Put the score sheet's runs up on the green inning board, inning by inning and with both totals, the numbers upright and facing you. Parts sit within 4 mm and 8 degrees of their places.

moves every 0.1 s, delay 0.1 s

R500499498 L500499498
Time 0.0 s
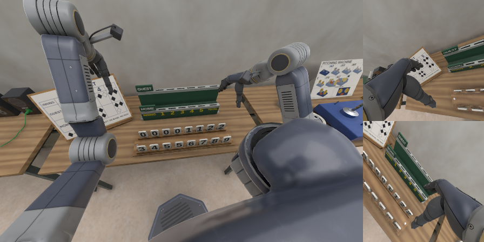C552 R553591355500600500453500588096t515488623i521606624m504606625r487607622l472604602e601595292 L429570354500600500547500412096t515512623i521394624m504394625r487393622l472396602e438583288

L498500498
L494501498500499500500
R499499499 L486502496501498500500
L477504494501496500500
L468506492501495500500e481505495
L460507489501494500500e475507492
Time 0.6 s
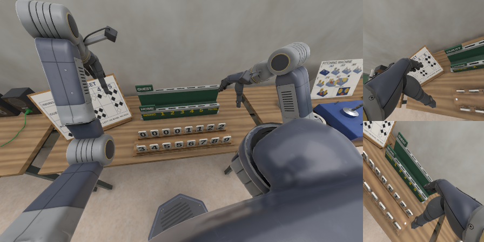C552 R553591355500600500453500588096t515488623i521606624m504606625r487607622l472604602e601595292 L423572353500600500550500413096t515512623i521394624m504394625r487393622l472396602e435585287

L452509485501492500500e473509489
L447510480501491500500e471511486
L442511475502490500500e468513482
L438513470502489501500e466515478
L435514463502488501500e466515474
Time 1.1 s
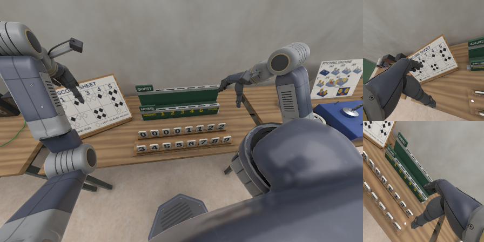C552 R553591355500600500453500588096t515488623i521606624m504606625r487607622l472604602e601596292 L396577344500600503563502422096t515512623i521394624m504394625r487393622l472396602e419591280

L434514456502487500500e467515470
L434514450502486500500e469515466
L437515444502486501500e471516462
L441515438502486501500e474517459
L446515434502486501500e479517457
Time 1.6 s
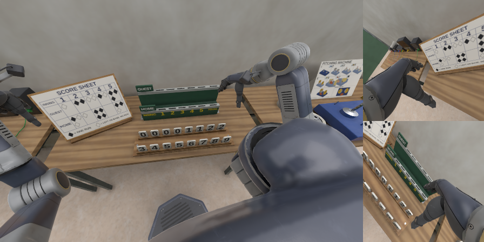C552 R553591355500600500453500588096t515488623i521606624m504606625r487607622l472604602e601596292 L360585320498600506580505441096t515512623i521394624m504394625r487393622l472396602e402600262

L452515430502486501500e484516456
L458514428502486501500e488516455
L465514428502486501500e492515456
L471513429502486501500e497514458
L478511431502487502500e501513460
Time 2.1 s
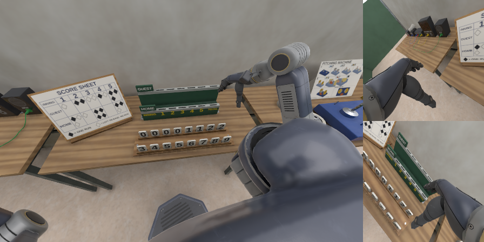C552 R553591355500600500453500588096t515488623i521606624m504606625r487607622l472604602e602595293 L334594282494599510593509465096t515512623i521394624m504394625r487393622l472396602e393609238

L484510434501488502500e505513463
L489509438501489501500e507511467
L494508444502490501500e508510471
L498508450502491501500e509510475
L500506457501492501500e509508479
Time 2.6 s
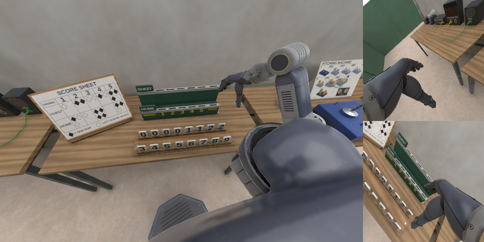C552 R553591355500600500453500588096t515488623i521606624m504606625r487607622l472604602e602596293 L325600247489599511598512487096t515512623i521394624m504394625r487393622l472396602e396616218

L501504464501493501500e509505483
L502504471501494501500e508504487
L502503478500496501500e506504491
L502501485500497500500e503502494
L501500492
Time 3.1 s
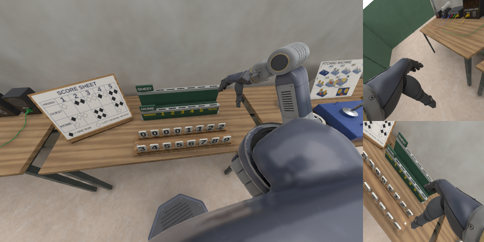C552 R553591355500600500453500588096t515488623i521606624m504606625r487607622l472604602e601596293 L325602229486598512599514499096t515512623i521394624m504394625r487393622l472396602e401619209

hold
hold
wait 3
L501499498
hold
hold
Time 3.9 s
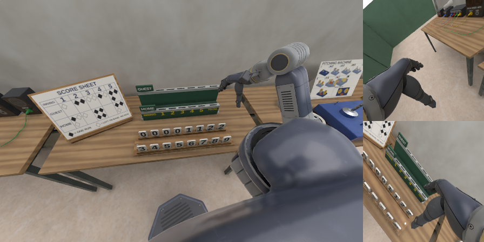C552 R553591355500600500453500588096t515488623i521606624m504606625r487607622l472604602e601596293 L325602227486598512599514501096t515512623i521394624m504394625r487393622l472396602e401619209

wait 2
Ri501500500r500495501
Rm501500500r500472499l501485506
Ri502500500m502500500r501440477l505454502
Rm502500500r502442452l507437477
Rr505467448l506454454
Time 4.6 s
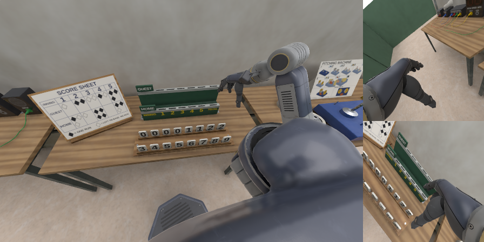C552 R553591355500600500453500588096t515488623i523605624m505606625r485558610l473570608e601596293 L326602227486598512599514501096t515512623i521394624m504394625r487393622l472396602e401619209

Rr502493468l504483460
Rr500500489l500499479
Rr500500497l501500496
R498501498t500506501i500490501m500493500l501500496
R491503495t500512501i500485501m500488500
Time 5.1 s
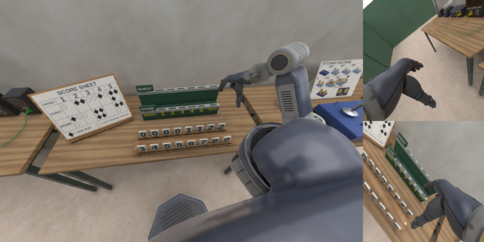C552 R553591355500600500453500588096t515488623i523605624m506606625r490540567l479538562e601596293 L326602227486598512599514501096t515512623i521394624m504394625r487393622l472396602e401619209

R481506492t500512501i501487500m500488500l500501498
R468512487t500513500i501489500m500488500
R458516483500499500500t500512500i500488500m500488500
R453517481t500513500i500487500m500488500e488507514
R452517481t500512500i500488500m500488500e487504518
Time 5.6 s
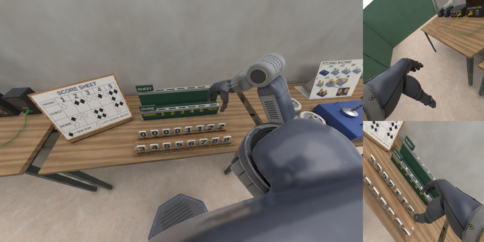C552 R536597349500600500452500588061t515508624i524582625m506586625r490540566l479539560e598599296 L326602227486598512599514501096t515512623i521394624m504394625r487393622l472396602e401619209

R452517481t500511500i500488500m500488500e483505522
R452517481500499500500t500510500i500489500m500488500e480504526
R452518481t500509500i500495500m500489500e476503529
R452518481t500509500i500496500m500495500e471504530
R452517481500499501500t500503500m500496500e465503529
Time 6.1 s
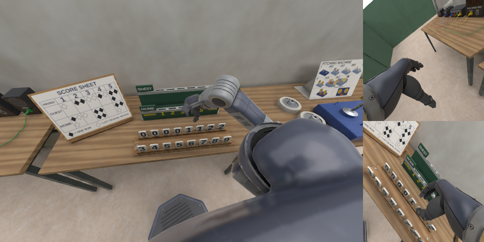C552 R509607339501600500451501587029t515524624i524567625m506568626r490540566l479539560e587601310 L326602227486598512599514501096t515512623i521394624m504394625r487393622l472396602e401619209

R452517480i500499500m500499500e461502528
R453518481t500503499i500497499m500496499r500501499l500500499e457502526
R453518481t500501500i500499500m500499500r500501500l501500500e453503523
R452517481501499500500t500503500i500499500m500499500e450503518
R452517481t500501500i500501500m500501500e450503513
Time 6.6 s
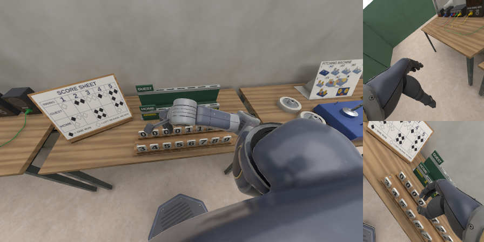C552 R482617329500600500450500587022t515528624i524564625m506565625r490541566l479539559e565602325 L326602227486598512599514501096t515512623i521394624m504394625r487393622l472396602e401619208

R452518481500499501500i500501500e451502508
R456516482e455502504
R464513485t500499500e463501500
R473510488
R484506493500499501500
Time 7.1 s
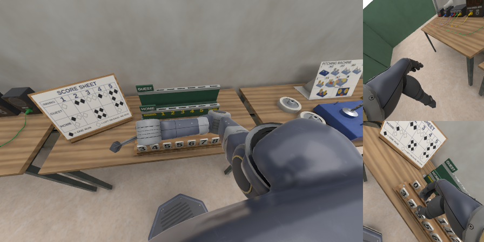C552 R458626320500600500450500586022t515528624i524565625m506565625r490541566l479539560e539603329 L326603227486598512599514501096t515512623i521394624m504394625r487393622l472396602e402619208

R494502497
R499500499
hold
hold
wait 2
R503499499
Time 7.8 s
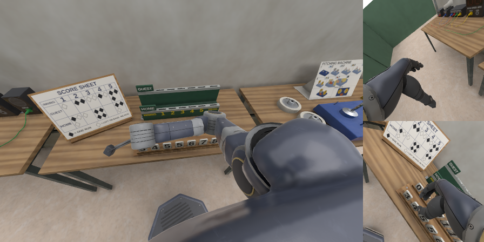C552 R454628319500600500449500586022t515528624i524565625m506565625r490541566l479539560e534604329 L326603227486598512599514501096t515512623i521394624m504394625r487393622l472396602e402619208

hold
hold
hold
R502501499 L502500500
R502506500e499506501 L502506500e500508500
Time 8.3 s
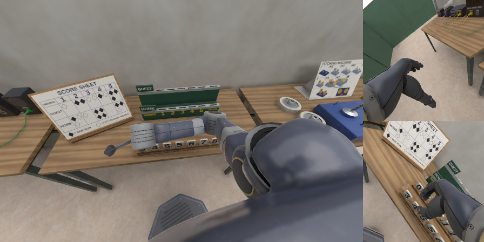C552 R455628318500600500449500586022t515528624i524565625m506565625r490541566l479539560e535604329 L326603227486598512599514501096t515512623i521394624m504394625r487393622l472396602e402619208

R501513500e499513501 L501513499e499515500
R501516500e498517501 L501516499e499517500
R501512500e499513500 L501511500e499513500
hold
R502500499
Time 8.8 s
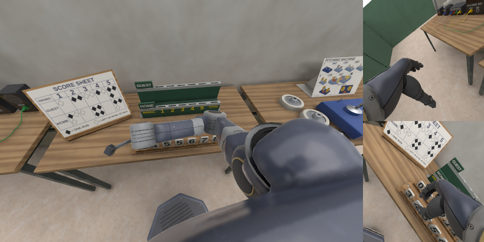C552 R455627318500600500449500586022t515528624i524565625m506565625r490541566l479539560e535603329 L326602227486598512599514501096t515512623i521394624m504394625r487393622l472396602e402619208

L502499499
hold
hold
B501500499
B504500490
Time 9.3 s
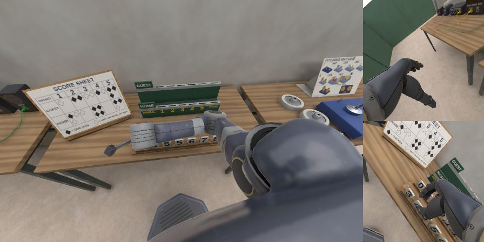C552 R455627318500600500449500586022t515528624i524565625m506565625r490541566l479539560e535603329 L326602227486598512599514501096t515512623i521394624m504394625r487393622l472396602e401619208

B511500475
B518501460
B525501448
B529500438
B531499433
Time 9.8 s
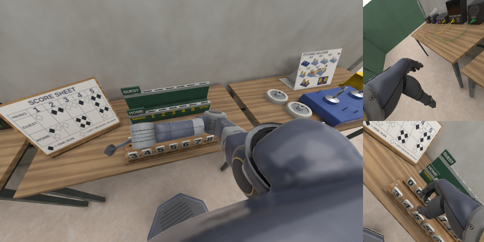C552 R455627319500600500449500586022t515528624i524565625m506565625r490541566l479539560e533604329 L326603227486598512599514501096t515512623i521394624m504394625r487393622l472396602e403619205

R502499500500500500500 B531499432
B529500436
B525500443
B521500454
B515500468
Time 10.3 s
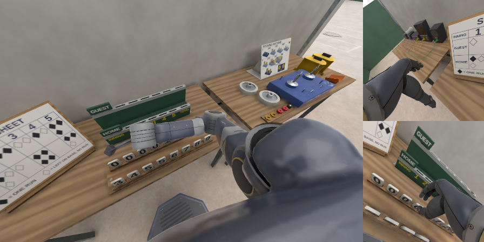C552 R455627318500600500449500586022t515528624i524565625m506565625r490541566l479539560e534603328 L326602226486598512599514501096t515512623i521394624m504394625r487393622l472396602e403619205

B507500484
hold
R502499497
hold
hold
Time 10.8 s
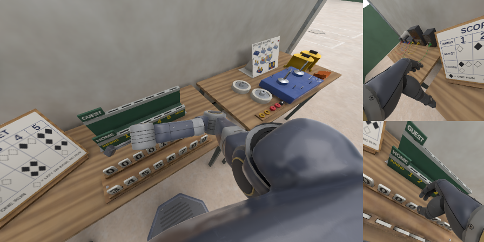C552 R455627318500600500449500586022t515528624i524565625m506565625r490541566l479539560e534603329 L326602226486598512599514501096t515512623i521394624m504394625r487393622l472396602e401619209

hold
hold
hold
hold
hold
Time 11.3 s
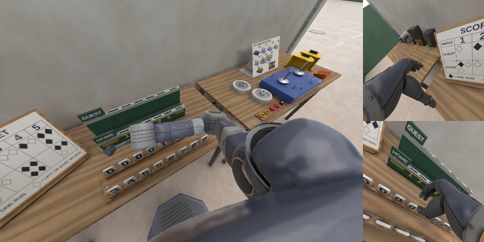C552 R455628318500600500449500586022t515528624i524565625m506565625r490541566l479539560e535603329 L326602227486598512599514501096t515512623i521394624m504394625r487393622l472396602e401619208

Re501488508
Re501477515
Re500473516
Re500473514
Re500478510
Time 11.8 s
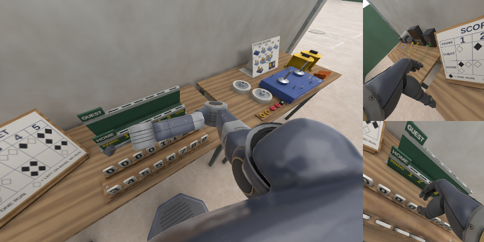C552 R455627318500600500449500586022t515528624i524565625m506565625r490541566l479539560e535595334 L326602227486598512599514501096t515512623i521394624m504394625r487393622l472396602e401619208

hold
hold
hold
R495501497
R488503494
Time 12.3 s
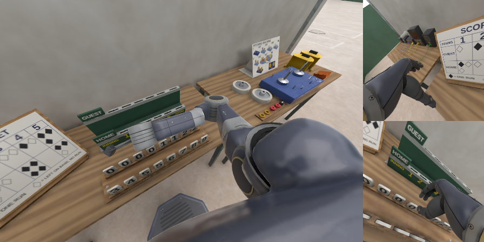C552 R454628318500600500449500586022t515528624i524565625m506565625r490541566l479539560e535590336 L326603227486598512599514501096t515512623i521394624m504394625r487393622l472396602e401619208

R476506488
R466510483e462500492
R460512480e456499488
R457513479e455501483
R456515479e457501480
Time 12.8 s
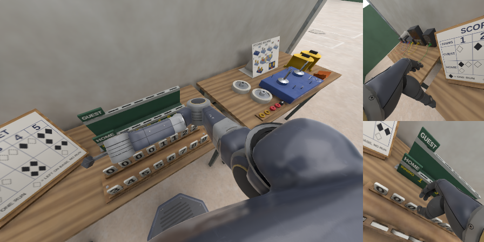C552 R434634309501600500449500586022t515528624i524565625m506565625r490541566l479539560e513591330 L326603227486598512599514501096t515512623i521394624m504394625r487393622l472396602e402619208

R456516479e460501477
R458519480e462502474 L502499500
R461523481e467503473
R471527485e476506476
R482530490e486508482
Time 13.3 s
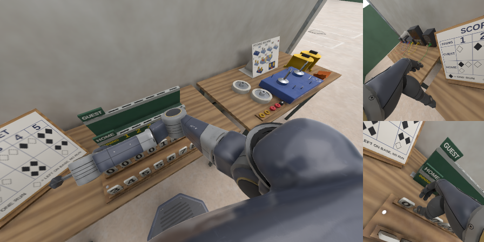C552 R413644300501600500449500586022t515528624i524565625m506565625r490541566l479539560e496591319 L326603227486598512599514501096t515512623i521394624m504394625r487393622l472396602e402619209

R492528496
R499523499
R502515500
R502508500
R501503500
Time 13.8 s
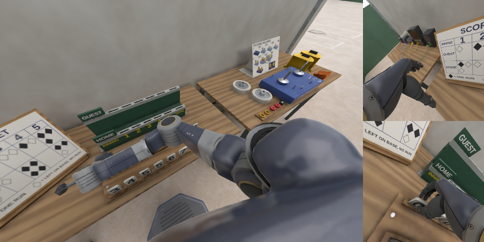C552 R410657298500600500449500586022t515528624i524565625m506565625r490541566l479539560e492596313 L326602227486598512599514501096t515512623i521394624m504394625r487393622l472396602e402619209

hold
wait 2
Rt500504500i500495500m500496500
hold
Rt500504500i500495500m500496500
Rt500504500i500495500m500495500
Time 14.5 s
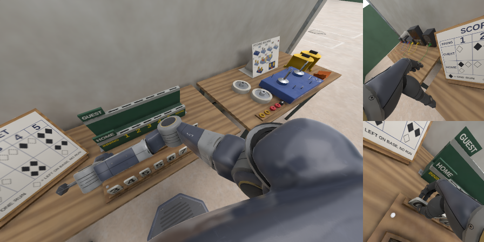C552 R410657298500600500449500586015t515531624i524561625m506562625r490541566l479539560e493596313 L326602227486598512599514501096t515512623i521394624m504394625r487393622l472396602e402619209

Ri500495500
Rt500504500i500495500m500495500
Rt500504500i500495500m500495500
Rt500502500i500494500m500495500
Rt500501500i499498500m501500500
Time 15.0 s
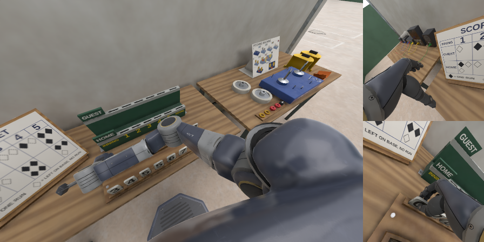C552 R410657298500600500449500586006t515535624i524555626m506556625r490541566l479539560e493596313 L326602227486598512599514501096t515512623i521394624m504394625r487393622l472396602e402619209

Rt500506498i499497498m500499499r500500499l500500499
Rt501512496i498496497m500497498r500500497l500500497
Rt501515495i498494497m499495497
R501496499r500500497l500500497
R501489499t502512496i499492497m500494497r500500497l501500498
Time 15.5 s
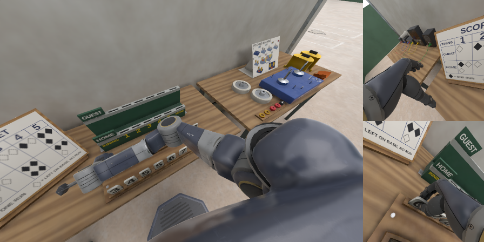C552 R410657298500600500449500586004t515536624i524555625m506555625r490541564l479539557e493596313 L326602227486598512599514501096t515512623i521394624m504394625r487393622l472396602e402619209

R502477503r500500497l501501498
R503465510r500500497l501501498e502485512
R505458519e505481517
R507456527i498493498r500501497l500500498e508480519
R507457533e512481520
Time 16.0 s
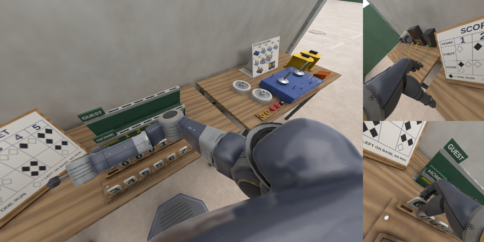C552 R411643303500600500449499586003t515536624i525554625m507555625r490540560l479540554e494590318 L326603227486598512599514501096t515512623i521394624m504394625r487393622l472396602e402619209

R506459536r499501498l500500498e512481518
R506461539e512481517
R505462541r499501498l500501499e512482515
R503465542e511481513
R502467544
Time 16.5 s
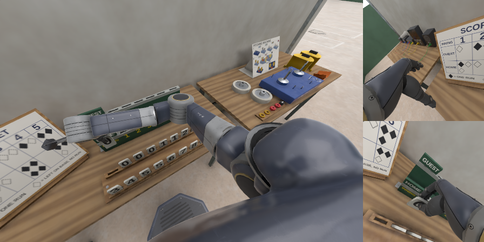C552 R413619326500600500449500586003t515536624i524554626m507555625r490542557l479541552e502578329 L326602227486598512599514501096t515512623i521394624m504394625r487393622l472396602e402619208

R501470546
R498473548
R495478550
R491485550e493484498
R489492544
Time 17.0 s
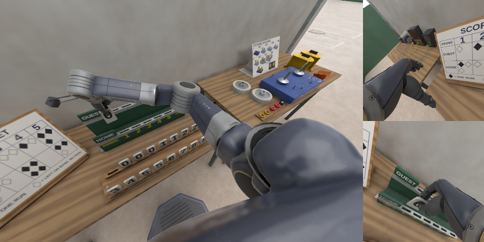C552 R412605350500600500449500586003t515536624i524554626m507555625r490542556l478541551e503571332 L326602227486598512599514501096t515512623i521394624m504394625r487393622l472396602e402619208

R489498535
R491502523
R495503512
R498502505
hold
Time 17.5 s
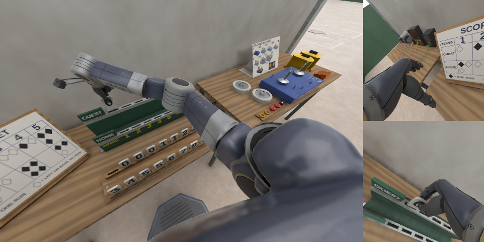C552 R407604367500600500449501586003t515536624i524554626m507555625r490542556l478541551e497566328 L326603227486598512599514501096t515512623i521394624m504394625r487393622l472396602e402619208

hold
hold
R500503499500502500500
R499507499500504500500
R499511499t503513496r500501499l500501499
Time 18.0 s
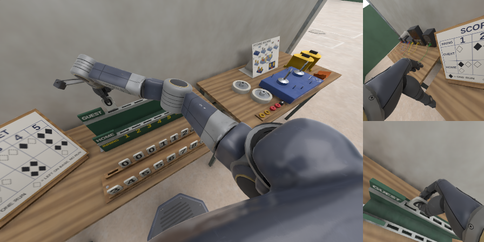C552 R406606367500600500451500587003t515536624i524554626m507555625r490542556l478541551e496567327 L326603227486598512599514501096t515512623i521394624m504394625r487393622l472396602e402619208

R500513499
R502513499
R502512499
R502508500
R502504499
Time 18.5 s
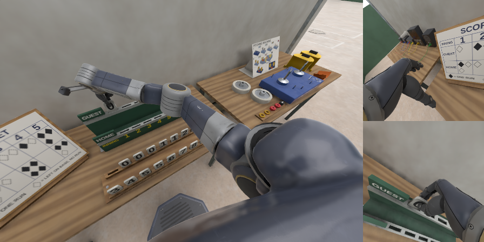C552 R405613367500600500452500588003t516536624i524554626m507555625r490543555l478542550e496570326 L326603227486598512599514501096t515512623i521394624m504394625r487393622l472396602e402619208

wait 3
Rt502510497i498495498m499496498
Rt501503499i499498499m500499499
R501498500t500499500i500501500m500501500
R501496500t500498500i500502500m500502500
R502491499t500497500i500503500m500503500
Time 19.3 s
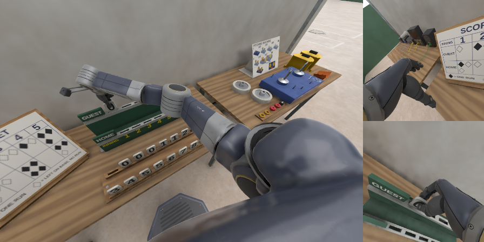C552 R405613367500600500452500588006t516534624i524555626m507556625r490543555l478542550e496570326 L326603227486598512599514501096t515512623i521394624m504394625r487393622l472396602e402619208

R503485499t500496500i500505500m500504500
R504478499t500496500i500508500m500506500r500498504l500498503
R507475496t500498500i500506500r500499504l501497504e504487504
R520484491500499500500r500498507l500499504
R534497485r500499504l500499503
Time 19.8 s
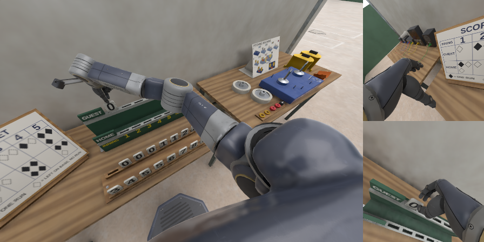C552 R408603366500600500451500587018t515530624i524563626m507563625r490541559l478540554e497566328 L326603227486598512599514501096t515512623i521394624m504394625r487393622l472396602e402619208

R543509482r500500502l500500502
R547517479r500500502e544521517
R547522478499499500500l501500502e544522513
R545524478r500500502e542523508
R544526479r500500502e541523504
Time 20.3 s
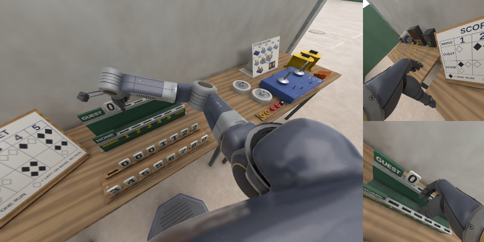C552 R430611355499600500450499587018t516530624i524564626m507563625r490540564l478540557e519575338 L326602227486598512599514501096t515512623i521394624m504394625r487393622l472396602e402619208

R544528480r500500502l500500502
R544529480
R543530480
R541532481500499499500e539522490
R540533482e539521487
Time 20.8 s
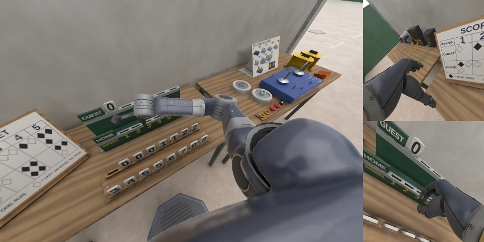C552 R454627344500600500450500587018t516530624i524564626m507563625r490540566l478539559e542589336 L326603227486598512599514501096t515512623i521394624m504394625r487393622l472396602e401619208

R538534482499499500500e540520484
R535536483e538519481
R528537487e530517481
R520537490e521514483
R510532495
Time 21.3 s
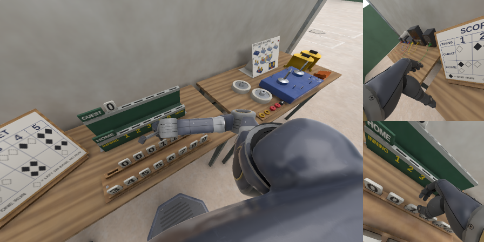C552 R471647336499600500449500586018t516530624i524564626m507563625r490540566l478539559e562600327 L326602227486598512599514501096t515512623i521394624m504394625r487393622l472396602e401619208

R503526499
R501517499
R501509499
R501503500
hold
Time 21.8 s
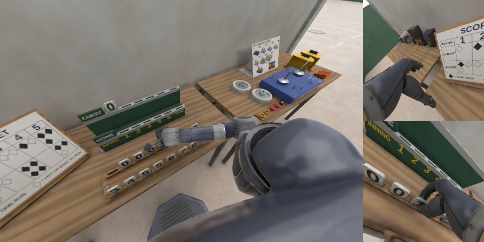C552 R473657335500600499449500586018t516530624i524564626m507563625r490540566l478539559e566605322 L326603227486598512599514501096t515512623i521394624m504394625r487393622l472396602e401619208

R501500500
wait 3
Rt499505500i500494500m499496501
hold
Rt500505500i500493499m500495500
Rt500505500i500493500m500494500
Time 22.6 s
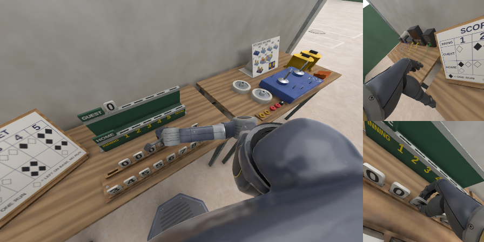C552 R473658335500600499449500586010t515534624i524559626m506560626r490540566l478539559e566605322 L326603227486598512599514501096t515512623i521394624m504394625r487393622l472396602e401619208

Rt500504500i500494500m500494500
Rt500500499i499499500m500494500
Rt500505498i499497498m500498498
Rt501511497i498495498m500498498r500500498l501500499
Rt502516495i499493498m499496497r500500497l501500497
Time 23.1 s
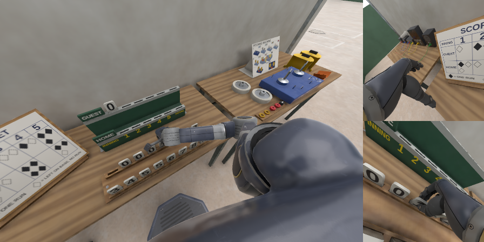C552 R473658335500600499449500586005t515535624i524554626m506555626r490540566l478539559e566605322 L326603227486598512599514501096t515512623i521394624m504394625r487393622l472396602e401619208

hold
R501496499i498492497m499493497r500500497l501500497
R501489499t501513496r500500497
R501477500l500501498
R499463500m500494497r500500497l500500498e495487512
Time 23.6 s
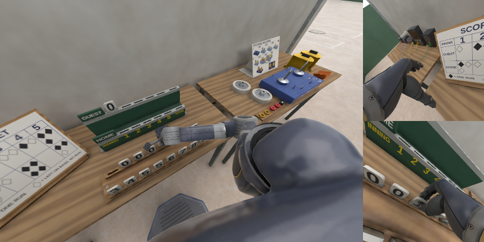C552 R473654335500600499449500586003t515536624i524554626m506555625r490540561l479540555e566604323 L326603227486598512599514501096t515512623i521394624m504394625r487393622l472396602e401619208

R493455500e486482518
R484452501r500501497l500501498e475482521
R473457503e463482521
R461466504e454484518
R453477505r500501498l500501499e448485513
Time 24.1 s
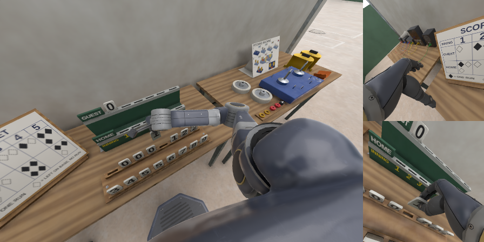C552 R461629337500600499449501586003t514536624i524554626m506555625r490541558l478541552e549594334 L326602227486598512599514501096t515512623i521394624m504394625r487393622l472396602e401619208

R449489506e449486508
R448498508e451488503
R448504510r499501499l500500499
R449508513501499501500
R451510516
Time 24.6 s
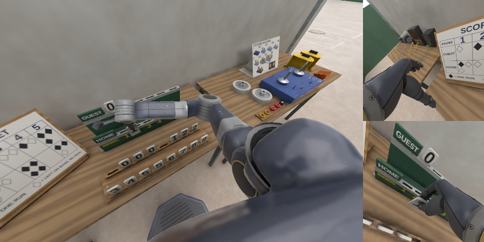C552 R434628341501600499449501586003t514536624i524554626m506555625r490542556l478542551e527588336 L326602227486598512599514501096t515512623i521394624m504394625r487393622l472396602e402619208

R459510518
R469509518e473492492
R481506515
R491502511
R498500506
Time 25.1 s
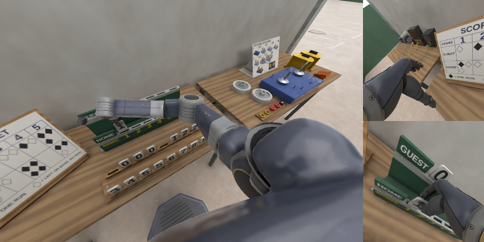C552 R416632349500600499448501586003t514536624i524554626m506555625r489542556l478542551e510585331 L326603227486598512599514501096t515512623i521394624m504394625r487393622l472396602e402619208

hold
R502500501
hold
hold
hold
R502503500500503500500
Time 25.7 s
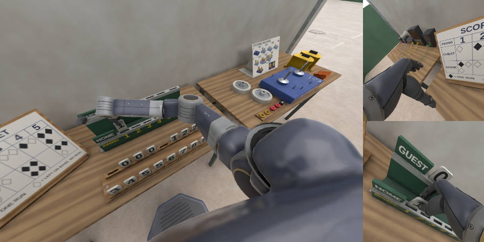C552 R415632351500600500448500586003t514536624i524554626m506555625r489542556l478542551e509585331 L326603227486598512599514501096t515512623i521394624m504394625r487393622l472396602e402619208

R502506499500505500500
R502510498
R502513499
R501513500
R501511500
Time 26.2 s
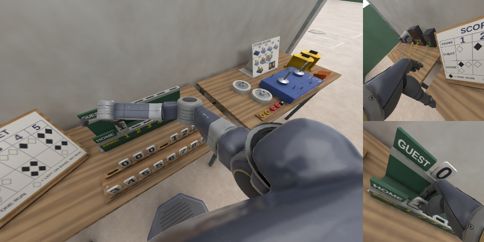C552 R415637350500600500452500588003t514536624i524554626m506555625r489542556l478542551e508587330 L326603227486598512599514501096t515512623i521394624m504394625r487393622l472396602e402619208

R502508499
R502504499
hold
R501500500
hold
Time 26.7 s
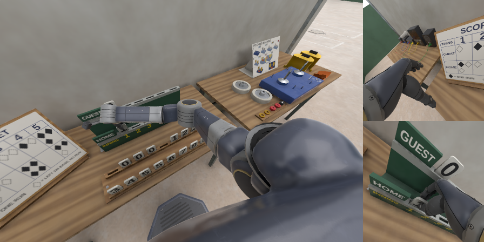C552 R415641350500600500452500588003t514536624i524554626m506555625r489542556l478542551e508589329 L326603227486598512599514501096t515512623i521394624m504394625r487393622l472396602e402619208

hold
R501499499t501510497i499495498m500496498
R501498499t500503499i500498499m500499499
Rt500499500i500501500m500501500
R501496500t500498500i500502500m500502500
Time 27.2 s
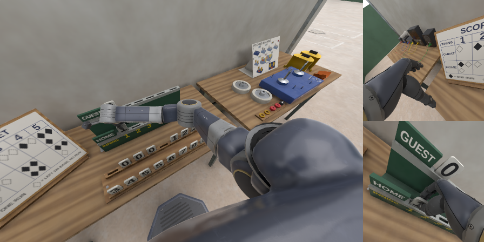C552 R415641350500600500452500588005t514536624i524555626m506556626r489542556l478542551e508589329 L326603227486598512599514501096t515512623i521394624m504394625r487393622l472396602e402619208

R502491500t500497500i500503500m500503500
R503485500t500496500i500504500m500504500
R505479500t500495500i500507500m500506500r500500503l501498504
R510476500500499500500t501497500r500499503l500499503e507489508
R526482501t501499500r500498507l501498506e522495512
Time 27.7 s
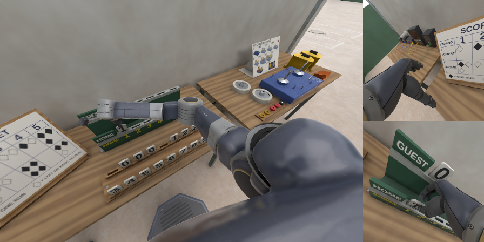C552 R416633350500600500452500588016t514530625i524561626m506562626r490542557l478540553e509587330 L326603227486598512599514501096t515512623i521394624m504394625r487393622l472396602e402619208

R542491502r500500504l500500503e538505513
R552499502r500500503l500500503e547511511
R555502502r500500502l500500502e551511508
R556505502499499500500r500500502
R555507502r500500502
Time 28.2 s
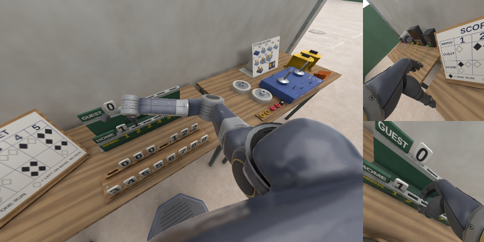C552 R441631351499600500451500587019t515530625i524563626m506564626r490541563l478540558e530589336 L326602227486598512599514501096t515512623i521394624m504394625r487393622l472396602e401619208

R555509502500499499500r500500502l501500501e553512493
R555510502e553509489
R555510502r500499501l501500501e553509484
R554511502e553509479
R554513502e552507474
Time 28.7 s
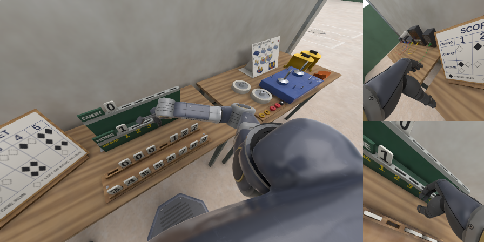C552 R474637353500600500450500587019t515530625i524563626m506564626r490540566l479539559e566597328 L326603227486598512599514501096t515512623i521394624m504394625r487393622l472396602e401619208

R554514502500499500500e551504469
R553516502e548502465
R551518502e542500463
R541521502
R530524501
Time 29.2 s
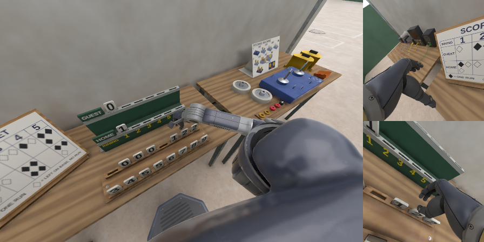C552 R499645354500600500449500586019t515530625i524563626m506564626r490540566l479539559e587598312 L326602227486598512599514501096t515512623i521394624m504394625r487393622l472396602e401619208

R516526500
R505524500
R501517500
R501510500500499500500
hold
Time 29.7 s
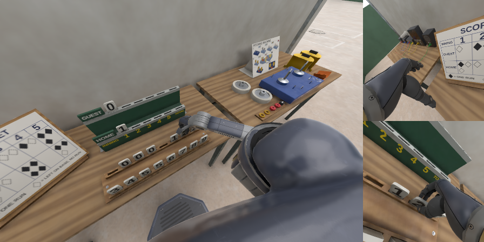C552 R505657354500600500449500586019t515530625i524563626m506564626r490540566l479539559e592602303 L326603227486598512599514501096t515512623i521394624m504394625r487393622l472396602e401619208

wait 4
R500500499
hold
R500500499
hold
hold
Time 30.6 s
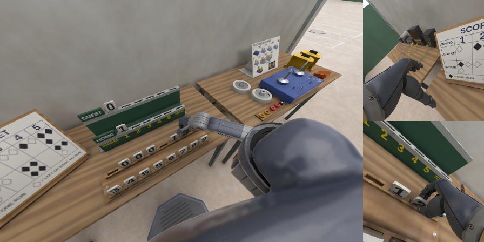C552 R504658354500600500448500586019t515530625i524563626m506564626r490540566l479539559e592602303 L326602227486598512599514501096t515512623i521394624m504394625r487393622l472396602e401619208

Rt500502500i500497500m500498500
Rt500506500i500494500m500494500
Ri500493500
Rt500505500i500493500m500494500
Rt500505500i500493500m500494500
Rt500501500i500496500m500494500
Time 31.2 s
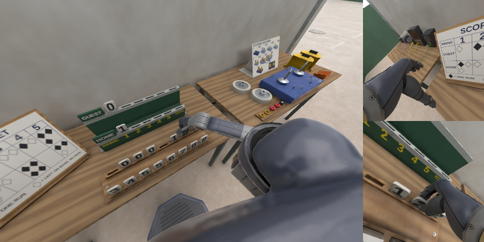C552 R504658354500600500448500586006t515535625i524556626m506557626r490540566l479539559e592602303 L326602227486598512599514501096t515512623i521394624m504394625r487393622l472396602e401619208

Rt500503499i499496499m500498499
Rt501509497i498495498m500498498r500500499l500500499
Rt501515495i498494497m499497497r500500497l500500497
Rt502516495i498493497m499495497
Ri498492497m499494497r500500497
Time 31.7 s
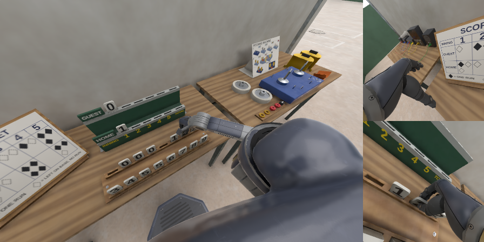C552 R504658354500600500448500586004t515536624i524554626m506555625r490540564l478540557e592602303 L326602227486598512599514501096t515512623i521394624m504394625r487393622l472396602e401619208

R501494499i498491497r500500497l501501498
R501487499l501501498
R499476500r500500497l501501498
R497464500r500501497l500500498e501484515
R492456500e496480523
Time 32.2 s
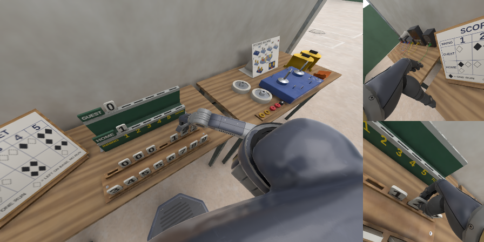C552 R504650354500600500448500586003t515537625i524554626m506555625r490540560l479541554e593600304 L326602227486598512599514501096t515512623i521394624m504394625r487393622l472396602e401619208

R484452500r500501498l500500498e488481529
R475454501e480483534
R468459502e470482538
R462464503t501514495r500501498l500501499e463482539
R459468504e457483536
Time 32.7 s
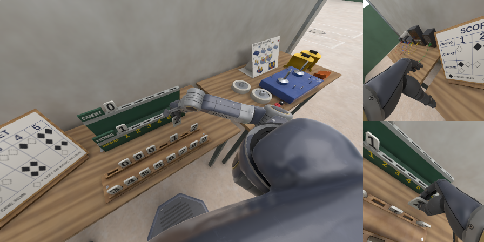C552 R491626355500600500448500586003t515537625i524554626m506555625r490541557l478541552e584590320 L326602227486598512599514501096t515512623i521394624m504394625r487393622l472396602e401619208

R456473504e453483532
R453477505e451481528
R452480506
R452482507
R451485508
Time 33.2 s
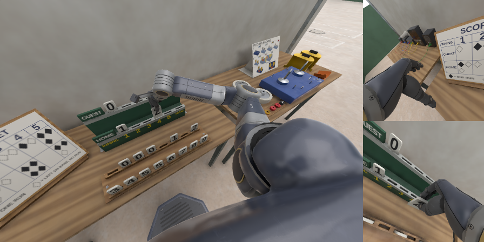C552 R462611359500600500448500586003t514537624i524554626m506555625r490542556l478542551e554578339 L326602227486598512599514501096t515512623i521394624m504394625r487393622l472396602e401619208

R451487509e448485507
R451489512e450485503
R451491514e450487499
R453493517e451489495
R455494520e454487492
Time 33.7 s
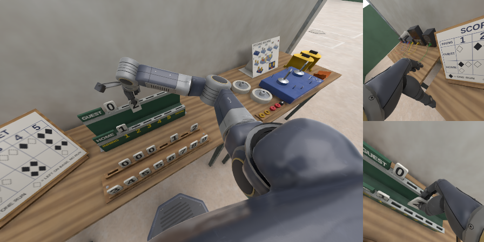C552 R437606365500600499448501586003t514537624i524554626m506555625r490542556l478542551e531572341 L326603227486598512599514501096t515512623i521394624m504394625r487393622l472396602e402619208

R464497521
R476498520
R487499516
R495500511
R499500505
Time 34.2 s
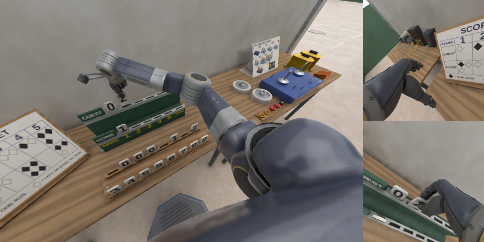C552 R421605375500600499448501586003t514537624i524554626m506555625r490542556l478542551e513567336 L326603227486598512599514501096t515512623i521394624m504394625r487393622l472396602e402619208

R501499501
hold
hold
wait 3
R503499500
hold
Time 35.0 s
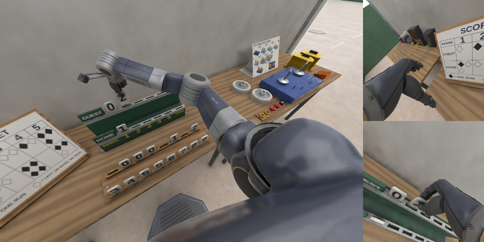C552 R421605376500600500448500586003t514537624i524554626m506555625r490542556l478542551e512567336 L326603227486598512599514501096t515512623i521394624m504394625r487393622l472396602e402619208

hold
hold
R501503499500504500500
R501507498500506500500
R501511498500504500500
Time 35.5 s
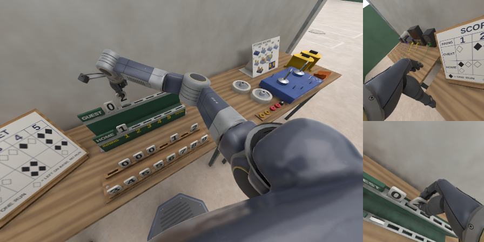C552 R421606376500600500450500587003t514537624i524554626m506555625r490542556l478542551e511567336 L326603227486598512599514501096t515512623i521394624m504394625r487393622l472396602e402619208

R501513499t503514495r500501500
R501513500
R502511499
R502507499
R502503500
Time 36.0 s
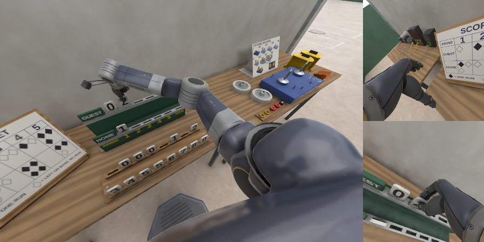C552 R421613376500600500454500589003t515537624i524554626m506555625r490543556l478542551e511571335 L326603227486598512599514501096t515512623i521394624m504394625r487393622l472396602e402619208

R502501500
hold
hold
Rt502511497i499493497m500496498
R501499499t501504499i500498499m500498499
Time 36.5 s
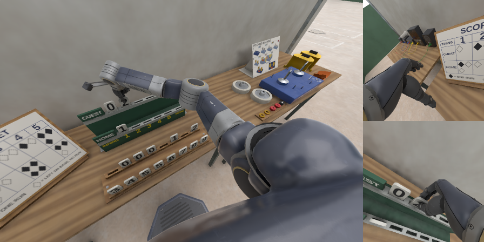C552 R421614376500600500453500589003t515537624i524554626m506555625r490543556l478542551e511571335 L326603227486598512599514501096t515512623i521394624m504394625r487393622l472396602e402619208

R501498499t500499500i500501500m500501500
R501496499t500498500i500502500m500502500
R502491499t500497500i500503500m500503500
R502486499t500496500i500504500m500504500e498490501
R502479498t500495500i499508500m500506500r500500503l500499501
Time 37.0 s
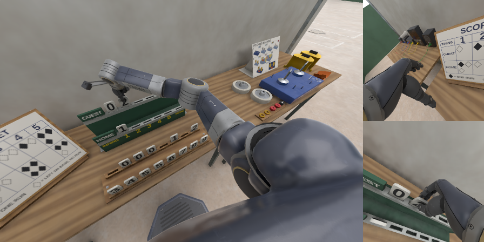C552 R421612376500600500453500588008t514534625i524556626m506558625r490543556l478542551e511571335 L326603227486598512599514501096t515512623i521394624m504394625r487393622l472396602e402619208

R502475495500499500500t500498500r500499504l501498505
R503482482r500498507l500499504
R504495469l500499503
R505507459500499500500i500500499r499500503l500500502
R505516453r500500502e505510501
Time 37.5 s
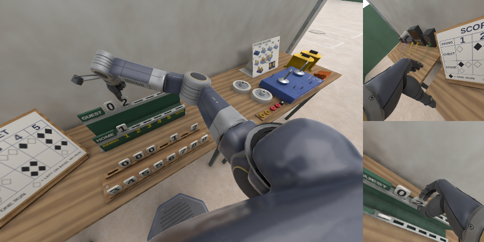C552 R422603368500600500453500588018t514530625i523564626m506563625r490541563l478540555e512567336 L326602227486598512599514501096t515512623i521394624m504394625r487393622l472396602e402619208

R505522453r500500502l501500502e501512499
R505525454e500513498
R504526455499499500500l500500502
R504527455r500499501
R504528456500499500500l500500501
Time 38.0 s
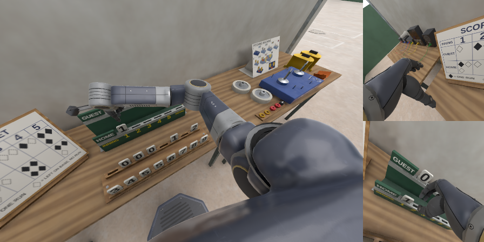C552 R423615343500600500451500587018t514530625i523564625m506564625r490541565l479540558e514574336 L326602227486598512599514501096t515512623i521394624m504394625r487393622l472396602e402619208

R504529457500499500500
R505531458e491516491
R504533460500499500500e490515490
R504535462e490518488
R504537465e490520487
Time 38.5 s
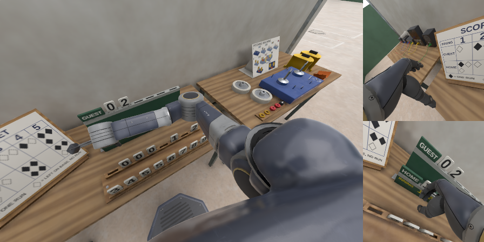C552 R425633319500600500450500587018t514530625i523564625m506564625r490540566l478540559e509584331 L326603227486598512599514501096t515512623i521394624m504394625r487393622l472396602e402619208

R503537474499499500500e493519488
R502535483e497517490
R502530492500499500500
R502524498
R502516499
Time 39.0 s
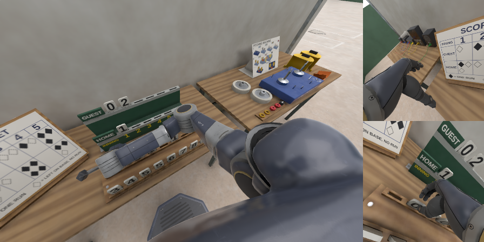C552 R426652307500600500449500586018t514530625i523564625m506564625r490540566l478540559e507594326 L326602227486598512599514501096t515512623i521394624m504394625r487393622l472396602e402619209

R501508500
R501503500
hold
hold
hold
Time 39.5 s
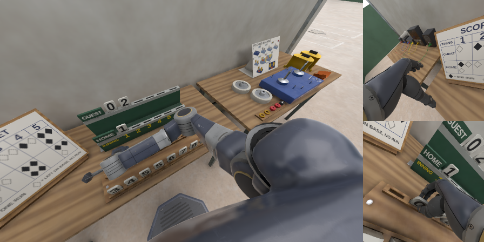C552 R426657307500600500449500586018t514530625i523564625m506564625r490540566l478540559e507596324 L326602227486598512599514501096t515512623i521394624m504394625r487393622l472396602e402619208

hold
hold
R500498500
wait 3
Rt501506500i500496501m500495500
hold
Rt500506500i500495500m500495500
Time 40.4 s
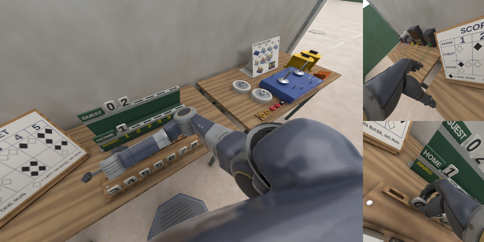C552 R425657307500600500449500586013t515533625i524562626m506561626r490540566l478540559e507596324 L326602227486598512599514501096t515512623i521394624m504394625r487393622l472396602e402619208

Rt500505500i500493500m500495500
Rt500505500i500493500m500495500
Rt500501499i500493499m500499499
Rt500507497i499497498m500498498
Rt501512496i499497498m500496498r500500498l501500498
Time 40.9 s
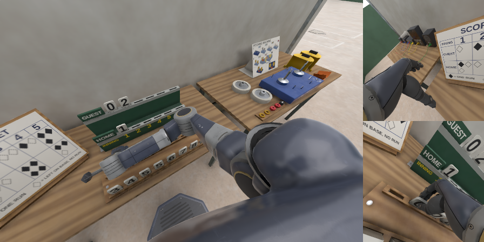C552 R425657307500600500449500586005t515535625i524555626m506557625r490540566l478540559e507596324 L326602227486598512599514501096t515512623i521394624m504394625r487393622l472396602e401619209

Rt502517495i498495498m500495498r500500497
Rt502515495i499494497r500500497l501500497
R501496499i499493497m500494497r500500497
R501490499t501513495r500500497l500500498
R502481503r500500497l500500498e499490505
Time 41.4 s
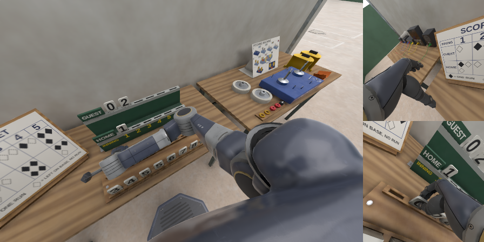C552 R425656307500600500449500586003t515538624i524557626m506557625r490540562l479540556e507596324 L326602227486598512599514501096t515512623i521394624m504394625r487393622l472396602e402619208

R503472509e502486509
R505469520r500500497l500501498e508485512
R507471533e516484516
R508475543r500501498l500501498
R509479547
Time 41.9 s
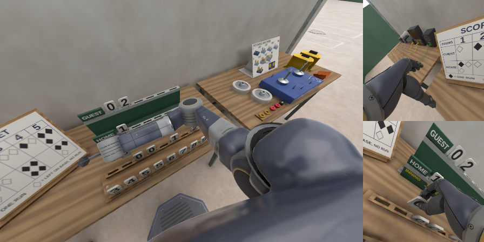C552 R427642318500600500449500586003t515538624i524556625m507557625r490540558l479541553e511589330 L326603227486598512599514501096t515512623i521394624m504394625r487393622l472396602e402619209

R509482549
R508484550t502513495r499501499l500501499e519487511
R506487549e516487509
R505489548e512491506
R504492543t502513496r500501499e508494504
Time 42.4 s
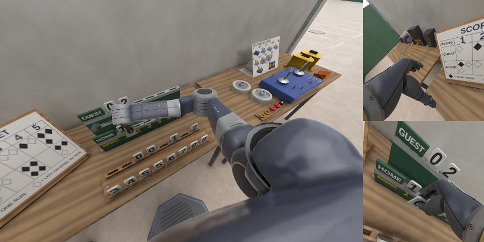C552 R431633346500600499449501586003t515538624i524556625m507557625r490541557l478542551e522582337 L326603227486598512599514501096t515512623i521394624m504394625r487393622l472396602e402619208

R502496534e503496502
R500498522e499496501
R499499512e498498500
R499500505
hold
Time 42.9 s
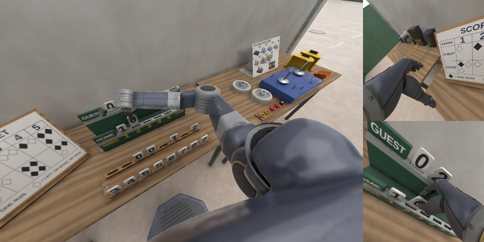C552 R431632360500600500449500586003t516538624i524556625m507557625r490542556l478542551e525580338 L326602227486598512599514501096t515512623i521394624m504394625r487393622l472396602e402619208

hold
hold
hold
R503504500
R504509500
R503512500
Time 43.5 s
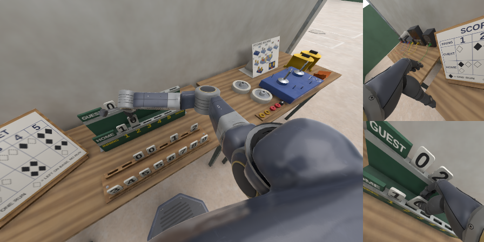C552 R431633360500600500449500586003t516538624i524556625m507557625r490542556l478542551e525580338 L326603227486598512599514501096t515512623i521394624m504394625r487393622l472396602e402619208

R502513500
R502513500
R501511500
R501508499
R502505499
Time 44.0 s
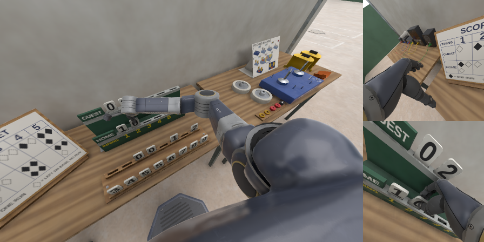C552 R431640360500600500449500586003t516538624i524556625m507557625r490542556l478542551e525584337 L326603227486598512599514501096t515512623i521394624m504394625r487393622l472396602e402619208

R502502500
hold
hold
R502501500t501510497i498494498m499495498r500501500
R502500500t500503499i499498499m500498499
Rt500499500i500501500m500501500r500499500
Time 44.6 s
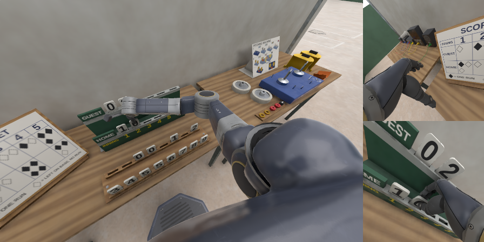C552 R431641360500600500449500586003t516538624i524556625m507557625r490542556l478542551e525585337 L326603227486598512599514501096t515512623i521394624m504394625r487393622l472396602e402619209

R503498500t500498500i501502500m500502500r500499500
R502492500t500497500i500504500m500504500
R501485500t500496500i500504500m500504500
R501478498t500495500i500505500m500504500r500499504l501498502e499487504
R503475494i500503500l500499503
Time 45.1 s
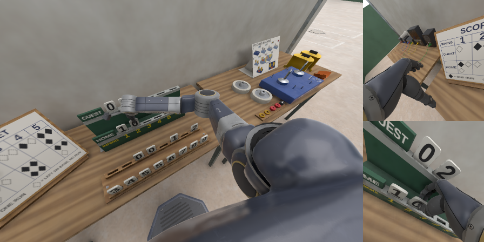C552 R431638360500600500449500586011t516534625i524560625m507560625r490542556l478542551e525584337 L326602227486598512599514501096t515512623i521394624m504394625r487393622l472396602e402619208

R506481482r500499507l500498506
R509492468i499500500m500501500
R511503458r500500504l500500503e503505499
R512510453r500500502l501500502e501507498
R512515451r500500502e498512496
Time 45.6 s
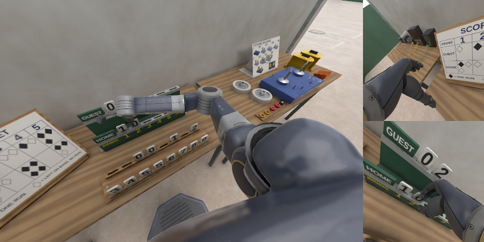C552 R434631347500600500449500586017t516531625i524563625m507563625r490540564l478539557e527581338 L326602227486598512599514501096t515512623i521394624m504394625r487393622l472396602e401619208

R512519452e495517493
R511523454l500500501e494517492
R511526458e493517491
R509529468e494517491
R506531479e496516492
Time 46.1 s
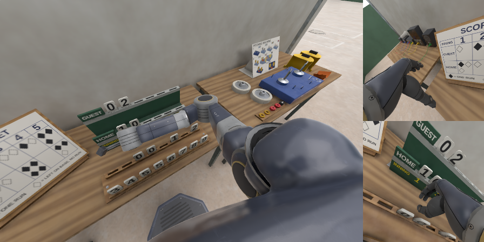C552 R441644320500600500449500586017t516531625i524563625m507563625r490540566l479539559e524592334 L326603227486598512599514501096t515512623i521394624m504394625r487393622l472396602e402619208

R503528490
R502523497
R501516499
R501508500
R501503500
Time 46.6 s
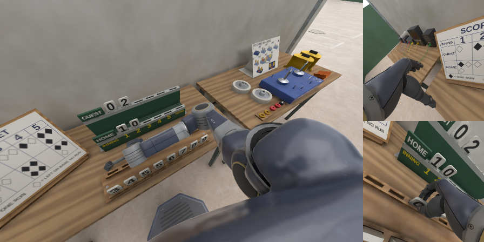C552 R441656316500600500449500586017t516531625i524563625m507563625r490540566l479539559e524597331 L326602227486598512599514501096t515512623i521394624m504394625r487393622l472396602e401619208

hold
hold
hold
Rt499505500i500496500m500496500
Rt499506500i500495500m500495500
Ri500495500
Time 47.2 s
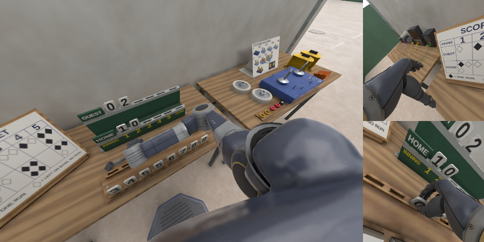C552 R441657316500600500449500586016t515532625i524562625m507563625r490540566l479539559e525597331 L326602227486598512599514501096t515512623i521394624m504394625r487393622l472396602e401619208

Rt500505500i500495500m500495500
Rt500505500i500495500m500495500
Rt500501500i500498500m500495500
Rt501505498i500498499m500499499
Rt501511496i499496498m499498498r500500498l500500498
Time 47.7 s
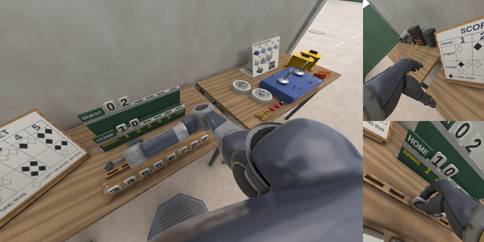C552 R441657316500600500449500586005t515536625i524556626m507556626r490540566l479539559e524597331 L326602227486598512599514501096t515512623i521394624m504394625r487393622l472396602e401619208

Rt502516494i499494497m499496497r500500497
Rm499494497l501500497
R501498499r500500497
R501492499t501513496i498493498r500500497l501501498
R501485501r500500497l501501498
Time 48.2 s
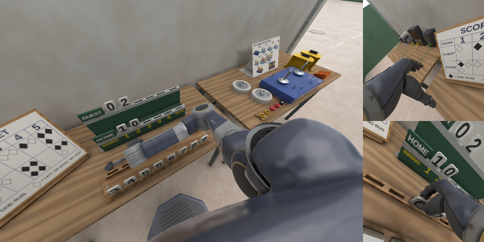C552 R441657316500600500449500586003t515538624i524557625m506557625r490540563l479539556e524597331 L326602227486598512599514501096t515512623i521394624m504394625r487393622l472396602e401619208

R502474507e500486507
R502464514r500500497l500500498e503481510
R501461524e507479511
R502462533r500501497l500500498e511479511
R502463539e512479510
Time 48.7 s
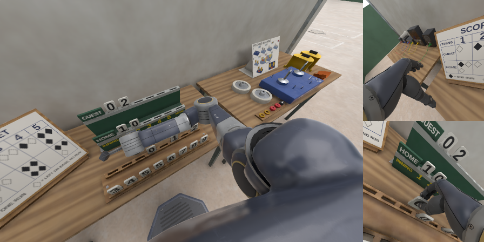C552 R441642323500600500449500586003t514538624i524556626m506557625r490540559l479540553e526590335 L326603227486598512599514501096t515512623i521394624m504394625r487393622l472396602e402619208

R501465541e511479509
R500466542r499501499l500501499e510479508
R500467543e508481506
R500469543e506482505
R500470544r500502499l500501499
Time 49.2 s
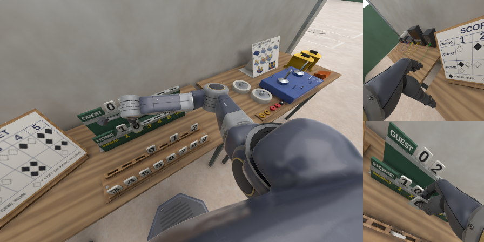C552 R441623345500600499449501586003t514538624i524556626m506557625r490541557l479541552e533578340 L326603227486598512599514501096t515512623i521394624m504394625r487393622l472396602e402619208

R499471545
R498473546
R496477546e492485501
R495480544e489486500
R495486537e486490499
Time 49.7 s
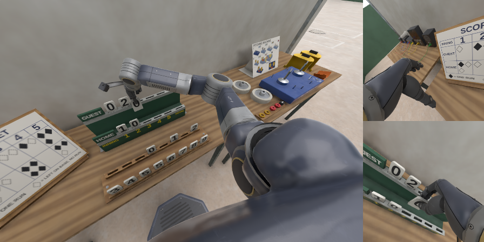C552 R440608371500600499449501586003t514538624i524556626m506557625r490543556l478542551e531569341 L326602227486598512599514501096t515512623i521394624m504394625r487393622l472396602e401619208

R494493528e486494498
R496498517
R498500508
hold
R501499500
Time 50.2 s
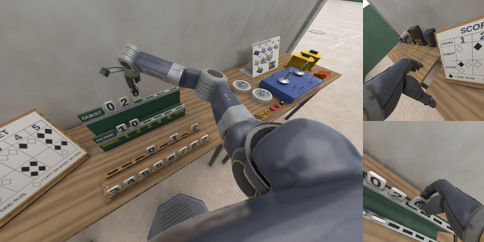C552 R437604385500600499449501586003t514538624i524556626m506557625r490543556l478542551e526566340 L326602227486598512599514501096t515512623i521394624m504394625r487393622l472396602e402619208

hold
hold
R501503499501501500500
R501508499500502500500
R502512499500502500500
R502513499
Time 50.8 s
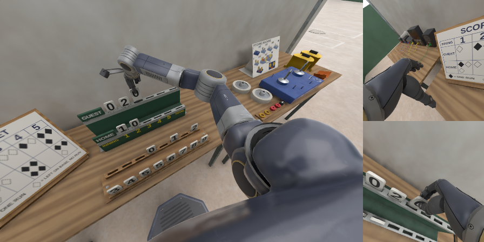C552 R436606385500600500450500587003t514538624i524556626m506557625r490543556l478542551e525567340 L326602227486598512599514501096t515512623i521394624m504394625r487393622l472396602e401619208

R502513499
R502511499
R502507500
R501504500
hold
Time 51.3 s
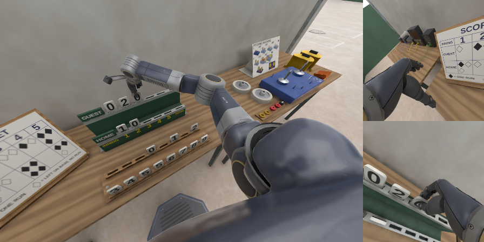C552 R437613385500600500451500587003t514538624i523556626m506557625r490543556l478542551e526570340 L326602227486598512599514501096t515512623i521394624m504394625r487393622l472396602e401619208

hold
Rt501509497i499494498m500495498
R501499499t500503499i500498499m500498499
R501498499t500499500i500501500m500501500
R501497499t500498500i500503500m500502500
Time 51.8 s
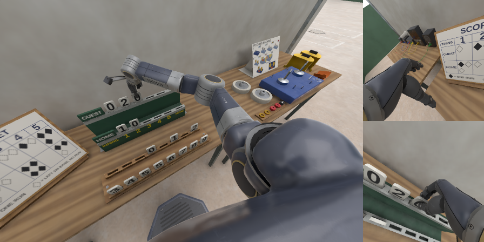C552 R436613385500600500451500587004t514538625i524556626m506557625r490543556l478542551e525571340 L326602227486598512599514501096t515512623i521394624m504394625r487393622l472396602e401619208

R502491499t500497500i500504500m500504500
R502485499t500496500i500504500m500504500
R502478498t501494500i500505500m500504500r500498504l500498503e499487501
R502476493t501496500i500503500e500486501
R502483479r500498507l501498506e503493501
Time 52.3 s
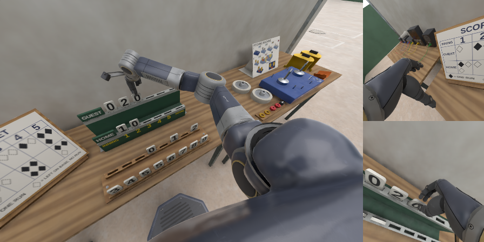C552 R436607384500600500451500587014t514533625i524562626m506562625r490543557l478542551e526567340 L326602227486598512599514501096t515512623i521394624m504394625r487393622l472396602e401619208

R502494464r500500504l500500504e506500501
R503503455500499500500r500500504l500500502e507504501
R503509450l500500502e504507500
R503514449r500500502e500510499
R503517449r500500502e498509499
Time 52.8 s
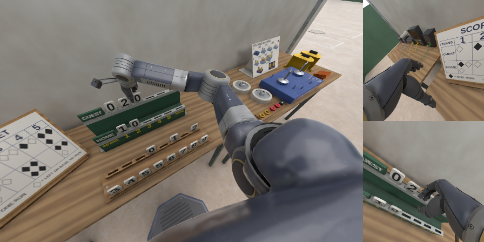C552 R437605365500600501450499586018t515530625i524563626m506563625r490541564l478540557e529568341 L326603227486598512599514501096t515512623i521394624m504394625r487393622l472396602e402619208

R502518450l501500501e494509498
R502518451r500499501e491511497
R502519451e489512496
R503521451l500499501e486512495
R503522451e483513493
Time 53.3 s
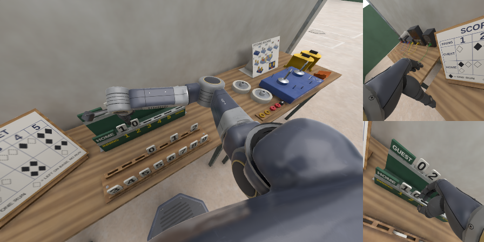C552 R437615337500600501450499587018t515530625i524563626m506563625r490540566l479540559e526573340 L326602227486598512599514501096t515512623i521394624m504394625r487393622l472396602e401619208

R502523452e481514492
R502523452499499500500e479514490
R502524453e478516488
R503525454e476517485
R503527455e476518483
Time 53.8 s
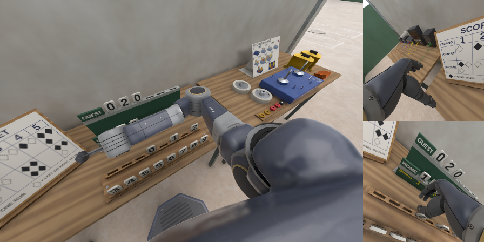C552 R438628310500600500449500586018t515530625i524563626m506563625r490540566l479539560e515581335 L326602227486598512599514501096t515512623i521394624m504394625r487393622l472396602e401619208

R502529456e477518481
R502531459e478519479
R502533467e485519482
R502534478e491517485
R502530489500499500500
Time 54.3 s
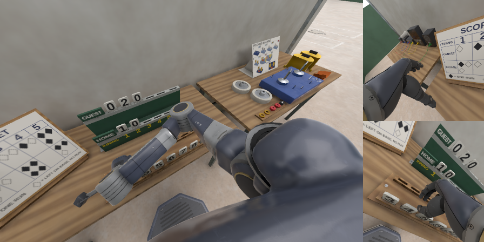C552 R438645288500600500449500586018t515530625i524563626m506563625r490540566l479539560e503591325 L326603227486598512599514501096t515512623i521394624m504394625r487393622l472396602e402619209

R501524497
R501516500
R502509500
hold
R501500500
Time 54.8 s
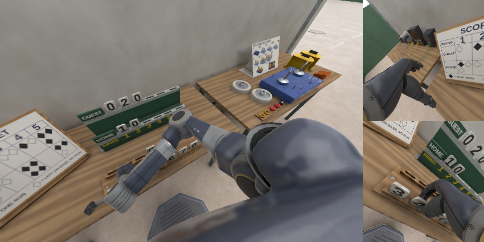C552 R439657285500600500448500586018t515530625i524563626m506563625r490540566l479539560e503597321 L326602227486598512599514501096t515512623i521394624m504394625r487393622l472396602e402619209

hold
hold
Rt500506500i500495500m500495500
hold
Rt500506500i500494500m500495500
Rt500505500i500494500m500495500
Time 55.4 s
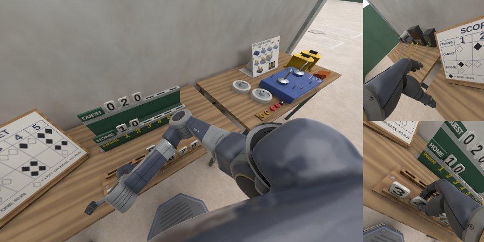C552 R439657285500600500448500586009t515535625i524559626m506559625r490540566l479539560e503597321 L326602227486598512599514501096t515512623i521394624m504394625r487393622l472396602e402619209

Rt500505500i500494500m500495500
Rt500502499i500498499m500499499
Rt501507497i499497498m500498498r500500499l500500499
Rt501513496i499495498m500496498r500500497l501501498
Rt502515495i498494498m500494498l501500497
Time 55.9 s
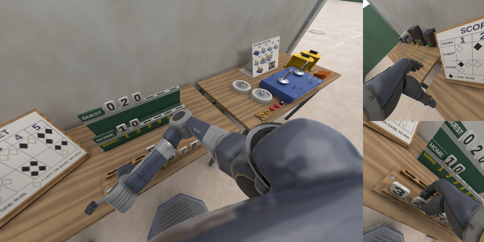C552 R439657285500600500448500586004t515537625i524556625m506557625r490540566l478539559e503597321 L326602227486598512599514501096t515512623i521394624m504394625r487393622l472396602e402619209

Ri498493497m499494497r500500497l501501497
R501495499i498492497m499493497r500500497
R501488499r500500497l500500498
R502479505r500500497l500500498e500490506
R503472515e505484513
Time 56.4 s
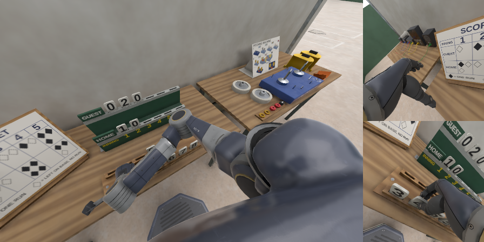C552 R439654285500600500448500586003t515538624i524556626m506556625r490540561l479540555e503596322 L326602227486598512599514501096t515512623i521394624m504394625r487393622l472396602e402619209

R504470528r500501497l500501498e514482519
R506472541e525482523
R507476548e531482523
R508479550t501513495r499501498l500501498e534483521
R507481551e533485517
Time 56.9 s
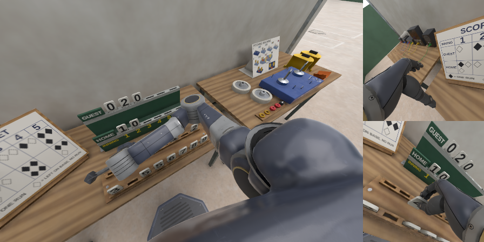C552 R441639305500600500448500586003t515538624i524556626m506556625r490541558l479541553e513587332 L326602227486598512599514501096t515512623i521394624m504394625r487393622l472396602e402619208

R507483552e533486514
R507485552r500502499e531487511
R507486553e528488508
R506488553e524489506
R506490554e521492504
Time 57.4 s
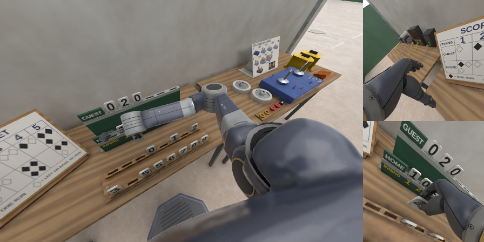C552 R444631335500600500448500586003t515538624i524556625m506556625r490543556l478541551e531579339 L326603227486598512599514501096t515512623i521394624m504394625r487393622l472396602e402619208

R506492554e517492503
R506496554e513494502
R504500548e508497501
R503505539
R501508526
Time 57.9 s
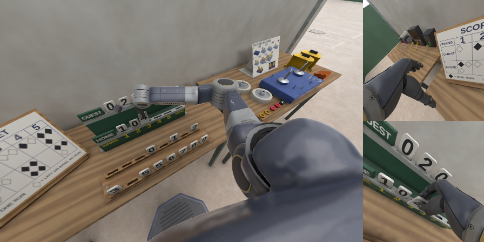C552 R446629363500600500448501586003t515538624i524556625m506556625r490543556l478541551e540575341 L326602227486598512599514501096t515512623i521394624m504394625r487393622l472396602e401619208

R500508512
R500505503
hold
hold
hold
R502503500500502500500
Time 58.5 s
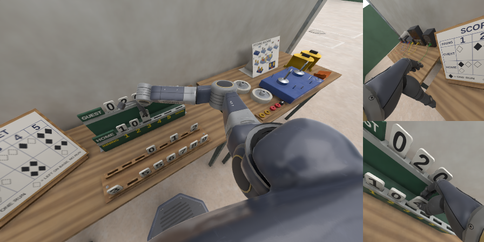C552 R446632369500600500448500586003t515538624i524556625m506556625r490543556l478541551e539577340 L326602227486598512599514501096t515512623i521394624m504394625r487393622l472396602e401619208

R502507500
R502511500
R501513500
R501513499
R502512499
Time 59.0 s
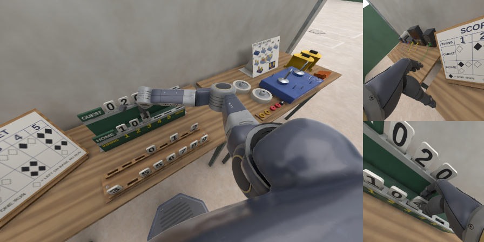C552 R446637369500600500450500587003t515538624i524556625m506556625r490543556l478541551e539579340 L326602227486598512599514501096t515512623i521394624m504394625r487393622l472396602e401619208

R502508500e500502499
R501504500e499499500
hold
hold
hold
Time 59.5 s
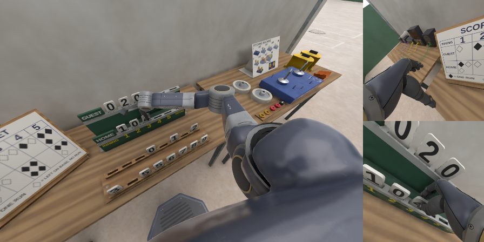C552 R446641369500600500450500587003t515538624i524556625m506556625r490543556l478541551e539581339 L326603227486598512599514501096t515512623i521394624m504394625r487393622l472396602e401619208

Rt501507498i499497499m500497498
R502498500t501500500i500499500m500499500
Rt500499500i500502500m500502500
R501497499t500498500i500503500m500503500
R501491499t500497500i500504500m500504500
R502485499t500494500i500506500m500505500r500499502l500499501
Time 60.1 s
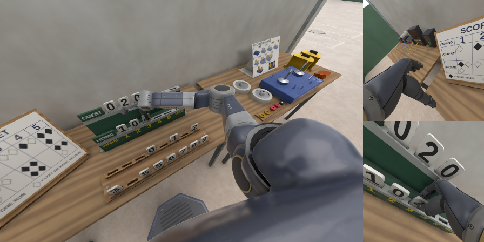C552 R446640369500600500450500587007t515536625i524558626m506558625r490543556l478541551e539581339 L326602227486598512599514501096t515512623i521394624m504394625r487393622l472396602e401619208

R504479499t500495500r500497503l501497503
R508476496t500497500r500498506l501498505
R520483489r500499504e518490502
R533493481l500500502
R542503476r500500502l500501503
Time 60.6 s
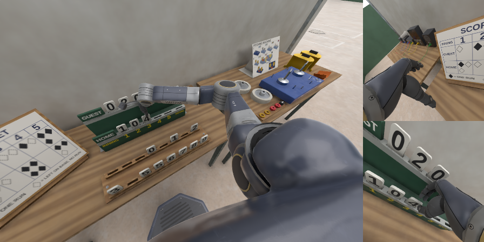C552 R451630367500600500450500587018t515530625i524564626m506563625r490540561l479539555e544576340 L326603227486598512599514501096t515512623i521394624m504394625r487393622l472396602e402619208

R546510474
R546516474500499500500r500500502e543510487
R545519475r500500502l500500501e542509484
R543522476r500500502e541511480
R540525477r500500502l500499501e538513477
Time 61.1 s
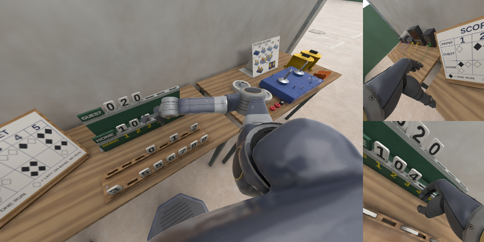C552 R474636353500600501449499586018t515530625i524564626m506563625r490540564l478540558e567581334 L326602227486598512599514501096t515512623i521394624m504394625r487393622l472396602e401619208

R532529481e529513479
R522531487r500500501l501500501e519513483
R511529493
R504525498
R501517499
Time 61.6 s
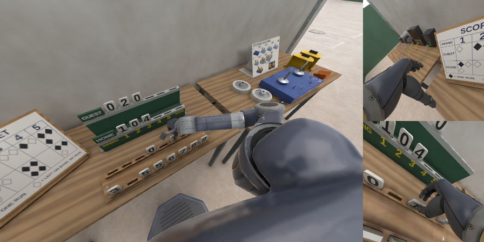C552 R489652345500600500449500586018t515530625i524564626m506563625r490540566l479539560e581589324 L326602227486598512599514501096t515512623i521394624m504394625r487393622l472396602e401619209

R501509500
hold
hold
hold
hold
Rt500506500i500494500m500495500
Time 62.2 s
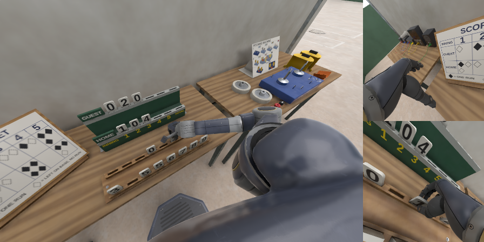C552 R489657345500600500449500586018t515530625i524564626m506563625r490540566l479539560e581592322 L326603227486598512599514501096t515512623i521394624m504394625r487393622l472396602e401619208

hold
Rt500506500i500494500m500495500
Rt500505500i500493500m500494500
Rt500505500i500494500m500495500
Rt500502499i500497499m500499499
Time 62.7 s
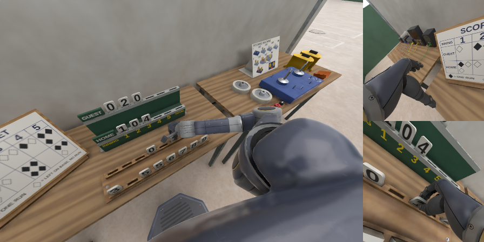C552 R489657345500600500449500586005t515536625i524556626m506556626r490540566l479539560e581592322 L326603227486598512599514501096t515512623i521394624m504394625r487393622l472396602e401619208

Rt501508497i499497498m500498498r500500499l500500499
Rt501513495i498495497m500496497r500500497l500500497
R500500499t502515495i498493497m499494497
Rr500500497l501500497
R501495499r500500497l501501498
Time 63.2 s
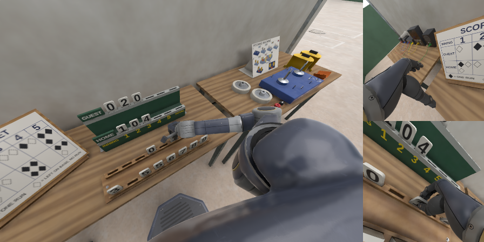C552 R489658344500600500449500586003t515537624i524556626m506556625r490540563l479539557e581592322 L326603227486598512599514501096t515512623i521394624m504394625r487393622l472396602e401619208

R501487499t502513496l501501498
R498475503r500500497l500500498e499485509
R494461508e495477515
R488454514r500501497l500500498e490474518
R482455521e484475519
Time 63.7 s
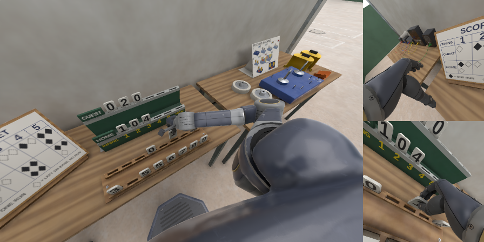C552 R487644347500600500449500586003t515538624i524556626m506556625r490540559l479540554e580585326 L326602227486598512599514501096t515512623i521394624m504394625r487393622l472396602e401619208

R479457526e479474519
R477459528r499501498l500501498e477475518
R476461530e475478516
R475464532e473479514
R474467534t501513495r500502499l500501499e472481512
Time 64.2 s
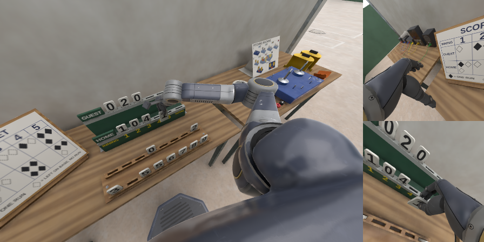C552 R474621363500600500449500586003t515538624i524556626m506556625r490542556l478541551e569572336 L326602227486598512599514501096t515512623i521394624m504394625r487393622l472396602e401619208

R473470536e470485510
R473473539e466487509
R473478541e465490507
R474483539501499501500e465492505
R478489534e467495503
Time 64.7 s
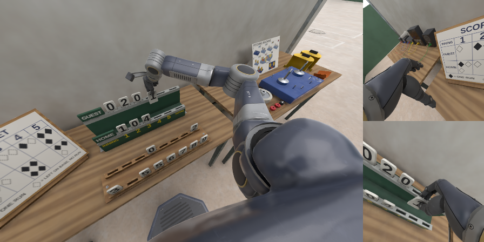C552 R458606384500600499449501586003t514538624i524556626m506556625r490543556l478542551e551563341 L326602227486598512599514501096t515512623i521394624m504394625r487393622l472396602e401619208

R486494526e475499501
R493498515e483499501
R498500507
hold
hold
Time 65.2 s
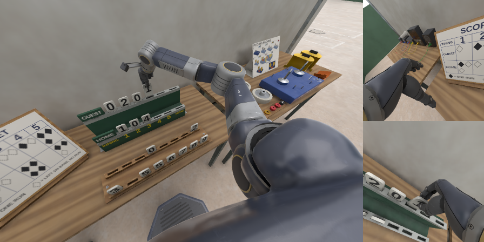C552 R452604394500600500448500586003t514538624i524556626m506556625r490543556l478542551e539561342 L326602227486598512599514501096t515512623i521394624m504394625r487393622l472396602e401619208

hold
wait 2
R501503499500502500500
R502507499500503500500
R502511498500502500500
R502514499
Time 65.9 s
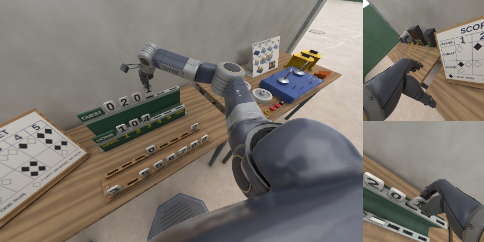C552 R452607394500600500451500587003t514538624i524556626m506556625r490543556l478542551e539563342 L326602227486598512599514501096t515512623i521394624m504394625r487393622l472396602e401619208

R501513500
R501511499
R501507499
R501504500
hold
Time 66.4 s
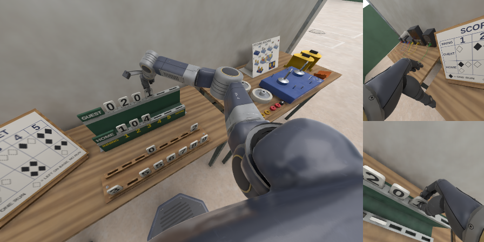C552 R452613394500600500451500587003t514538624i524556626m506556625r490543556l478542551e539565342 L326602227486598512599514501096t515512623i521394624m504394625r487393622l472396602e401619208

hold
hold
R502499499t501506498i499496499m500497499
R502498499t499500500i500499500m500499500
Rt500499500i500502500m500502500
R501496499t500498500i500503500m500503500
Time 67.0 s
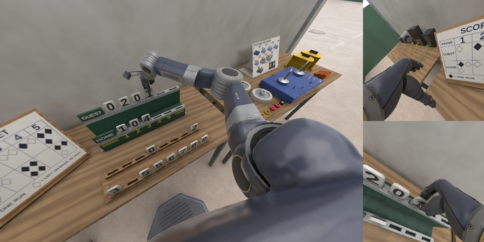C552 R452613394500600500451500587005t514536624i524556626m506557626r490543556l478542551e540566342 L326602227486598512599514501096t515512623i521394624m504394625r487393622l472396602e401619208

R501490499t500497500i500504500m500504500
R501483498t500495500i500506500m500505500r500499502l500499501
R502477495t501496500r500496504l501497503e499486501
R502476488r500499505l500499504
R503488473500499500500r500499503l500499503
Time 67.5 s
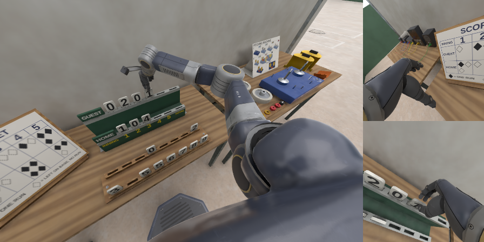C552 R452606393500600500451500587016t514532624i524562626m506563625r490542557l478541552e540562342 L326602227486598512599514501096t515512623i521394624m504394625r487393622l472396602e401619208

R505503459r500501504l501499506
R506515453r500500504e515504499
R506521451499500500500
R505525451r500500502
R505528452e502514499
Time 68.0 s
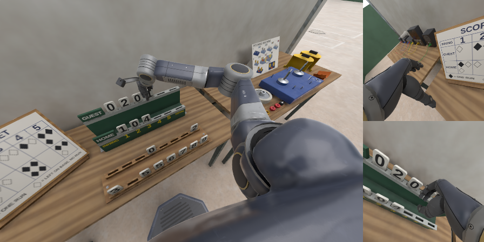C552 R454609372500600501450499587017t515531624i524563626m506563625r490541564l479539559e547563342 L326603227486598512599514501096t515512623i521394624m504394625r487393622l472396602e402619208

R504530453r500499501e499514499
R505530454500499500500r500499501e499514499
R505531455
R505533457
R504536458
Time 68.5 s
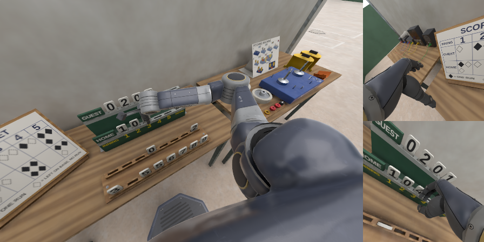C552 R456626346499600501450499586017t515531624i524563626m506563625r490540566l479539559e547571341 L326603227486598512599514501096t515512623i521394624m504394625r487393622l472396602e401619208

R504538460499499499500e487522496
R503540466e488521495
R503541474e490524493
R502536485e495520494
R502530496e498515495
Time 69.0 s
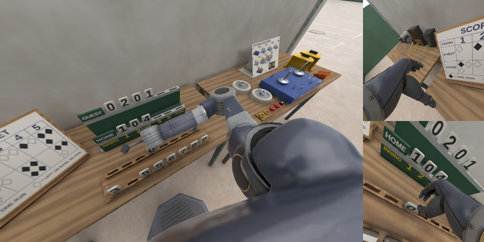C552 R457647326500600500449500586017t515531624i524563626m506563625r490540566l479539559e541584338 L326603227486598512599514501096t515512623i521394624m504394625r487393622l472396602e402619208

R502520500e500509497
R501511500
R501504500
hold
hold
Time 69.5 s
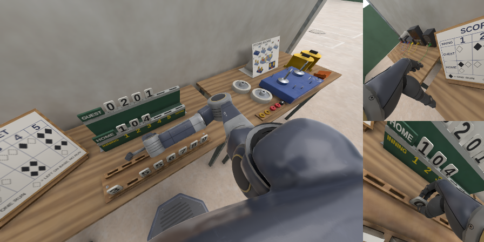C552 R457657325500600500449500586017t515531624i524563626m506563625r490540566l479539559e540589337 L326602227486598512599514501096t515512623i521394624m504394625r487393622l472396602e401619208

hold
Rt500505500i500494500m501495500
hold
Ri500493500m500495500
Rt500504500i500493499m500494500
Rt500504500i500493499m500494500
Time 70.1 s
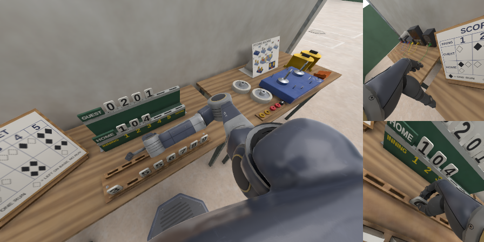C552 R457657325500600500449500586007t515535624i524557626m506558626r490540566l479539559e540589337 L326602227486598512599514501096t515512623i521394624m504394625r487393622l472396602e401619208

Rt500499500i500498500m500494500
Rt500505498i499497499m500499499
Rt501511496i498496498m499498497r500500498l500501498
Rt501516495i498494498m499496497r500500497l501500497
Ri498494497m499495497l501500497
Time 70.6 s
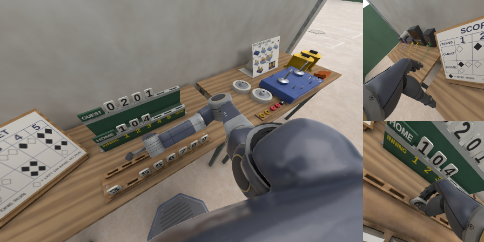C552 R457657325500600500449500586004t515536624i524555626m506555625r490540565l479539558e540589337 L326602227486598512599514501096t515512623i521394624m504394625r487393622l472396602e401619208

R501497499i498493497r500500497l501500497
R501491499t502512496m500494497r500500497
R502484501l500500498
R503475507r500500497l500500498e505486505
R505470516e511479507
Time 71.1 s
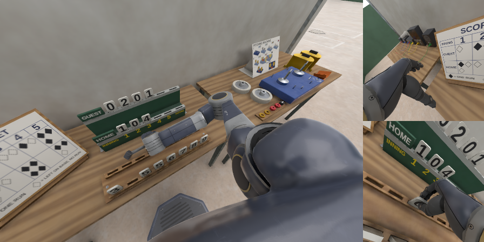C552 R458652326500600500449501586003t515537624i523555626m506555625r490540560l479539554e541588337 L326602227486598512599514501096t515512623i521394624m504394625r487393622l472396602e401619208

R508470529e519478506
R510474540t501512496r500501498l500501498e524479504
R510479546e523481502
R510482548e521482501
R509485549r499501499l500501499e517486500
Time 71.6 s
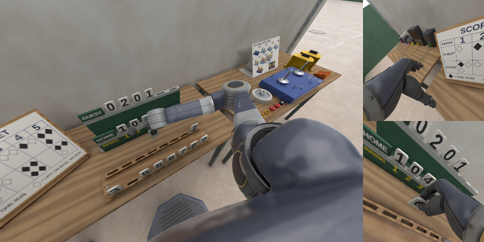C552 R462639346501600500449501586003t515537624i523555626m506555625r491541557l479540552e551577340 L326603227486598512599514501096t515512623i521394624m504394625r487393622l472396602e401619208

R506487549501500501500e511488500
R503489549e503489501
R501491546r500502499l500501500
R498494536
R496496525
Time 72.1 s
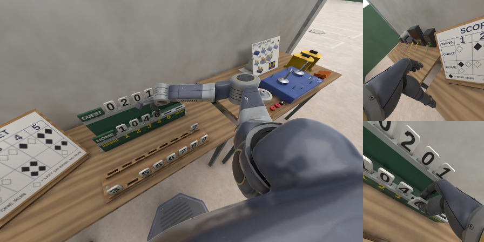C552 R463632374500600500449500586003t515537624i523555626m506555625r490543556l478542551e555570340 L326602227486598512599514501096t515512623i521394624m504394625r487393622l472396602e401619208

R496498514
R498499506
hold
R501500500
hold
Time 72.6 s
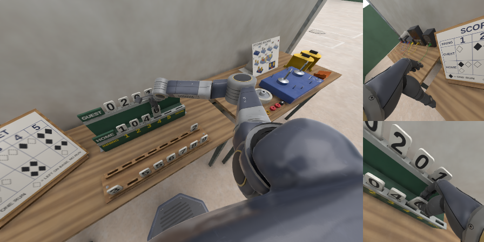C552 R462632378500600500449500586003t515537624i523555626m506555625r490543556l478542551e553570340 L326602227486598512599514501096t515512623i521394624m504394625r487393622l472396602e401619208

hold
R501503498
R501506498
R501510498e498503500
R501514499e497503500
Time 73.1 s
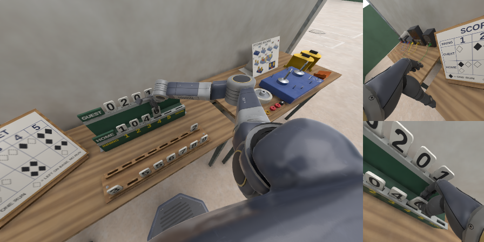C552 R462634378500600500449500586003t515537624i523555626m506555625r490543556l478542551e553571340 L326602227486598512599514501096t515512623i521394624m504394625r487393622l472396602e401619208

R501514499e498507499
R501511499
R502507500
R501504500
hold
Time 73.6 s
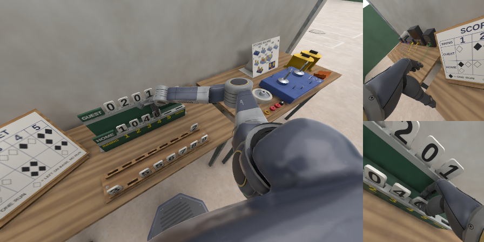C552 R462641378500600500449500586003t515537624i523555626m506555625r490543556l478542551e552574340 L326603227486598512599514501096t515512623i521394624m504394625r487393622l472396602e402619208

R501500499
hold
hold
Rt500506498i500496499m500497499
R501498500t500501500i500500501m500499500
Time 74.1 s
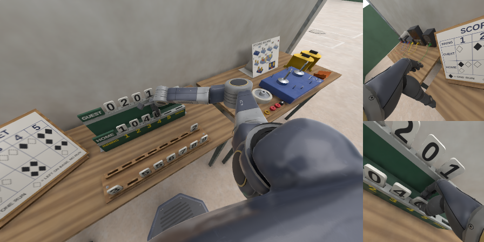C552 R462641378500600500449500586003t515537624i523555626m506555625r490543556l478542551e552575340 L326603227486598512599514501096t515512623i521394624m504394625r487393622l472396602e401619208

Rt500499500i500502500m500502500
R501497499t500497500i500503500m500503500
R501491499t500496500i500505500m500504500
R501485499t500495500i500507500m500506500r500499502l500499501
R501480497t500497500i500505499r500496504l501497503
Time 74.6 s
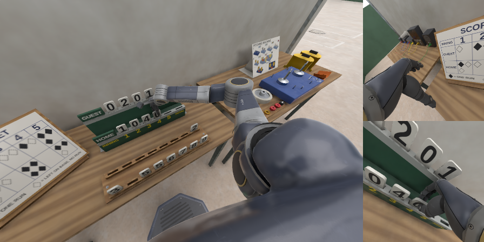C552 R461638378500600500449500586012t515533624i524560626m507559626r490543556l478542551e552574340 L326603227486598512599514501096t515512623i521394624m504394625r487393622l472396602e401619208

R499477492r500499505l500499504e500486502
R493482478r500499503l500499503e496489502
R487490464r500501504l500501504e490496502
R484497455l501499504e484500502
R482500451r500501503l501499504e478502502
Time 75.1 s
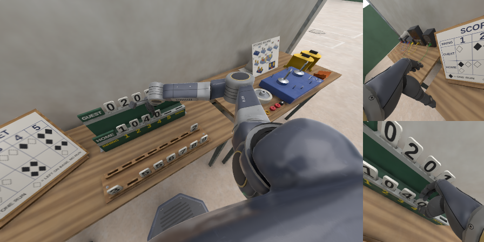C552 R457630366500600501449499586018t515530624i524563625m507563625r490541562l478540556e551569341 L326603227486598512599514501096t515512623i521394624m504394625r487393622l472396602e401619208

R482503450r500500502e476502502
R483504450
R483504450r500499501
R482506450r500499501e466507497
R482507451e462508494
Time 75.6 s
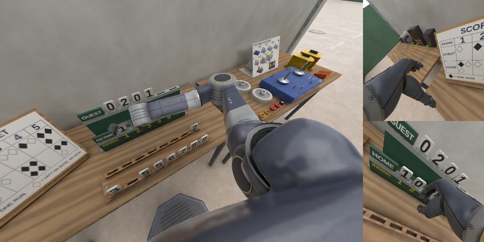C552 R447631338500600501449499586018t515530624i524563625m507563625r490541565l479539559e537571341 L326602227486598512599514501096t515512623i521394624m504394625r487393622l472396602e401619208

R483507451e462509492
R483508450e460509489
R483509451e458509485
R483510451e459511482
R483510451e459511478
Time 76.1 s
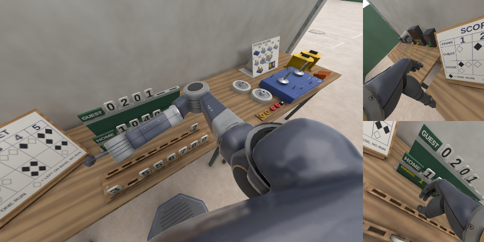C552 R435637308500600500449500586018t515530624i524563625m507563625r490540566l479539559e510577334 L326603227486598512599514501096t515512623i521394624m504394625r487393622l472396602e402619208

R483510451e460510475
R483512452e462510472
R484514453e465512469
R484516455e469512468
R488519464e477512472
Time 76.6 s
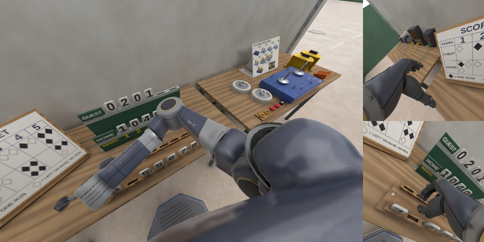C552 R426644285500600500449500586018t515530624i524563625m507563625r490540566l479539559e493582322 L326602227486598512599514501096t515512623i521394624m504394625r487393622l472396602e402619209

R492521475e486511479
R497523488e494510487
R500522497
R501516500
R502509500
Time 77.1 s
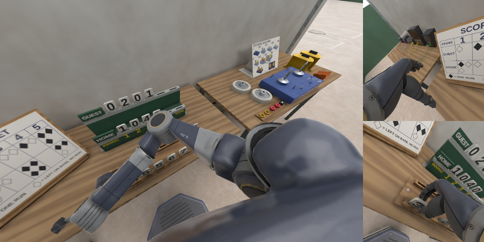C552 R423656276500600500449500586018t515530624i524563625m507563625r490540566l479539559e486588311 L326602227486598512599514501096t515512623i521394624m504394625r487393622l472396602e402619209

hold
R501500500
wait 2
Rt500504500i500497500m500495500
Rt500505500i500496500
Rt500505500i500496500m500494500
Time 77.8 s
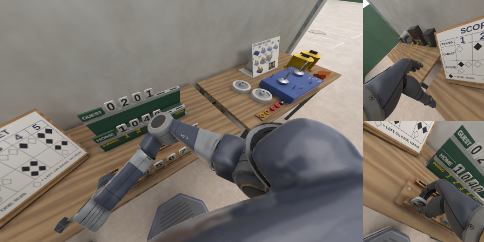C552 R423657276500600500449500586014t515532624i524562625m507561626r490540566l479539559e486589311 L326602227486598512599514501096t515512623i521394624m504394625r487393622l472396602e402619209

Rt500505500i500496500m500494500
Rt500504500i500496500m500494500
Rt500501500i500495500m500499499
Rt500500499i500495500
Rt500503499i500499500m499497499
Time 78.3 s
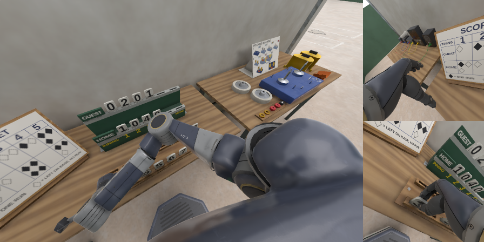C552 R423657276500600500449500586006t515535625i524556626m507556626r490540566l479539559e486589311 L326602227486598512599514501096t515512623i521394624m504394625r487393622l472396602e402619209

Rt501509498i499499499m499495499l500500499
Rt502514496i499497498m499493498r500500497l500500498
R501498500t502516495i499495498m500492497l501500497
R501493499t501514495i499494498m500492496r500500497
R502485500r500500497l501501497
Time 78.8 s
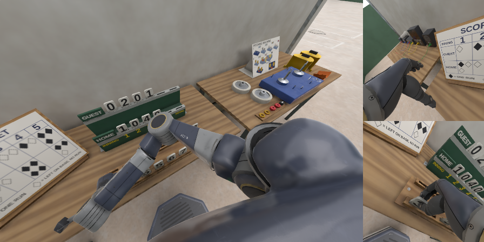C552 R423657276500600500449500586003t515537624i524556625m506555626r490540563l479539557e486589311 L326602227486598512599514501096t515512623i521394624m504394625r487393622l472396602e402619209

R505475506r500500497
R508468514m499492496r500500497l500500498e507484517
R514467527r500500497l500500498e516481526
R519470537e526483532
R522474542e532485533
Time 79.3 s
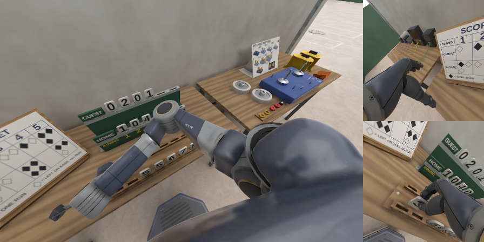C552 R427642285500600500449499586003t515537624i524556625m507555626r490540559l479540553e491583319 L326603227486598512599514501096t515512623i521394624m504394625r487393622l472396602e402619209

R523477544r500501498l500501498e536486531
R522479544e539486528
R522480544e540486524
R522481545t501513496r499501499l500501499e542486521
R522482547e545487518
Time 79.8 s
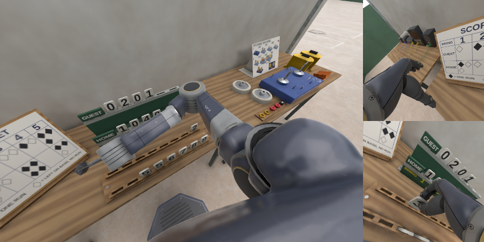C552 R439630309500600500449500586003t515537624i524556625m507555626r491541557l478541551e511574335 L326603227486598512599514501096t515512623i521394624m504394625r487393622l472396602e402619208

R522482547e545488514
R521483546r500502499e543489510
R521484547e540489506
R521484547e540489504
R520484548500500500500
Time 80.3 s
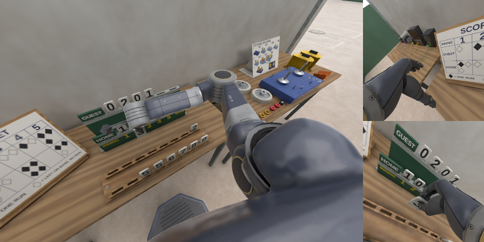C552 R450621336500600500449500586003t515537625i524556625m507555626r490543555l478541551e536568342 L326602227486598512599514501096t515512623i521394624m504394625r487393622l472396602e401619208

R520485548
R520486548
R519486548e524494497
R518486549e520493497
R518487549e513493498
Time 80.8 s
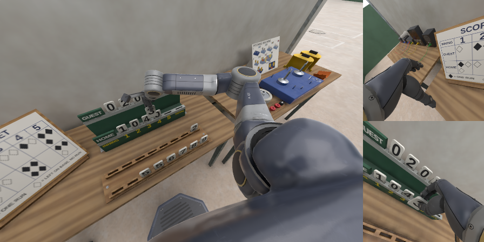C552 R461614363500600500449500586003t515537625i524556625m507555626r490543555l478541551e553565341 L326603227486598512599514501096t515512623i521394624m504394625r487393622l472396602e402620208

R517487550e507495499
R514486550
R511488550m499491496
R508491548
R504493540
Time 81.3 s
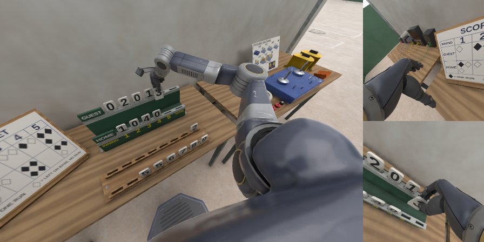C552 R468606391500600500449500586003t515537625i524556625m506555626r490543555l478541551e556562340 L326602227486598512599514501096t515512623i521394624m504394625r487393622l472396602e401619208

R499495529e483498503
R497497517e487496502
R498498509
R500499503
hold
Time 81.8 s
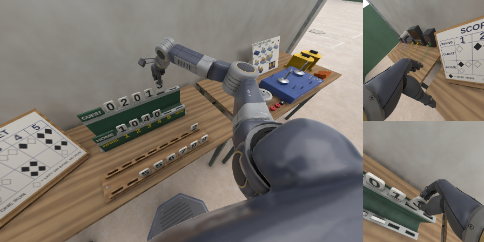C552 R467604403500600500449500586003t515537625i524556625m506554626r490543555l478541551e550561341 L326602227486598512599514501096t515512623i521394624m504394625r487393622l472396602e401619208

hold
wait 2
R501500498
Rt500513496m499491495
hold
hold
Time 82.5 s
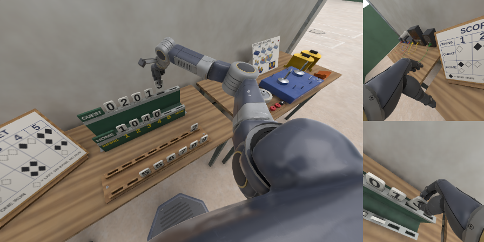C552 R467605403500600500449500586003t515537625i524556625m506554626r490543555l478541551e550561341 L326602227486598512599514501096t515512623i521394624m504394625r487393622l472396602e401619208

R502503501500498500500
R502506501500496500500
R501510500
R501513500
R501513500
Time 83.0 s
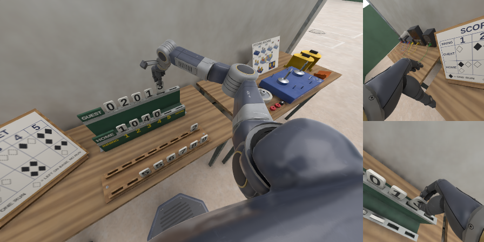C552 R468607404500600500446500584003t515536625i524556625m505554625r490543555l478541551e550563341 L326602227486598512599514501096t515512623i521394624m504394625r487393622l472396602e401619208

R502512499
R501508499
R501504500
hold
R502500499
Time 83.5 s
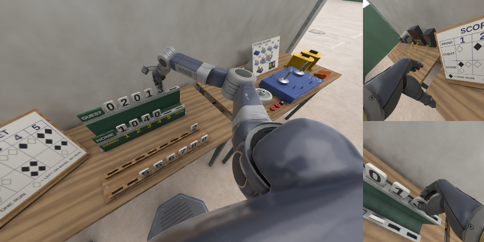C552 R467613404500600500446500584003t515536625i524555625m505554625r490543555l478541551e550566341 L326602227486598512599514501096t515512623i521394624m504394625r487393622l472396602e401619208

hold
hold
Rt499510497i499496499m500493497
R501499500t500503499i500499500m500498499
Rt500499500i500501500m500501500
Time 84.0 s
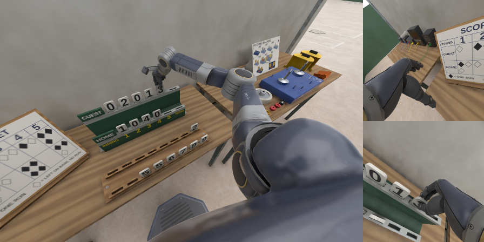C552 R467613404500600500446500584004t515536625i524556626m506554626r490543555l478541551e550566341 L326602227486598512599514501096t515512623i521394624m504394625r487393622l472396602e401619208

R501497500t500498500i500502500m500502500
R501491499t500497500i500503500m500503500
R502483498t500496500i500504500m500504500
R504476496t500496500i500505500m500507500r500498504l500499504e501486501
R509475493500501500500i500504500r500499503l500499503e507484500
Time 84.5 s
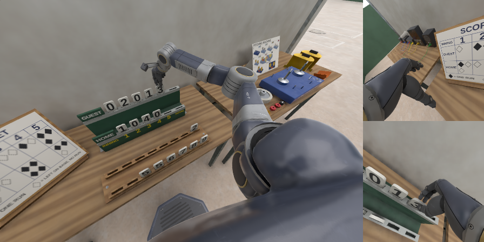C552 R468608403500600500446500584012t515532625i524559625m506559626r490543556l478541551e550565341 L326602227486598512599514501096t515512623i521394624m504394625r487393622l472396602e401619208

R521487485i500503500r500498506l501498506
R532502477m501501500r500499503l501499503
R539514472
R540522470r500500502l500500502e544512484
R539526470499501500500e541514481
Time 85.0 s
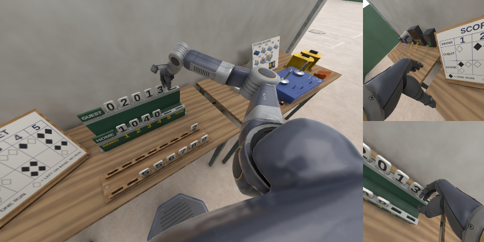C552 R482607392500600500447500585018t515530625i524563625m506563626r490541561l479539556e566563338 L326602227486598512599514501096t515512623i521394624m504394625r487393622l472396602e401619208

R538529471r500500502e539517478
R537531472r500500502l500500502e537518475
R537531472r500500502e534520472
R536532473500501500500e533518469
R535535474r500499501
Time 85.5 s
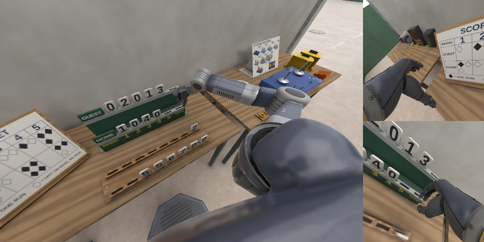C552 R505626375500600500448500585018t515530625i524563625m507563626r490541565l478539559e591575320 L326602227486598512599514501096t515512623i521394624m504394625r487393622l472396602e401619208

R533537475r500499501l501500500
R531538476
R525540480e515519469
R519541485e508518476
R511536492e501518485
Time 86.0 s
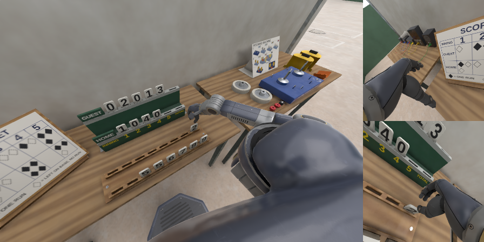C552 R519646365500600500448500585018t515530625i524563625m507563626r490540566l479539560e601585305 L326602227486598512599514501096t515512623i521394624m504394625r487393622l472396602e401619209

R504528497500501500500e497515493
R501519499
R500511500
hold
R501500499
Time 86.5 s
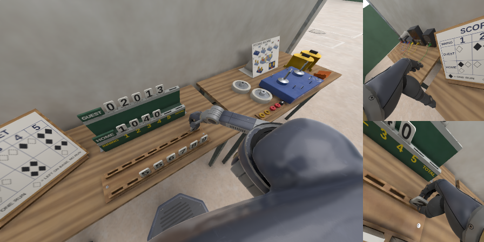C552 R520658363500600500449500586018t515530625i524563625m507563626r490540566l479539560e600592300 L326602227486598512599514501096t515512623i521394624m504394625r487393622l472396602e401619208

hold
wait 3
R500499500
hold
hold
hold
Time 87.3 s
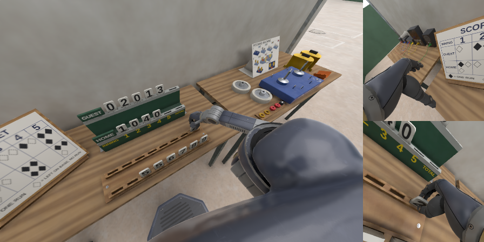C552 R520657363500600500449500586018t515530625i524563625m507563626r490540566l479539560e600592300 L326602227486598512599514501096t515512623i521394624m504394625r487393622l472396602e401619208

Rt500507500i500495500m500494500
hold
Rt500507500i500494500m500494500
Rt500507500i500494500m500494500
Ri500494500m500494500
Rt501505498i499498499m500498498
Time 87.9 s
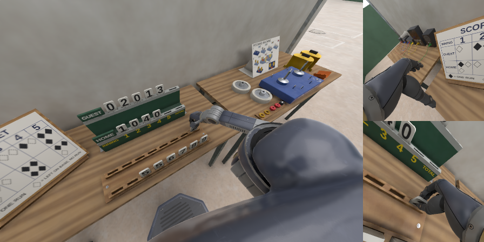C552 R520657363500600500449500586005t515536626i524557626m507556627r490540566l479539560e600592300 L326602227486598512599514501096t515512623i521394624m504394625r487393622l472396602e401619208

Rt501510496i499497498m499496497r500500499l500500499
Rt502515494i498495497m499495496r500500497l500500497
R500495500t502515495m499493497
R500487500i499494498r500500497l501500497
R495477501r500500497l501501498
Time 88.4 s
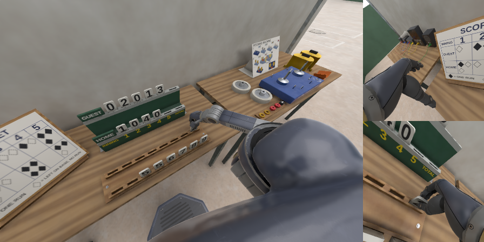C552 R520656364500600500449500586003t515538625i523557625m506556626r490540563l479539557e600591300 L326602227486598512599514501096t515512623i521394624m504394625r487393622l472396602e401619208

R485467504l501501498
R474465509r500500497l500500498e486486531
R462471514e476488540
R455477518i498493497r500501497l500500498
R453481520
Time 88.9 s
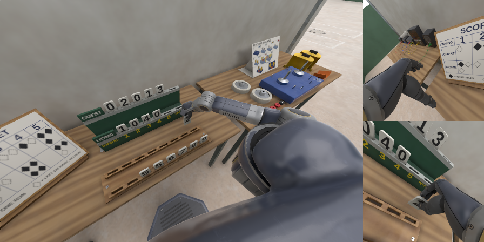C552 R506640369500600500449500586003t515538625i524557626m506556626r490540559l479540554e595585313 L326602227486598512599514501096t515512623i521394624m504394625r487393622l472396602e401619208

R453484522500500500500
R454486524t501514495r499501499l500501499e456490534
R458489524e459490527
R467492524e465493519
R478496519r500501499l500501499e474496512
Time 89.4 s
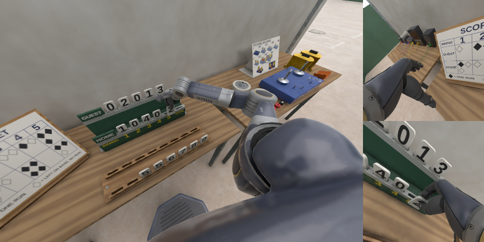C552 R482633382500600499449501586003t514538625i523557625m506556626r490541557l478541552e572581332 L326602227486598512599514501096t515512623i521394624m504394625r487393622l472396602e401619208

R489498513e485499506
R496499506e493499503
hold
hold
hold
hold
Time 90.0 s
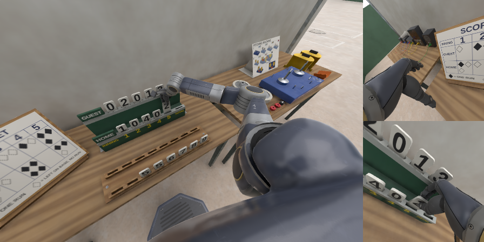C552 R477632387500600500449500586003t514538625i523557625m506556626r490542556l478542551e564579336 L326602227486598512599514501096t515512623i521394624m504394625r487393622l472396602e401619208

hold
hold
R502500499
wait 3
R501502500500499500500
R501506500500498500500
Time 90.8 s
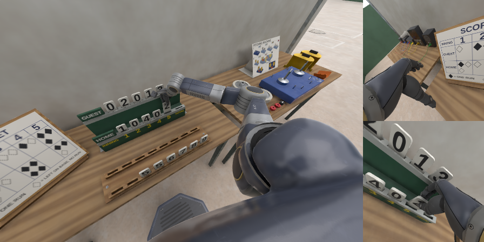C552 R477632387500600500449500586003t514538625i523557625m506556626r490542556l478542551e565580336 L326602227486598512599514501096t515512623i521394624m504394625r487393622l472396602e401619208

R501511499
R502513499
R501513499
R501511499
R501507500
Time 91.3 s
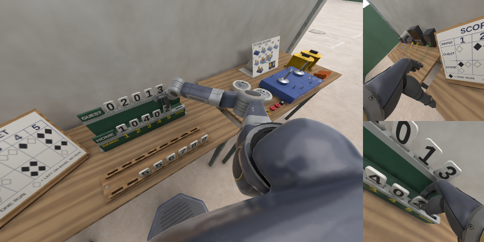C552 R477639387500600500447500585003t514538625i523557625m506556626r490542556l478542551e564583335 L326602227486598512599514501096t515512623i521394624m504394625r487393622l472396602e401619208

R501504500
R500502499
hold
hold
Rt501513495i499494498m500492496r500501499
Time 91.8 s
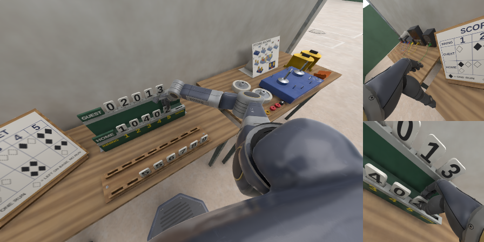C552 R477641387500600500447500585003t514538624i523557625m507556626r490543556l478542551e564584334 L326602227486598512599514501096t515512623i521394624m504394625r487393622l472396602e401619208

Rt500510497i500496499m500494497
Rt500503499i500498500m500498499r499500500
R501498499t500499500i500501500m499501500r500499501
Rt500498500i499502500m499502500
R501497500t500497500i500504500m500503500
R501491500t500496500i500505500m500504500
R501485499t501494500i500505500m500506500r500499502l500498504
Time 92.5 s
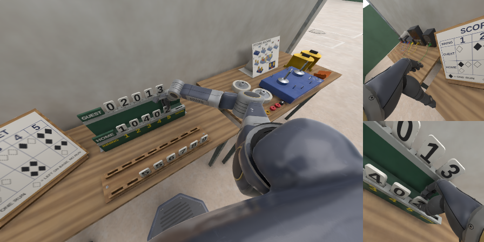C552 R477640387500600500447500585008t514535625i523559625m506558626r490542557l478542551e564584334 L326602227486598512599514501096t515512623i521394624m504394625r487393622l472396602e401619208

R502479496t501496500i500502500m500504500r500499506l500499503e502488503
R502476491i500501500l501498505e505486502
R504483477l500500503e510493498
R506492462r500500502l500500503e513500495
R507499452r500500502l500500502e515506492
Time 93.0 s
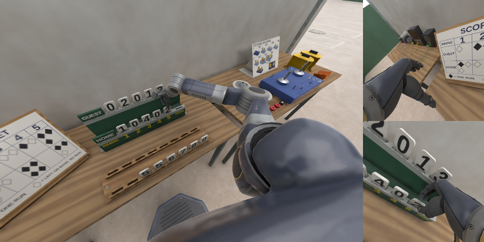C552 R478631382500600500447500585018t515530625i523563625m506564626r490541562l478540556e567580335 L326603227486598512599514501096t515512623i521394624m504394625r487393622l472396602e402619208

R507503448r500500502e514508491
R507507446r500500502l501500501e511510491
R507510447500501500500r500500502l501500501e508512492
R507511448e505512493
R507512448l500499501
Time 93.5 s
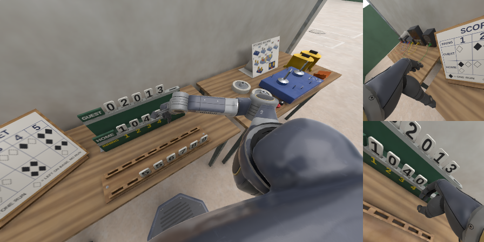C552 R481633354500600501448499585018t515530625i523563625m506564626r490540565l479540559e575584330 L326603227486598512599514501096t515512623i521394624m504394625r487393622l472396602e401619208

R508514448
R508516449e497517493
R507518450e494518494
R506520452e491520493
R505523462e492518493
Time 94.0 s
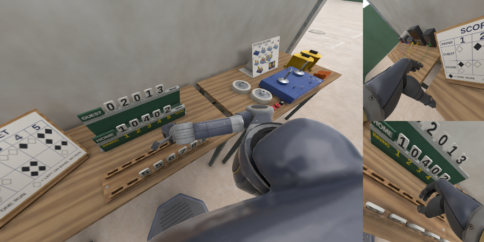C552 R484641326500600501448499586018t515530625i523563625m506564626r490540566l479539560e575594325 L326602227486598512599514501096t515512623i521394624m504394625r487393622l472396602e401619208

R504526473e494514494
R503527486e498509495
R502524496499500500500
R501517500
R501509500
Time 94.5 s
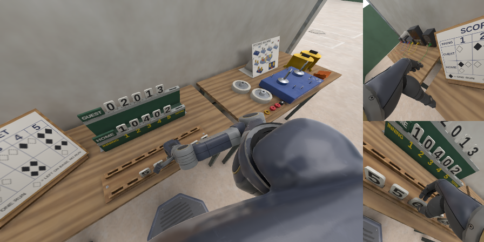C552 R486655313500600500448500586018t515530625i523563625m506564626r490540566l479539560e573601322 L326602227486598512599514501096t515512623i521394624m504394625r487393622l472396602e401619209

R501503500
R501501500
hold
hold
Rt500506500i500496500m500495500
Ri500495500m500494500
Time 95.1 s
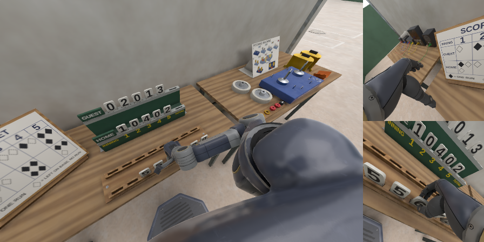C552 R486657313500600500448500586018t515530625i523563625m506564626r490540566l479539560e573601321 L326602227486598512599514501096t515512623i521394624m504394625r487393622l472396602e401619208

Rt500506500i500495500m500494500
Rt500506500i500495500m500494500
Rt500506500i500495500m500494500
Rt500501499m500498499
Rt500507497m500497497
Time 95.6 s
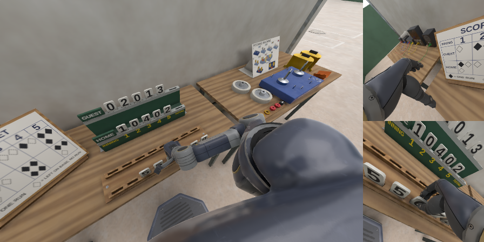C552 R486657314500600500448500586005t515536626i524557626m506556627r490540566l479539560e573601321 L326602227486598512599514501096t515512623i521394624m504394625r487393622l472396602e401619208

Rt501513496i499496498m500495497r500500497l501501498
R501499499t502517494i499495497m500493496
R501492499t502515495m499493497r500500497l501500497
R501484501r500500497l500500498
R501476508i498493498r500500497l500500498
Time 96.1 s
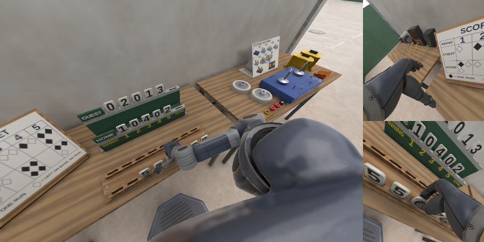C552 R486656313500600500448500586003t515538625i524557625m507556626r490540563l479540557e573601322 L326602227486598512599514501096t515512623i521394624m504394625r487393622l472396602e401619208

R502469517r500500497l500500498
R503467530e509478508
R504468541t501513495i499493497r500500497l500501498e512473507
R504469545e513473505
R504471547r500501498l500501498e511475504
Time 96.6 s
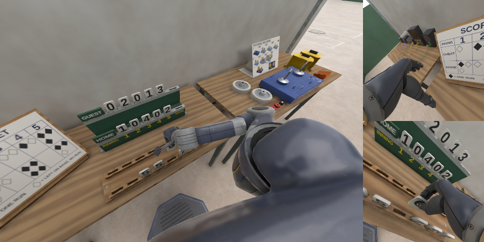C552 R487640326500600500448500586003t515538625i523557626m506556626r490540559l479540554e577592325 L326602227486598512599514501096t515512623i521394624m504394625r487393622l472396602e401619208

R503473548e508476505
R503475548e504478505
R503476548r499501499l500501498e503480505
R503476549e499482506
R502476549e496484507
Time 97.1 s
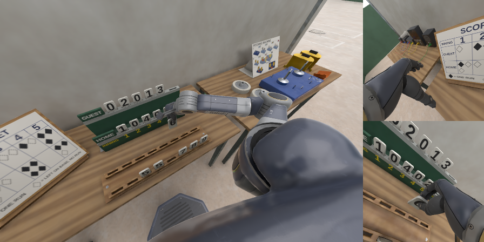C552 R488625353500600499448501586003t515538624i523557625m506556626r490541557l478541552e581579327 L326602227486598512599514501096t515512623i521394624m504394625r487393622l472396602e401619208

R502477549r500501499e492485508
R502478550501501500500e490486509
R502479550e487487510
R501480550e483488511
R500481551e479489512
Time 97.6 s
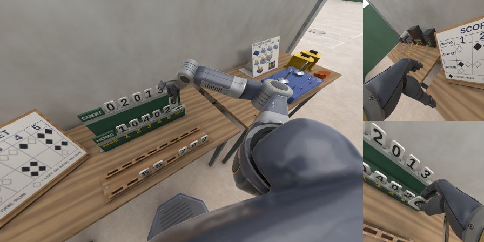C552 R489612384500600499449500586003t515538624i523557625m506556626r490543556l478542551e575569333 L326603227486598512599514501096t515512623i521394624m504394625r487393622l472396602e401619208

R499483551e474490513
R497485549e471493512
R496490541e472494510
R496496531
R497498519
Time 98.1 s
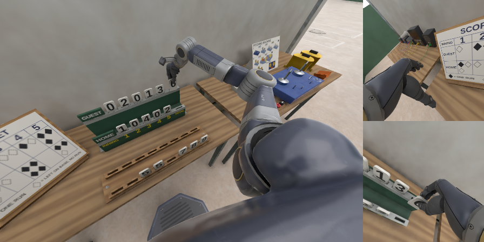C552 R487605408500600499449501586003t515538624i523557625m506556626r490543556l478542551e563565338 L326602227486598512599514501096t515512623i521394624m504394625r487393622l472396602e401619208

R498500509
hold
hold
hold
R501503499500498500500
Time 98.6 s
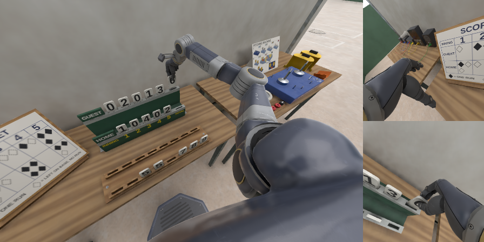C552 R486605414500600500449500586003t515538624i523557625m506556626r490543556l478542551e558565340 L326602227486598512599514501096t515512623i521394624m504394625r487393622l472396602e401619208

R502507499500497500500
R502511499500498500500
R501513499
R500513499
R501511499
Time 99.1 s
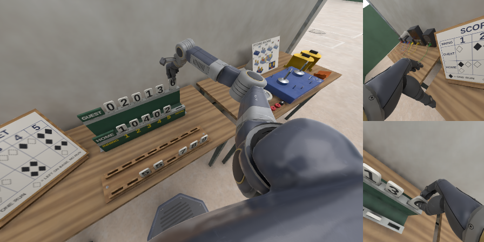C552 R486609414500600500446500584003t515538624i523557625m506556626r490543556l478542551e558568340 L326602227486598512599514501096t515512623i521394624m504394625r487393622l472396602e401619208

R501508499
R501505499
hold
hold
hold
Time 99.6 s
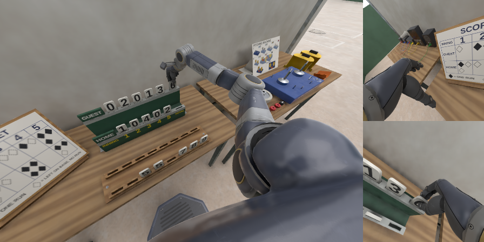C552 R486614414500600500446500584003t515538624i523557625m506556626r490543556l478542551e558570339 L326602227486598512599514501096t515512623i521394624m504394625r487393622l472396602e401619208

Rt500507498i499496499m500496498
R501498499t499500500i500499500m500499500
Rt500499500i500502500m500502500
R501497500t500498500i500503500m500503500
R501491500t500497500i500504500m500504500
R501484498t500494500i500506500m500506500r500499502l500499501e500489501
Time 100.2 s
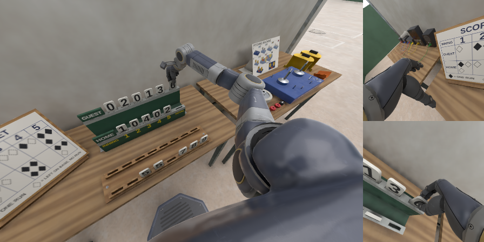C552 R486613414500600500446500584008t515536625i523559625m506559626r490543556l478542551e558570339 L326602227486598512599514501096t515512623i521394624m504394625r487393622l472396602e401619208

R501478495i500503500r500497503l501498505
R502475491r500498506l500499504
R505484477r500499504l501498504
R508496462500501500500r500500503l500499504
R510506452r500500502l501499504e532506488
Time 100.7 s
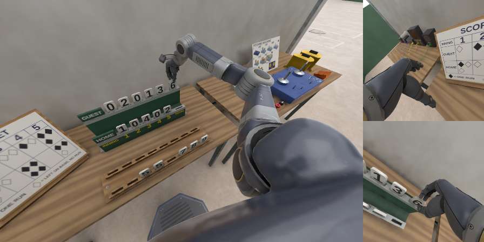C552 R488603407500600500446500584018t515530625i523563625m506564626r490540562l478539556e562565339 L326603227486598512599514501096t515512623i521394624m504394625r487393622l472396602e402619208

R510512449r500500502e532507486
R510517448r500500502e530508485
R509520448r500500502l500500501e526510485
R509521449r500500502e522513485
R509523450e519515485
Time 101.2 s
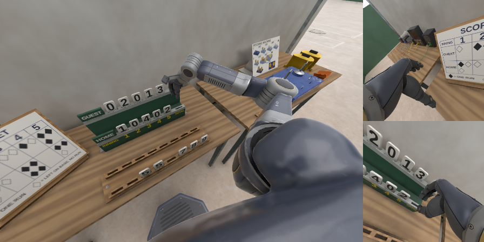C552 R492611379500600501447499585018t515530625i523563625m506564626r490540565l479539559e579569331 L326602227486598512599514501096t515512623i521394624m504394625r487393622l472396602e401619208

R510524450499501500500e516515485
R510524450e516516484
R509525451e513518484
R508526453e511519484
R509528453e510520483
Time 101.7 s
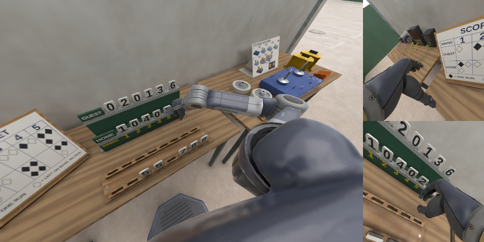C552 R497625352500600500448500585018t515530625i523563625m506564626r490540566l479539560e589578322 L326602227486598512599514501096t515512623i521394624m504394625r487393622l472396602e401619208

R509529454e508521482
R508531455e507523481
R508533458500501500500e506522480
R507535466
R505535475
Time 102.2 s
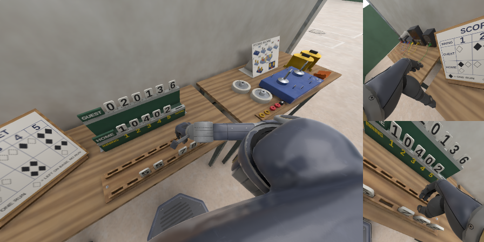C552 R501642328500600500449500586018t515530625i523563625m506564626r490540566l479539560e594591311 L326602227486598512599514501096t515512623i521394624m504394625r487393622l472396602e401619208

R503532486
R501527496
R501518500
R501510500
hold
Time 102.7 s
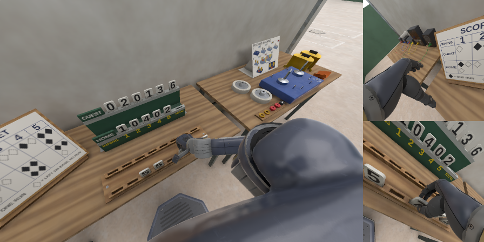C552 R502657323500600500449500586018t515530625i523563625m506564626r490540566l479539560e594597304 L326602227486598512599514501096t515512623i521394624m504394625r487393622l472396602e401619208

hold
R501500499
hold
Rt500505500i500496500m500495500
Rt500506500i500495500m500494500
Rt500506500i500495500m500494500
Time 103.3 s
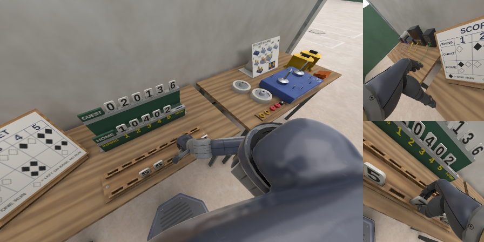C552 R502658323500600500449500586014t515532625i524561626m506562626r490540566l479539560e594598304 L326602227486598512599514501096t515512623i521394624m504394625r487393622l472396602e401619209

Rt500506500i500494500m500494499
Rt500505500i500495500m500494499
Rt500502499i500497499m500499499
Rt501507497m500498498
Rt501512496i499496498m500496498r500500497l501501498
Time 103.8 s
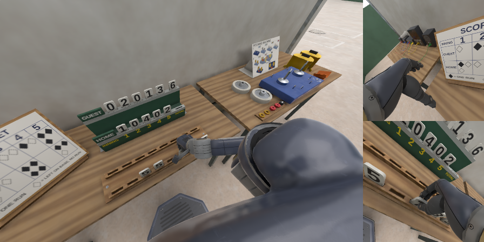C552 R502657323500600500449500586005t515536625i524556626m506556626r490540566l479539560e594598304 L326602227486598512599514501096t515512623i521394624m504394625r487393622l472396602e401619209

R501498500t502515495i499494498m500493497
R501493500r500500497l501500497
R501487500r500500497l500500497
R501478505i498493497r500500497
R502473513r500500497l500500498
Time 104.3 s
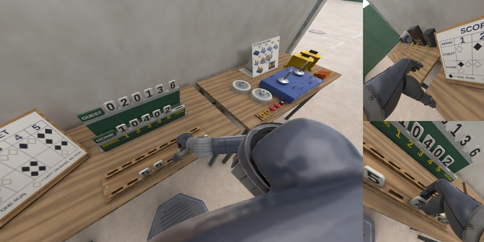C552 R502653323500600500449500586003t515538624i524556626m507556625r490540561l479539556e595597304 L326602227486598512599514501096t515512623i521394624m504394625r487393622l472396602e401619209

R502474527r500501497l500501498e502479514
R502477540e501475517
R502481546r500501498l500501498e500476516
R502484548e498478515
R501486549e496479515
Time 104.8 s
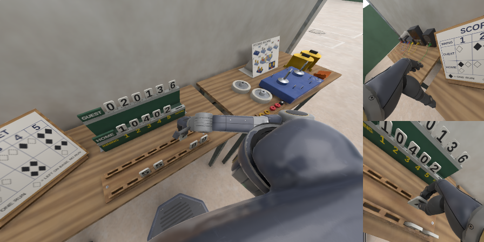C552 R503641343500600500449500586003t515538624i524556625m507556625r490541558l478541553e595586312 L326602227486598512599514501096t515512623i521394624m504394625r487393622l472396602e401619208

R500487550r499501499l500501498
R500489550
R499491550
R497492550r500501499e484488518
R495492549e481489519
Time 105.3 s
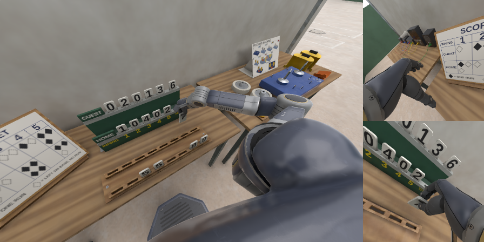C552 R502635371500600499449500586003t515538624i524556625m507556625r490542557l478542551e591577320 L326602227486598512599514501096t515512623i521394624m504394625r487393622l472396602e401619208

R492493548e478493519
R490495545e476496518
R491496536e476498516
R492498526e480500512
R494499515
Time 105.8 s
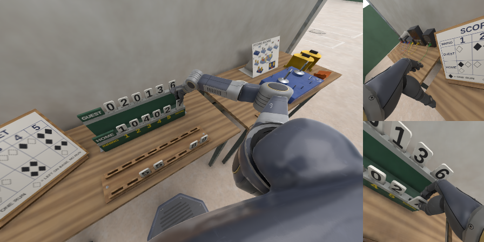C552 R497632395500600499449501586003t515538624i524556625m507556625r490542556l478542551e579572330 L326602227486598512599514501096t515512623i521394624m504394625r487393622l472396602e401619208

R497499507
hold
hold
hold
R501503499
R502507499
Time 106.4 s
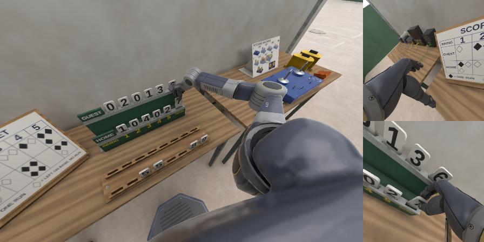C552 R495632398500600500449500586003t515538624i524556625m507556625r490542556l478542551e575573332 L326602227486598512599514501096t515512623i521394624m504394625r487393622l472396602e401619208

R502511499
R501514499
R500513499
R501511499
R501508499
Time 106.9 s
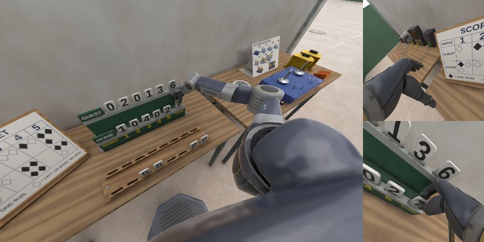C552 R496638398500600500449500586003t515538624i524556625m507556625r490542556l478542551e575576332 L326602227486598512599514501096t515512623i521394624m504394625r487393622l472396602e401619208

R501504499
hold
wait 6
R500498499t501507498i499497499m500497499
Rt499500500i500499500m500499500
R500498499t500498500i500501500m500502500
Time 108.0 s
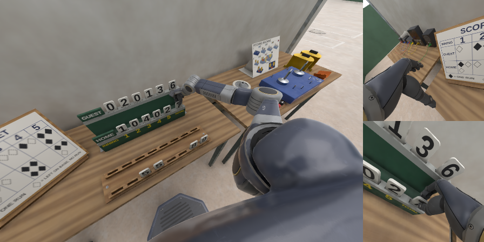C552 R496641398500600500449500586004t515538624i524556625m507556626r490542556l478542551e574578332 L326602227486598512599514501096t515512623i521394624m504394625r487393622l472396602e401619208

R501497500t500497500i500503500m500503500e499495502
R501492500t500497500i500504500m500504500
R501486499t500495500i500506500m500505500r500499502l500499501
R502478497i500504500r500497503l501498505
R504472495r500499506l500499504
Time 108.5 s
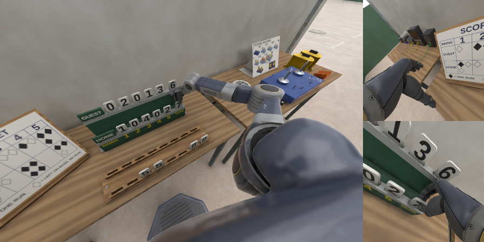C552 R496637398500600500449500586013t515533625i524561625m507561626r490542556l478541551e575575332 L326602227486598512599514501096t515512623i521394624m504394625r487393622l472396602e401619208

R513473485r500499504l501498504e516487493
R523477474t500497500i500503500m500503500r500500503l501499504e528485485
R530483467t500492500i500508500m500508500r500500502l501499504e534489478
R533489463r500500502e536495472
R534492463r500500502e534497469
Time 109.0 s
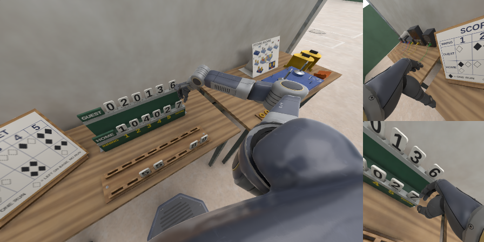C552 R505624388500600501449500586024t515528625i524566625m507566626r490540563l479539558e587568326 L326602227486598512599514501096t515512623i521394624m504394625r487393622l472396602e401619208

R532495466r500500502e531498468
R526498472r500500502e524499472
R519500479e516499479
R512500487
R507500493
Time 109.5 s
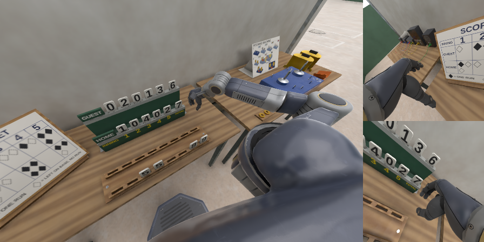C552 R519622372500600501449499586033t515523625i524571625m507571626r490540566l479539559e602567310 L326602227486598512599514501096t515512623i521394624m504394625r487393622l472396602e401619208

hold
hold
hold
R501499499
hold
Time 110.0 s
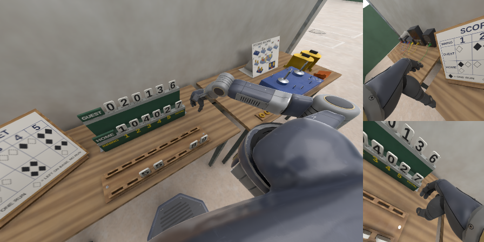C552 R521622370500600500449500586033t515523625i524571625m507571626r490540566l479539559e603567308 L326602227486598512599514501096t515512623i521394624m504394625r487393622l472396602e401619208

hold
hold
hold
hold
hold
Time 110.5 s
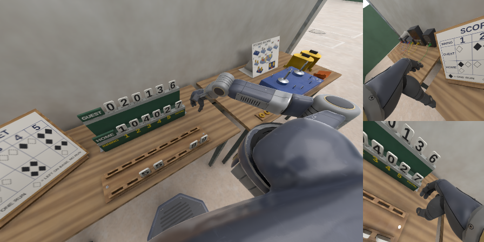C552 R521622370500600500449500586033t515523625i524571625m507571626r490540566l479539559e603567307 L326602227486598512599514501096t515512623i521394624m504394625r487393622l472396602e401619208

done
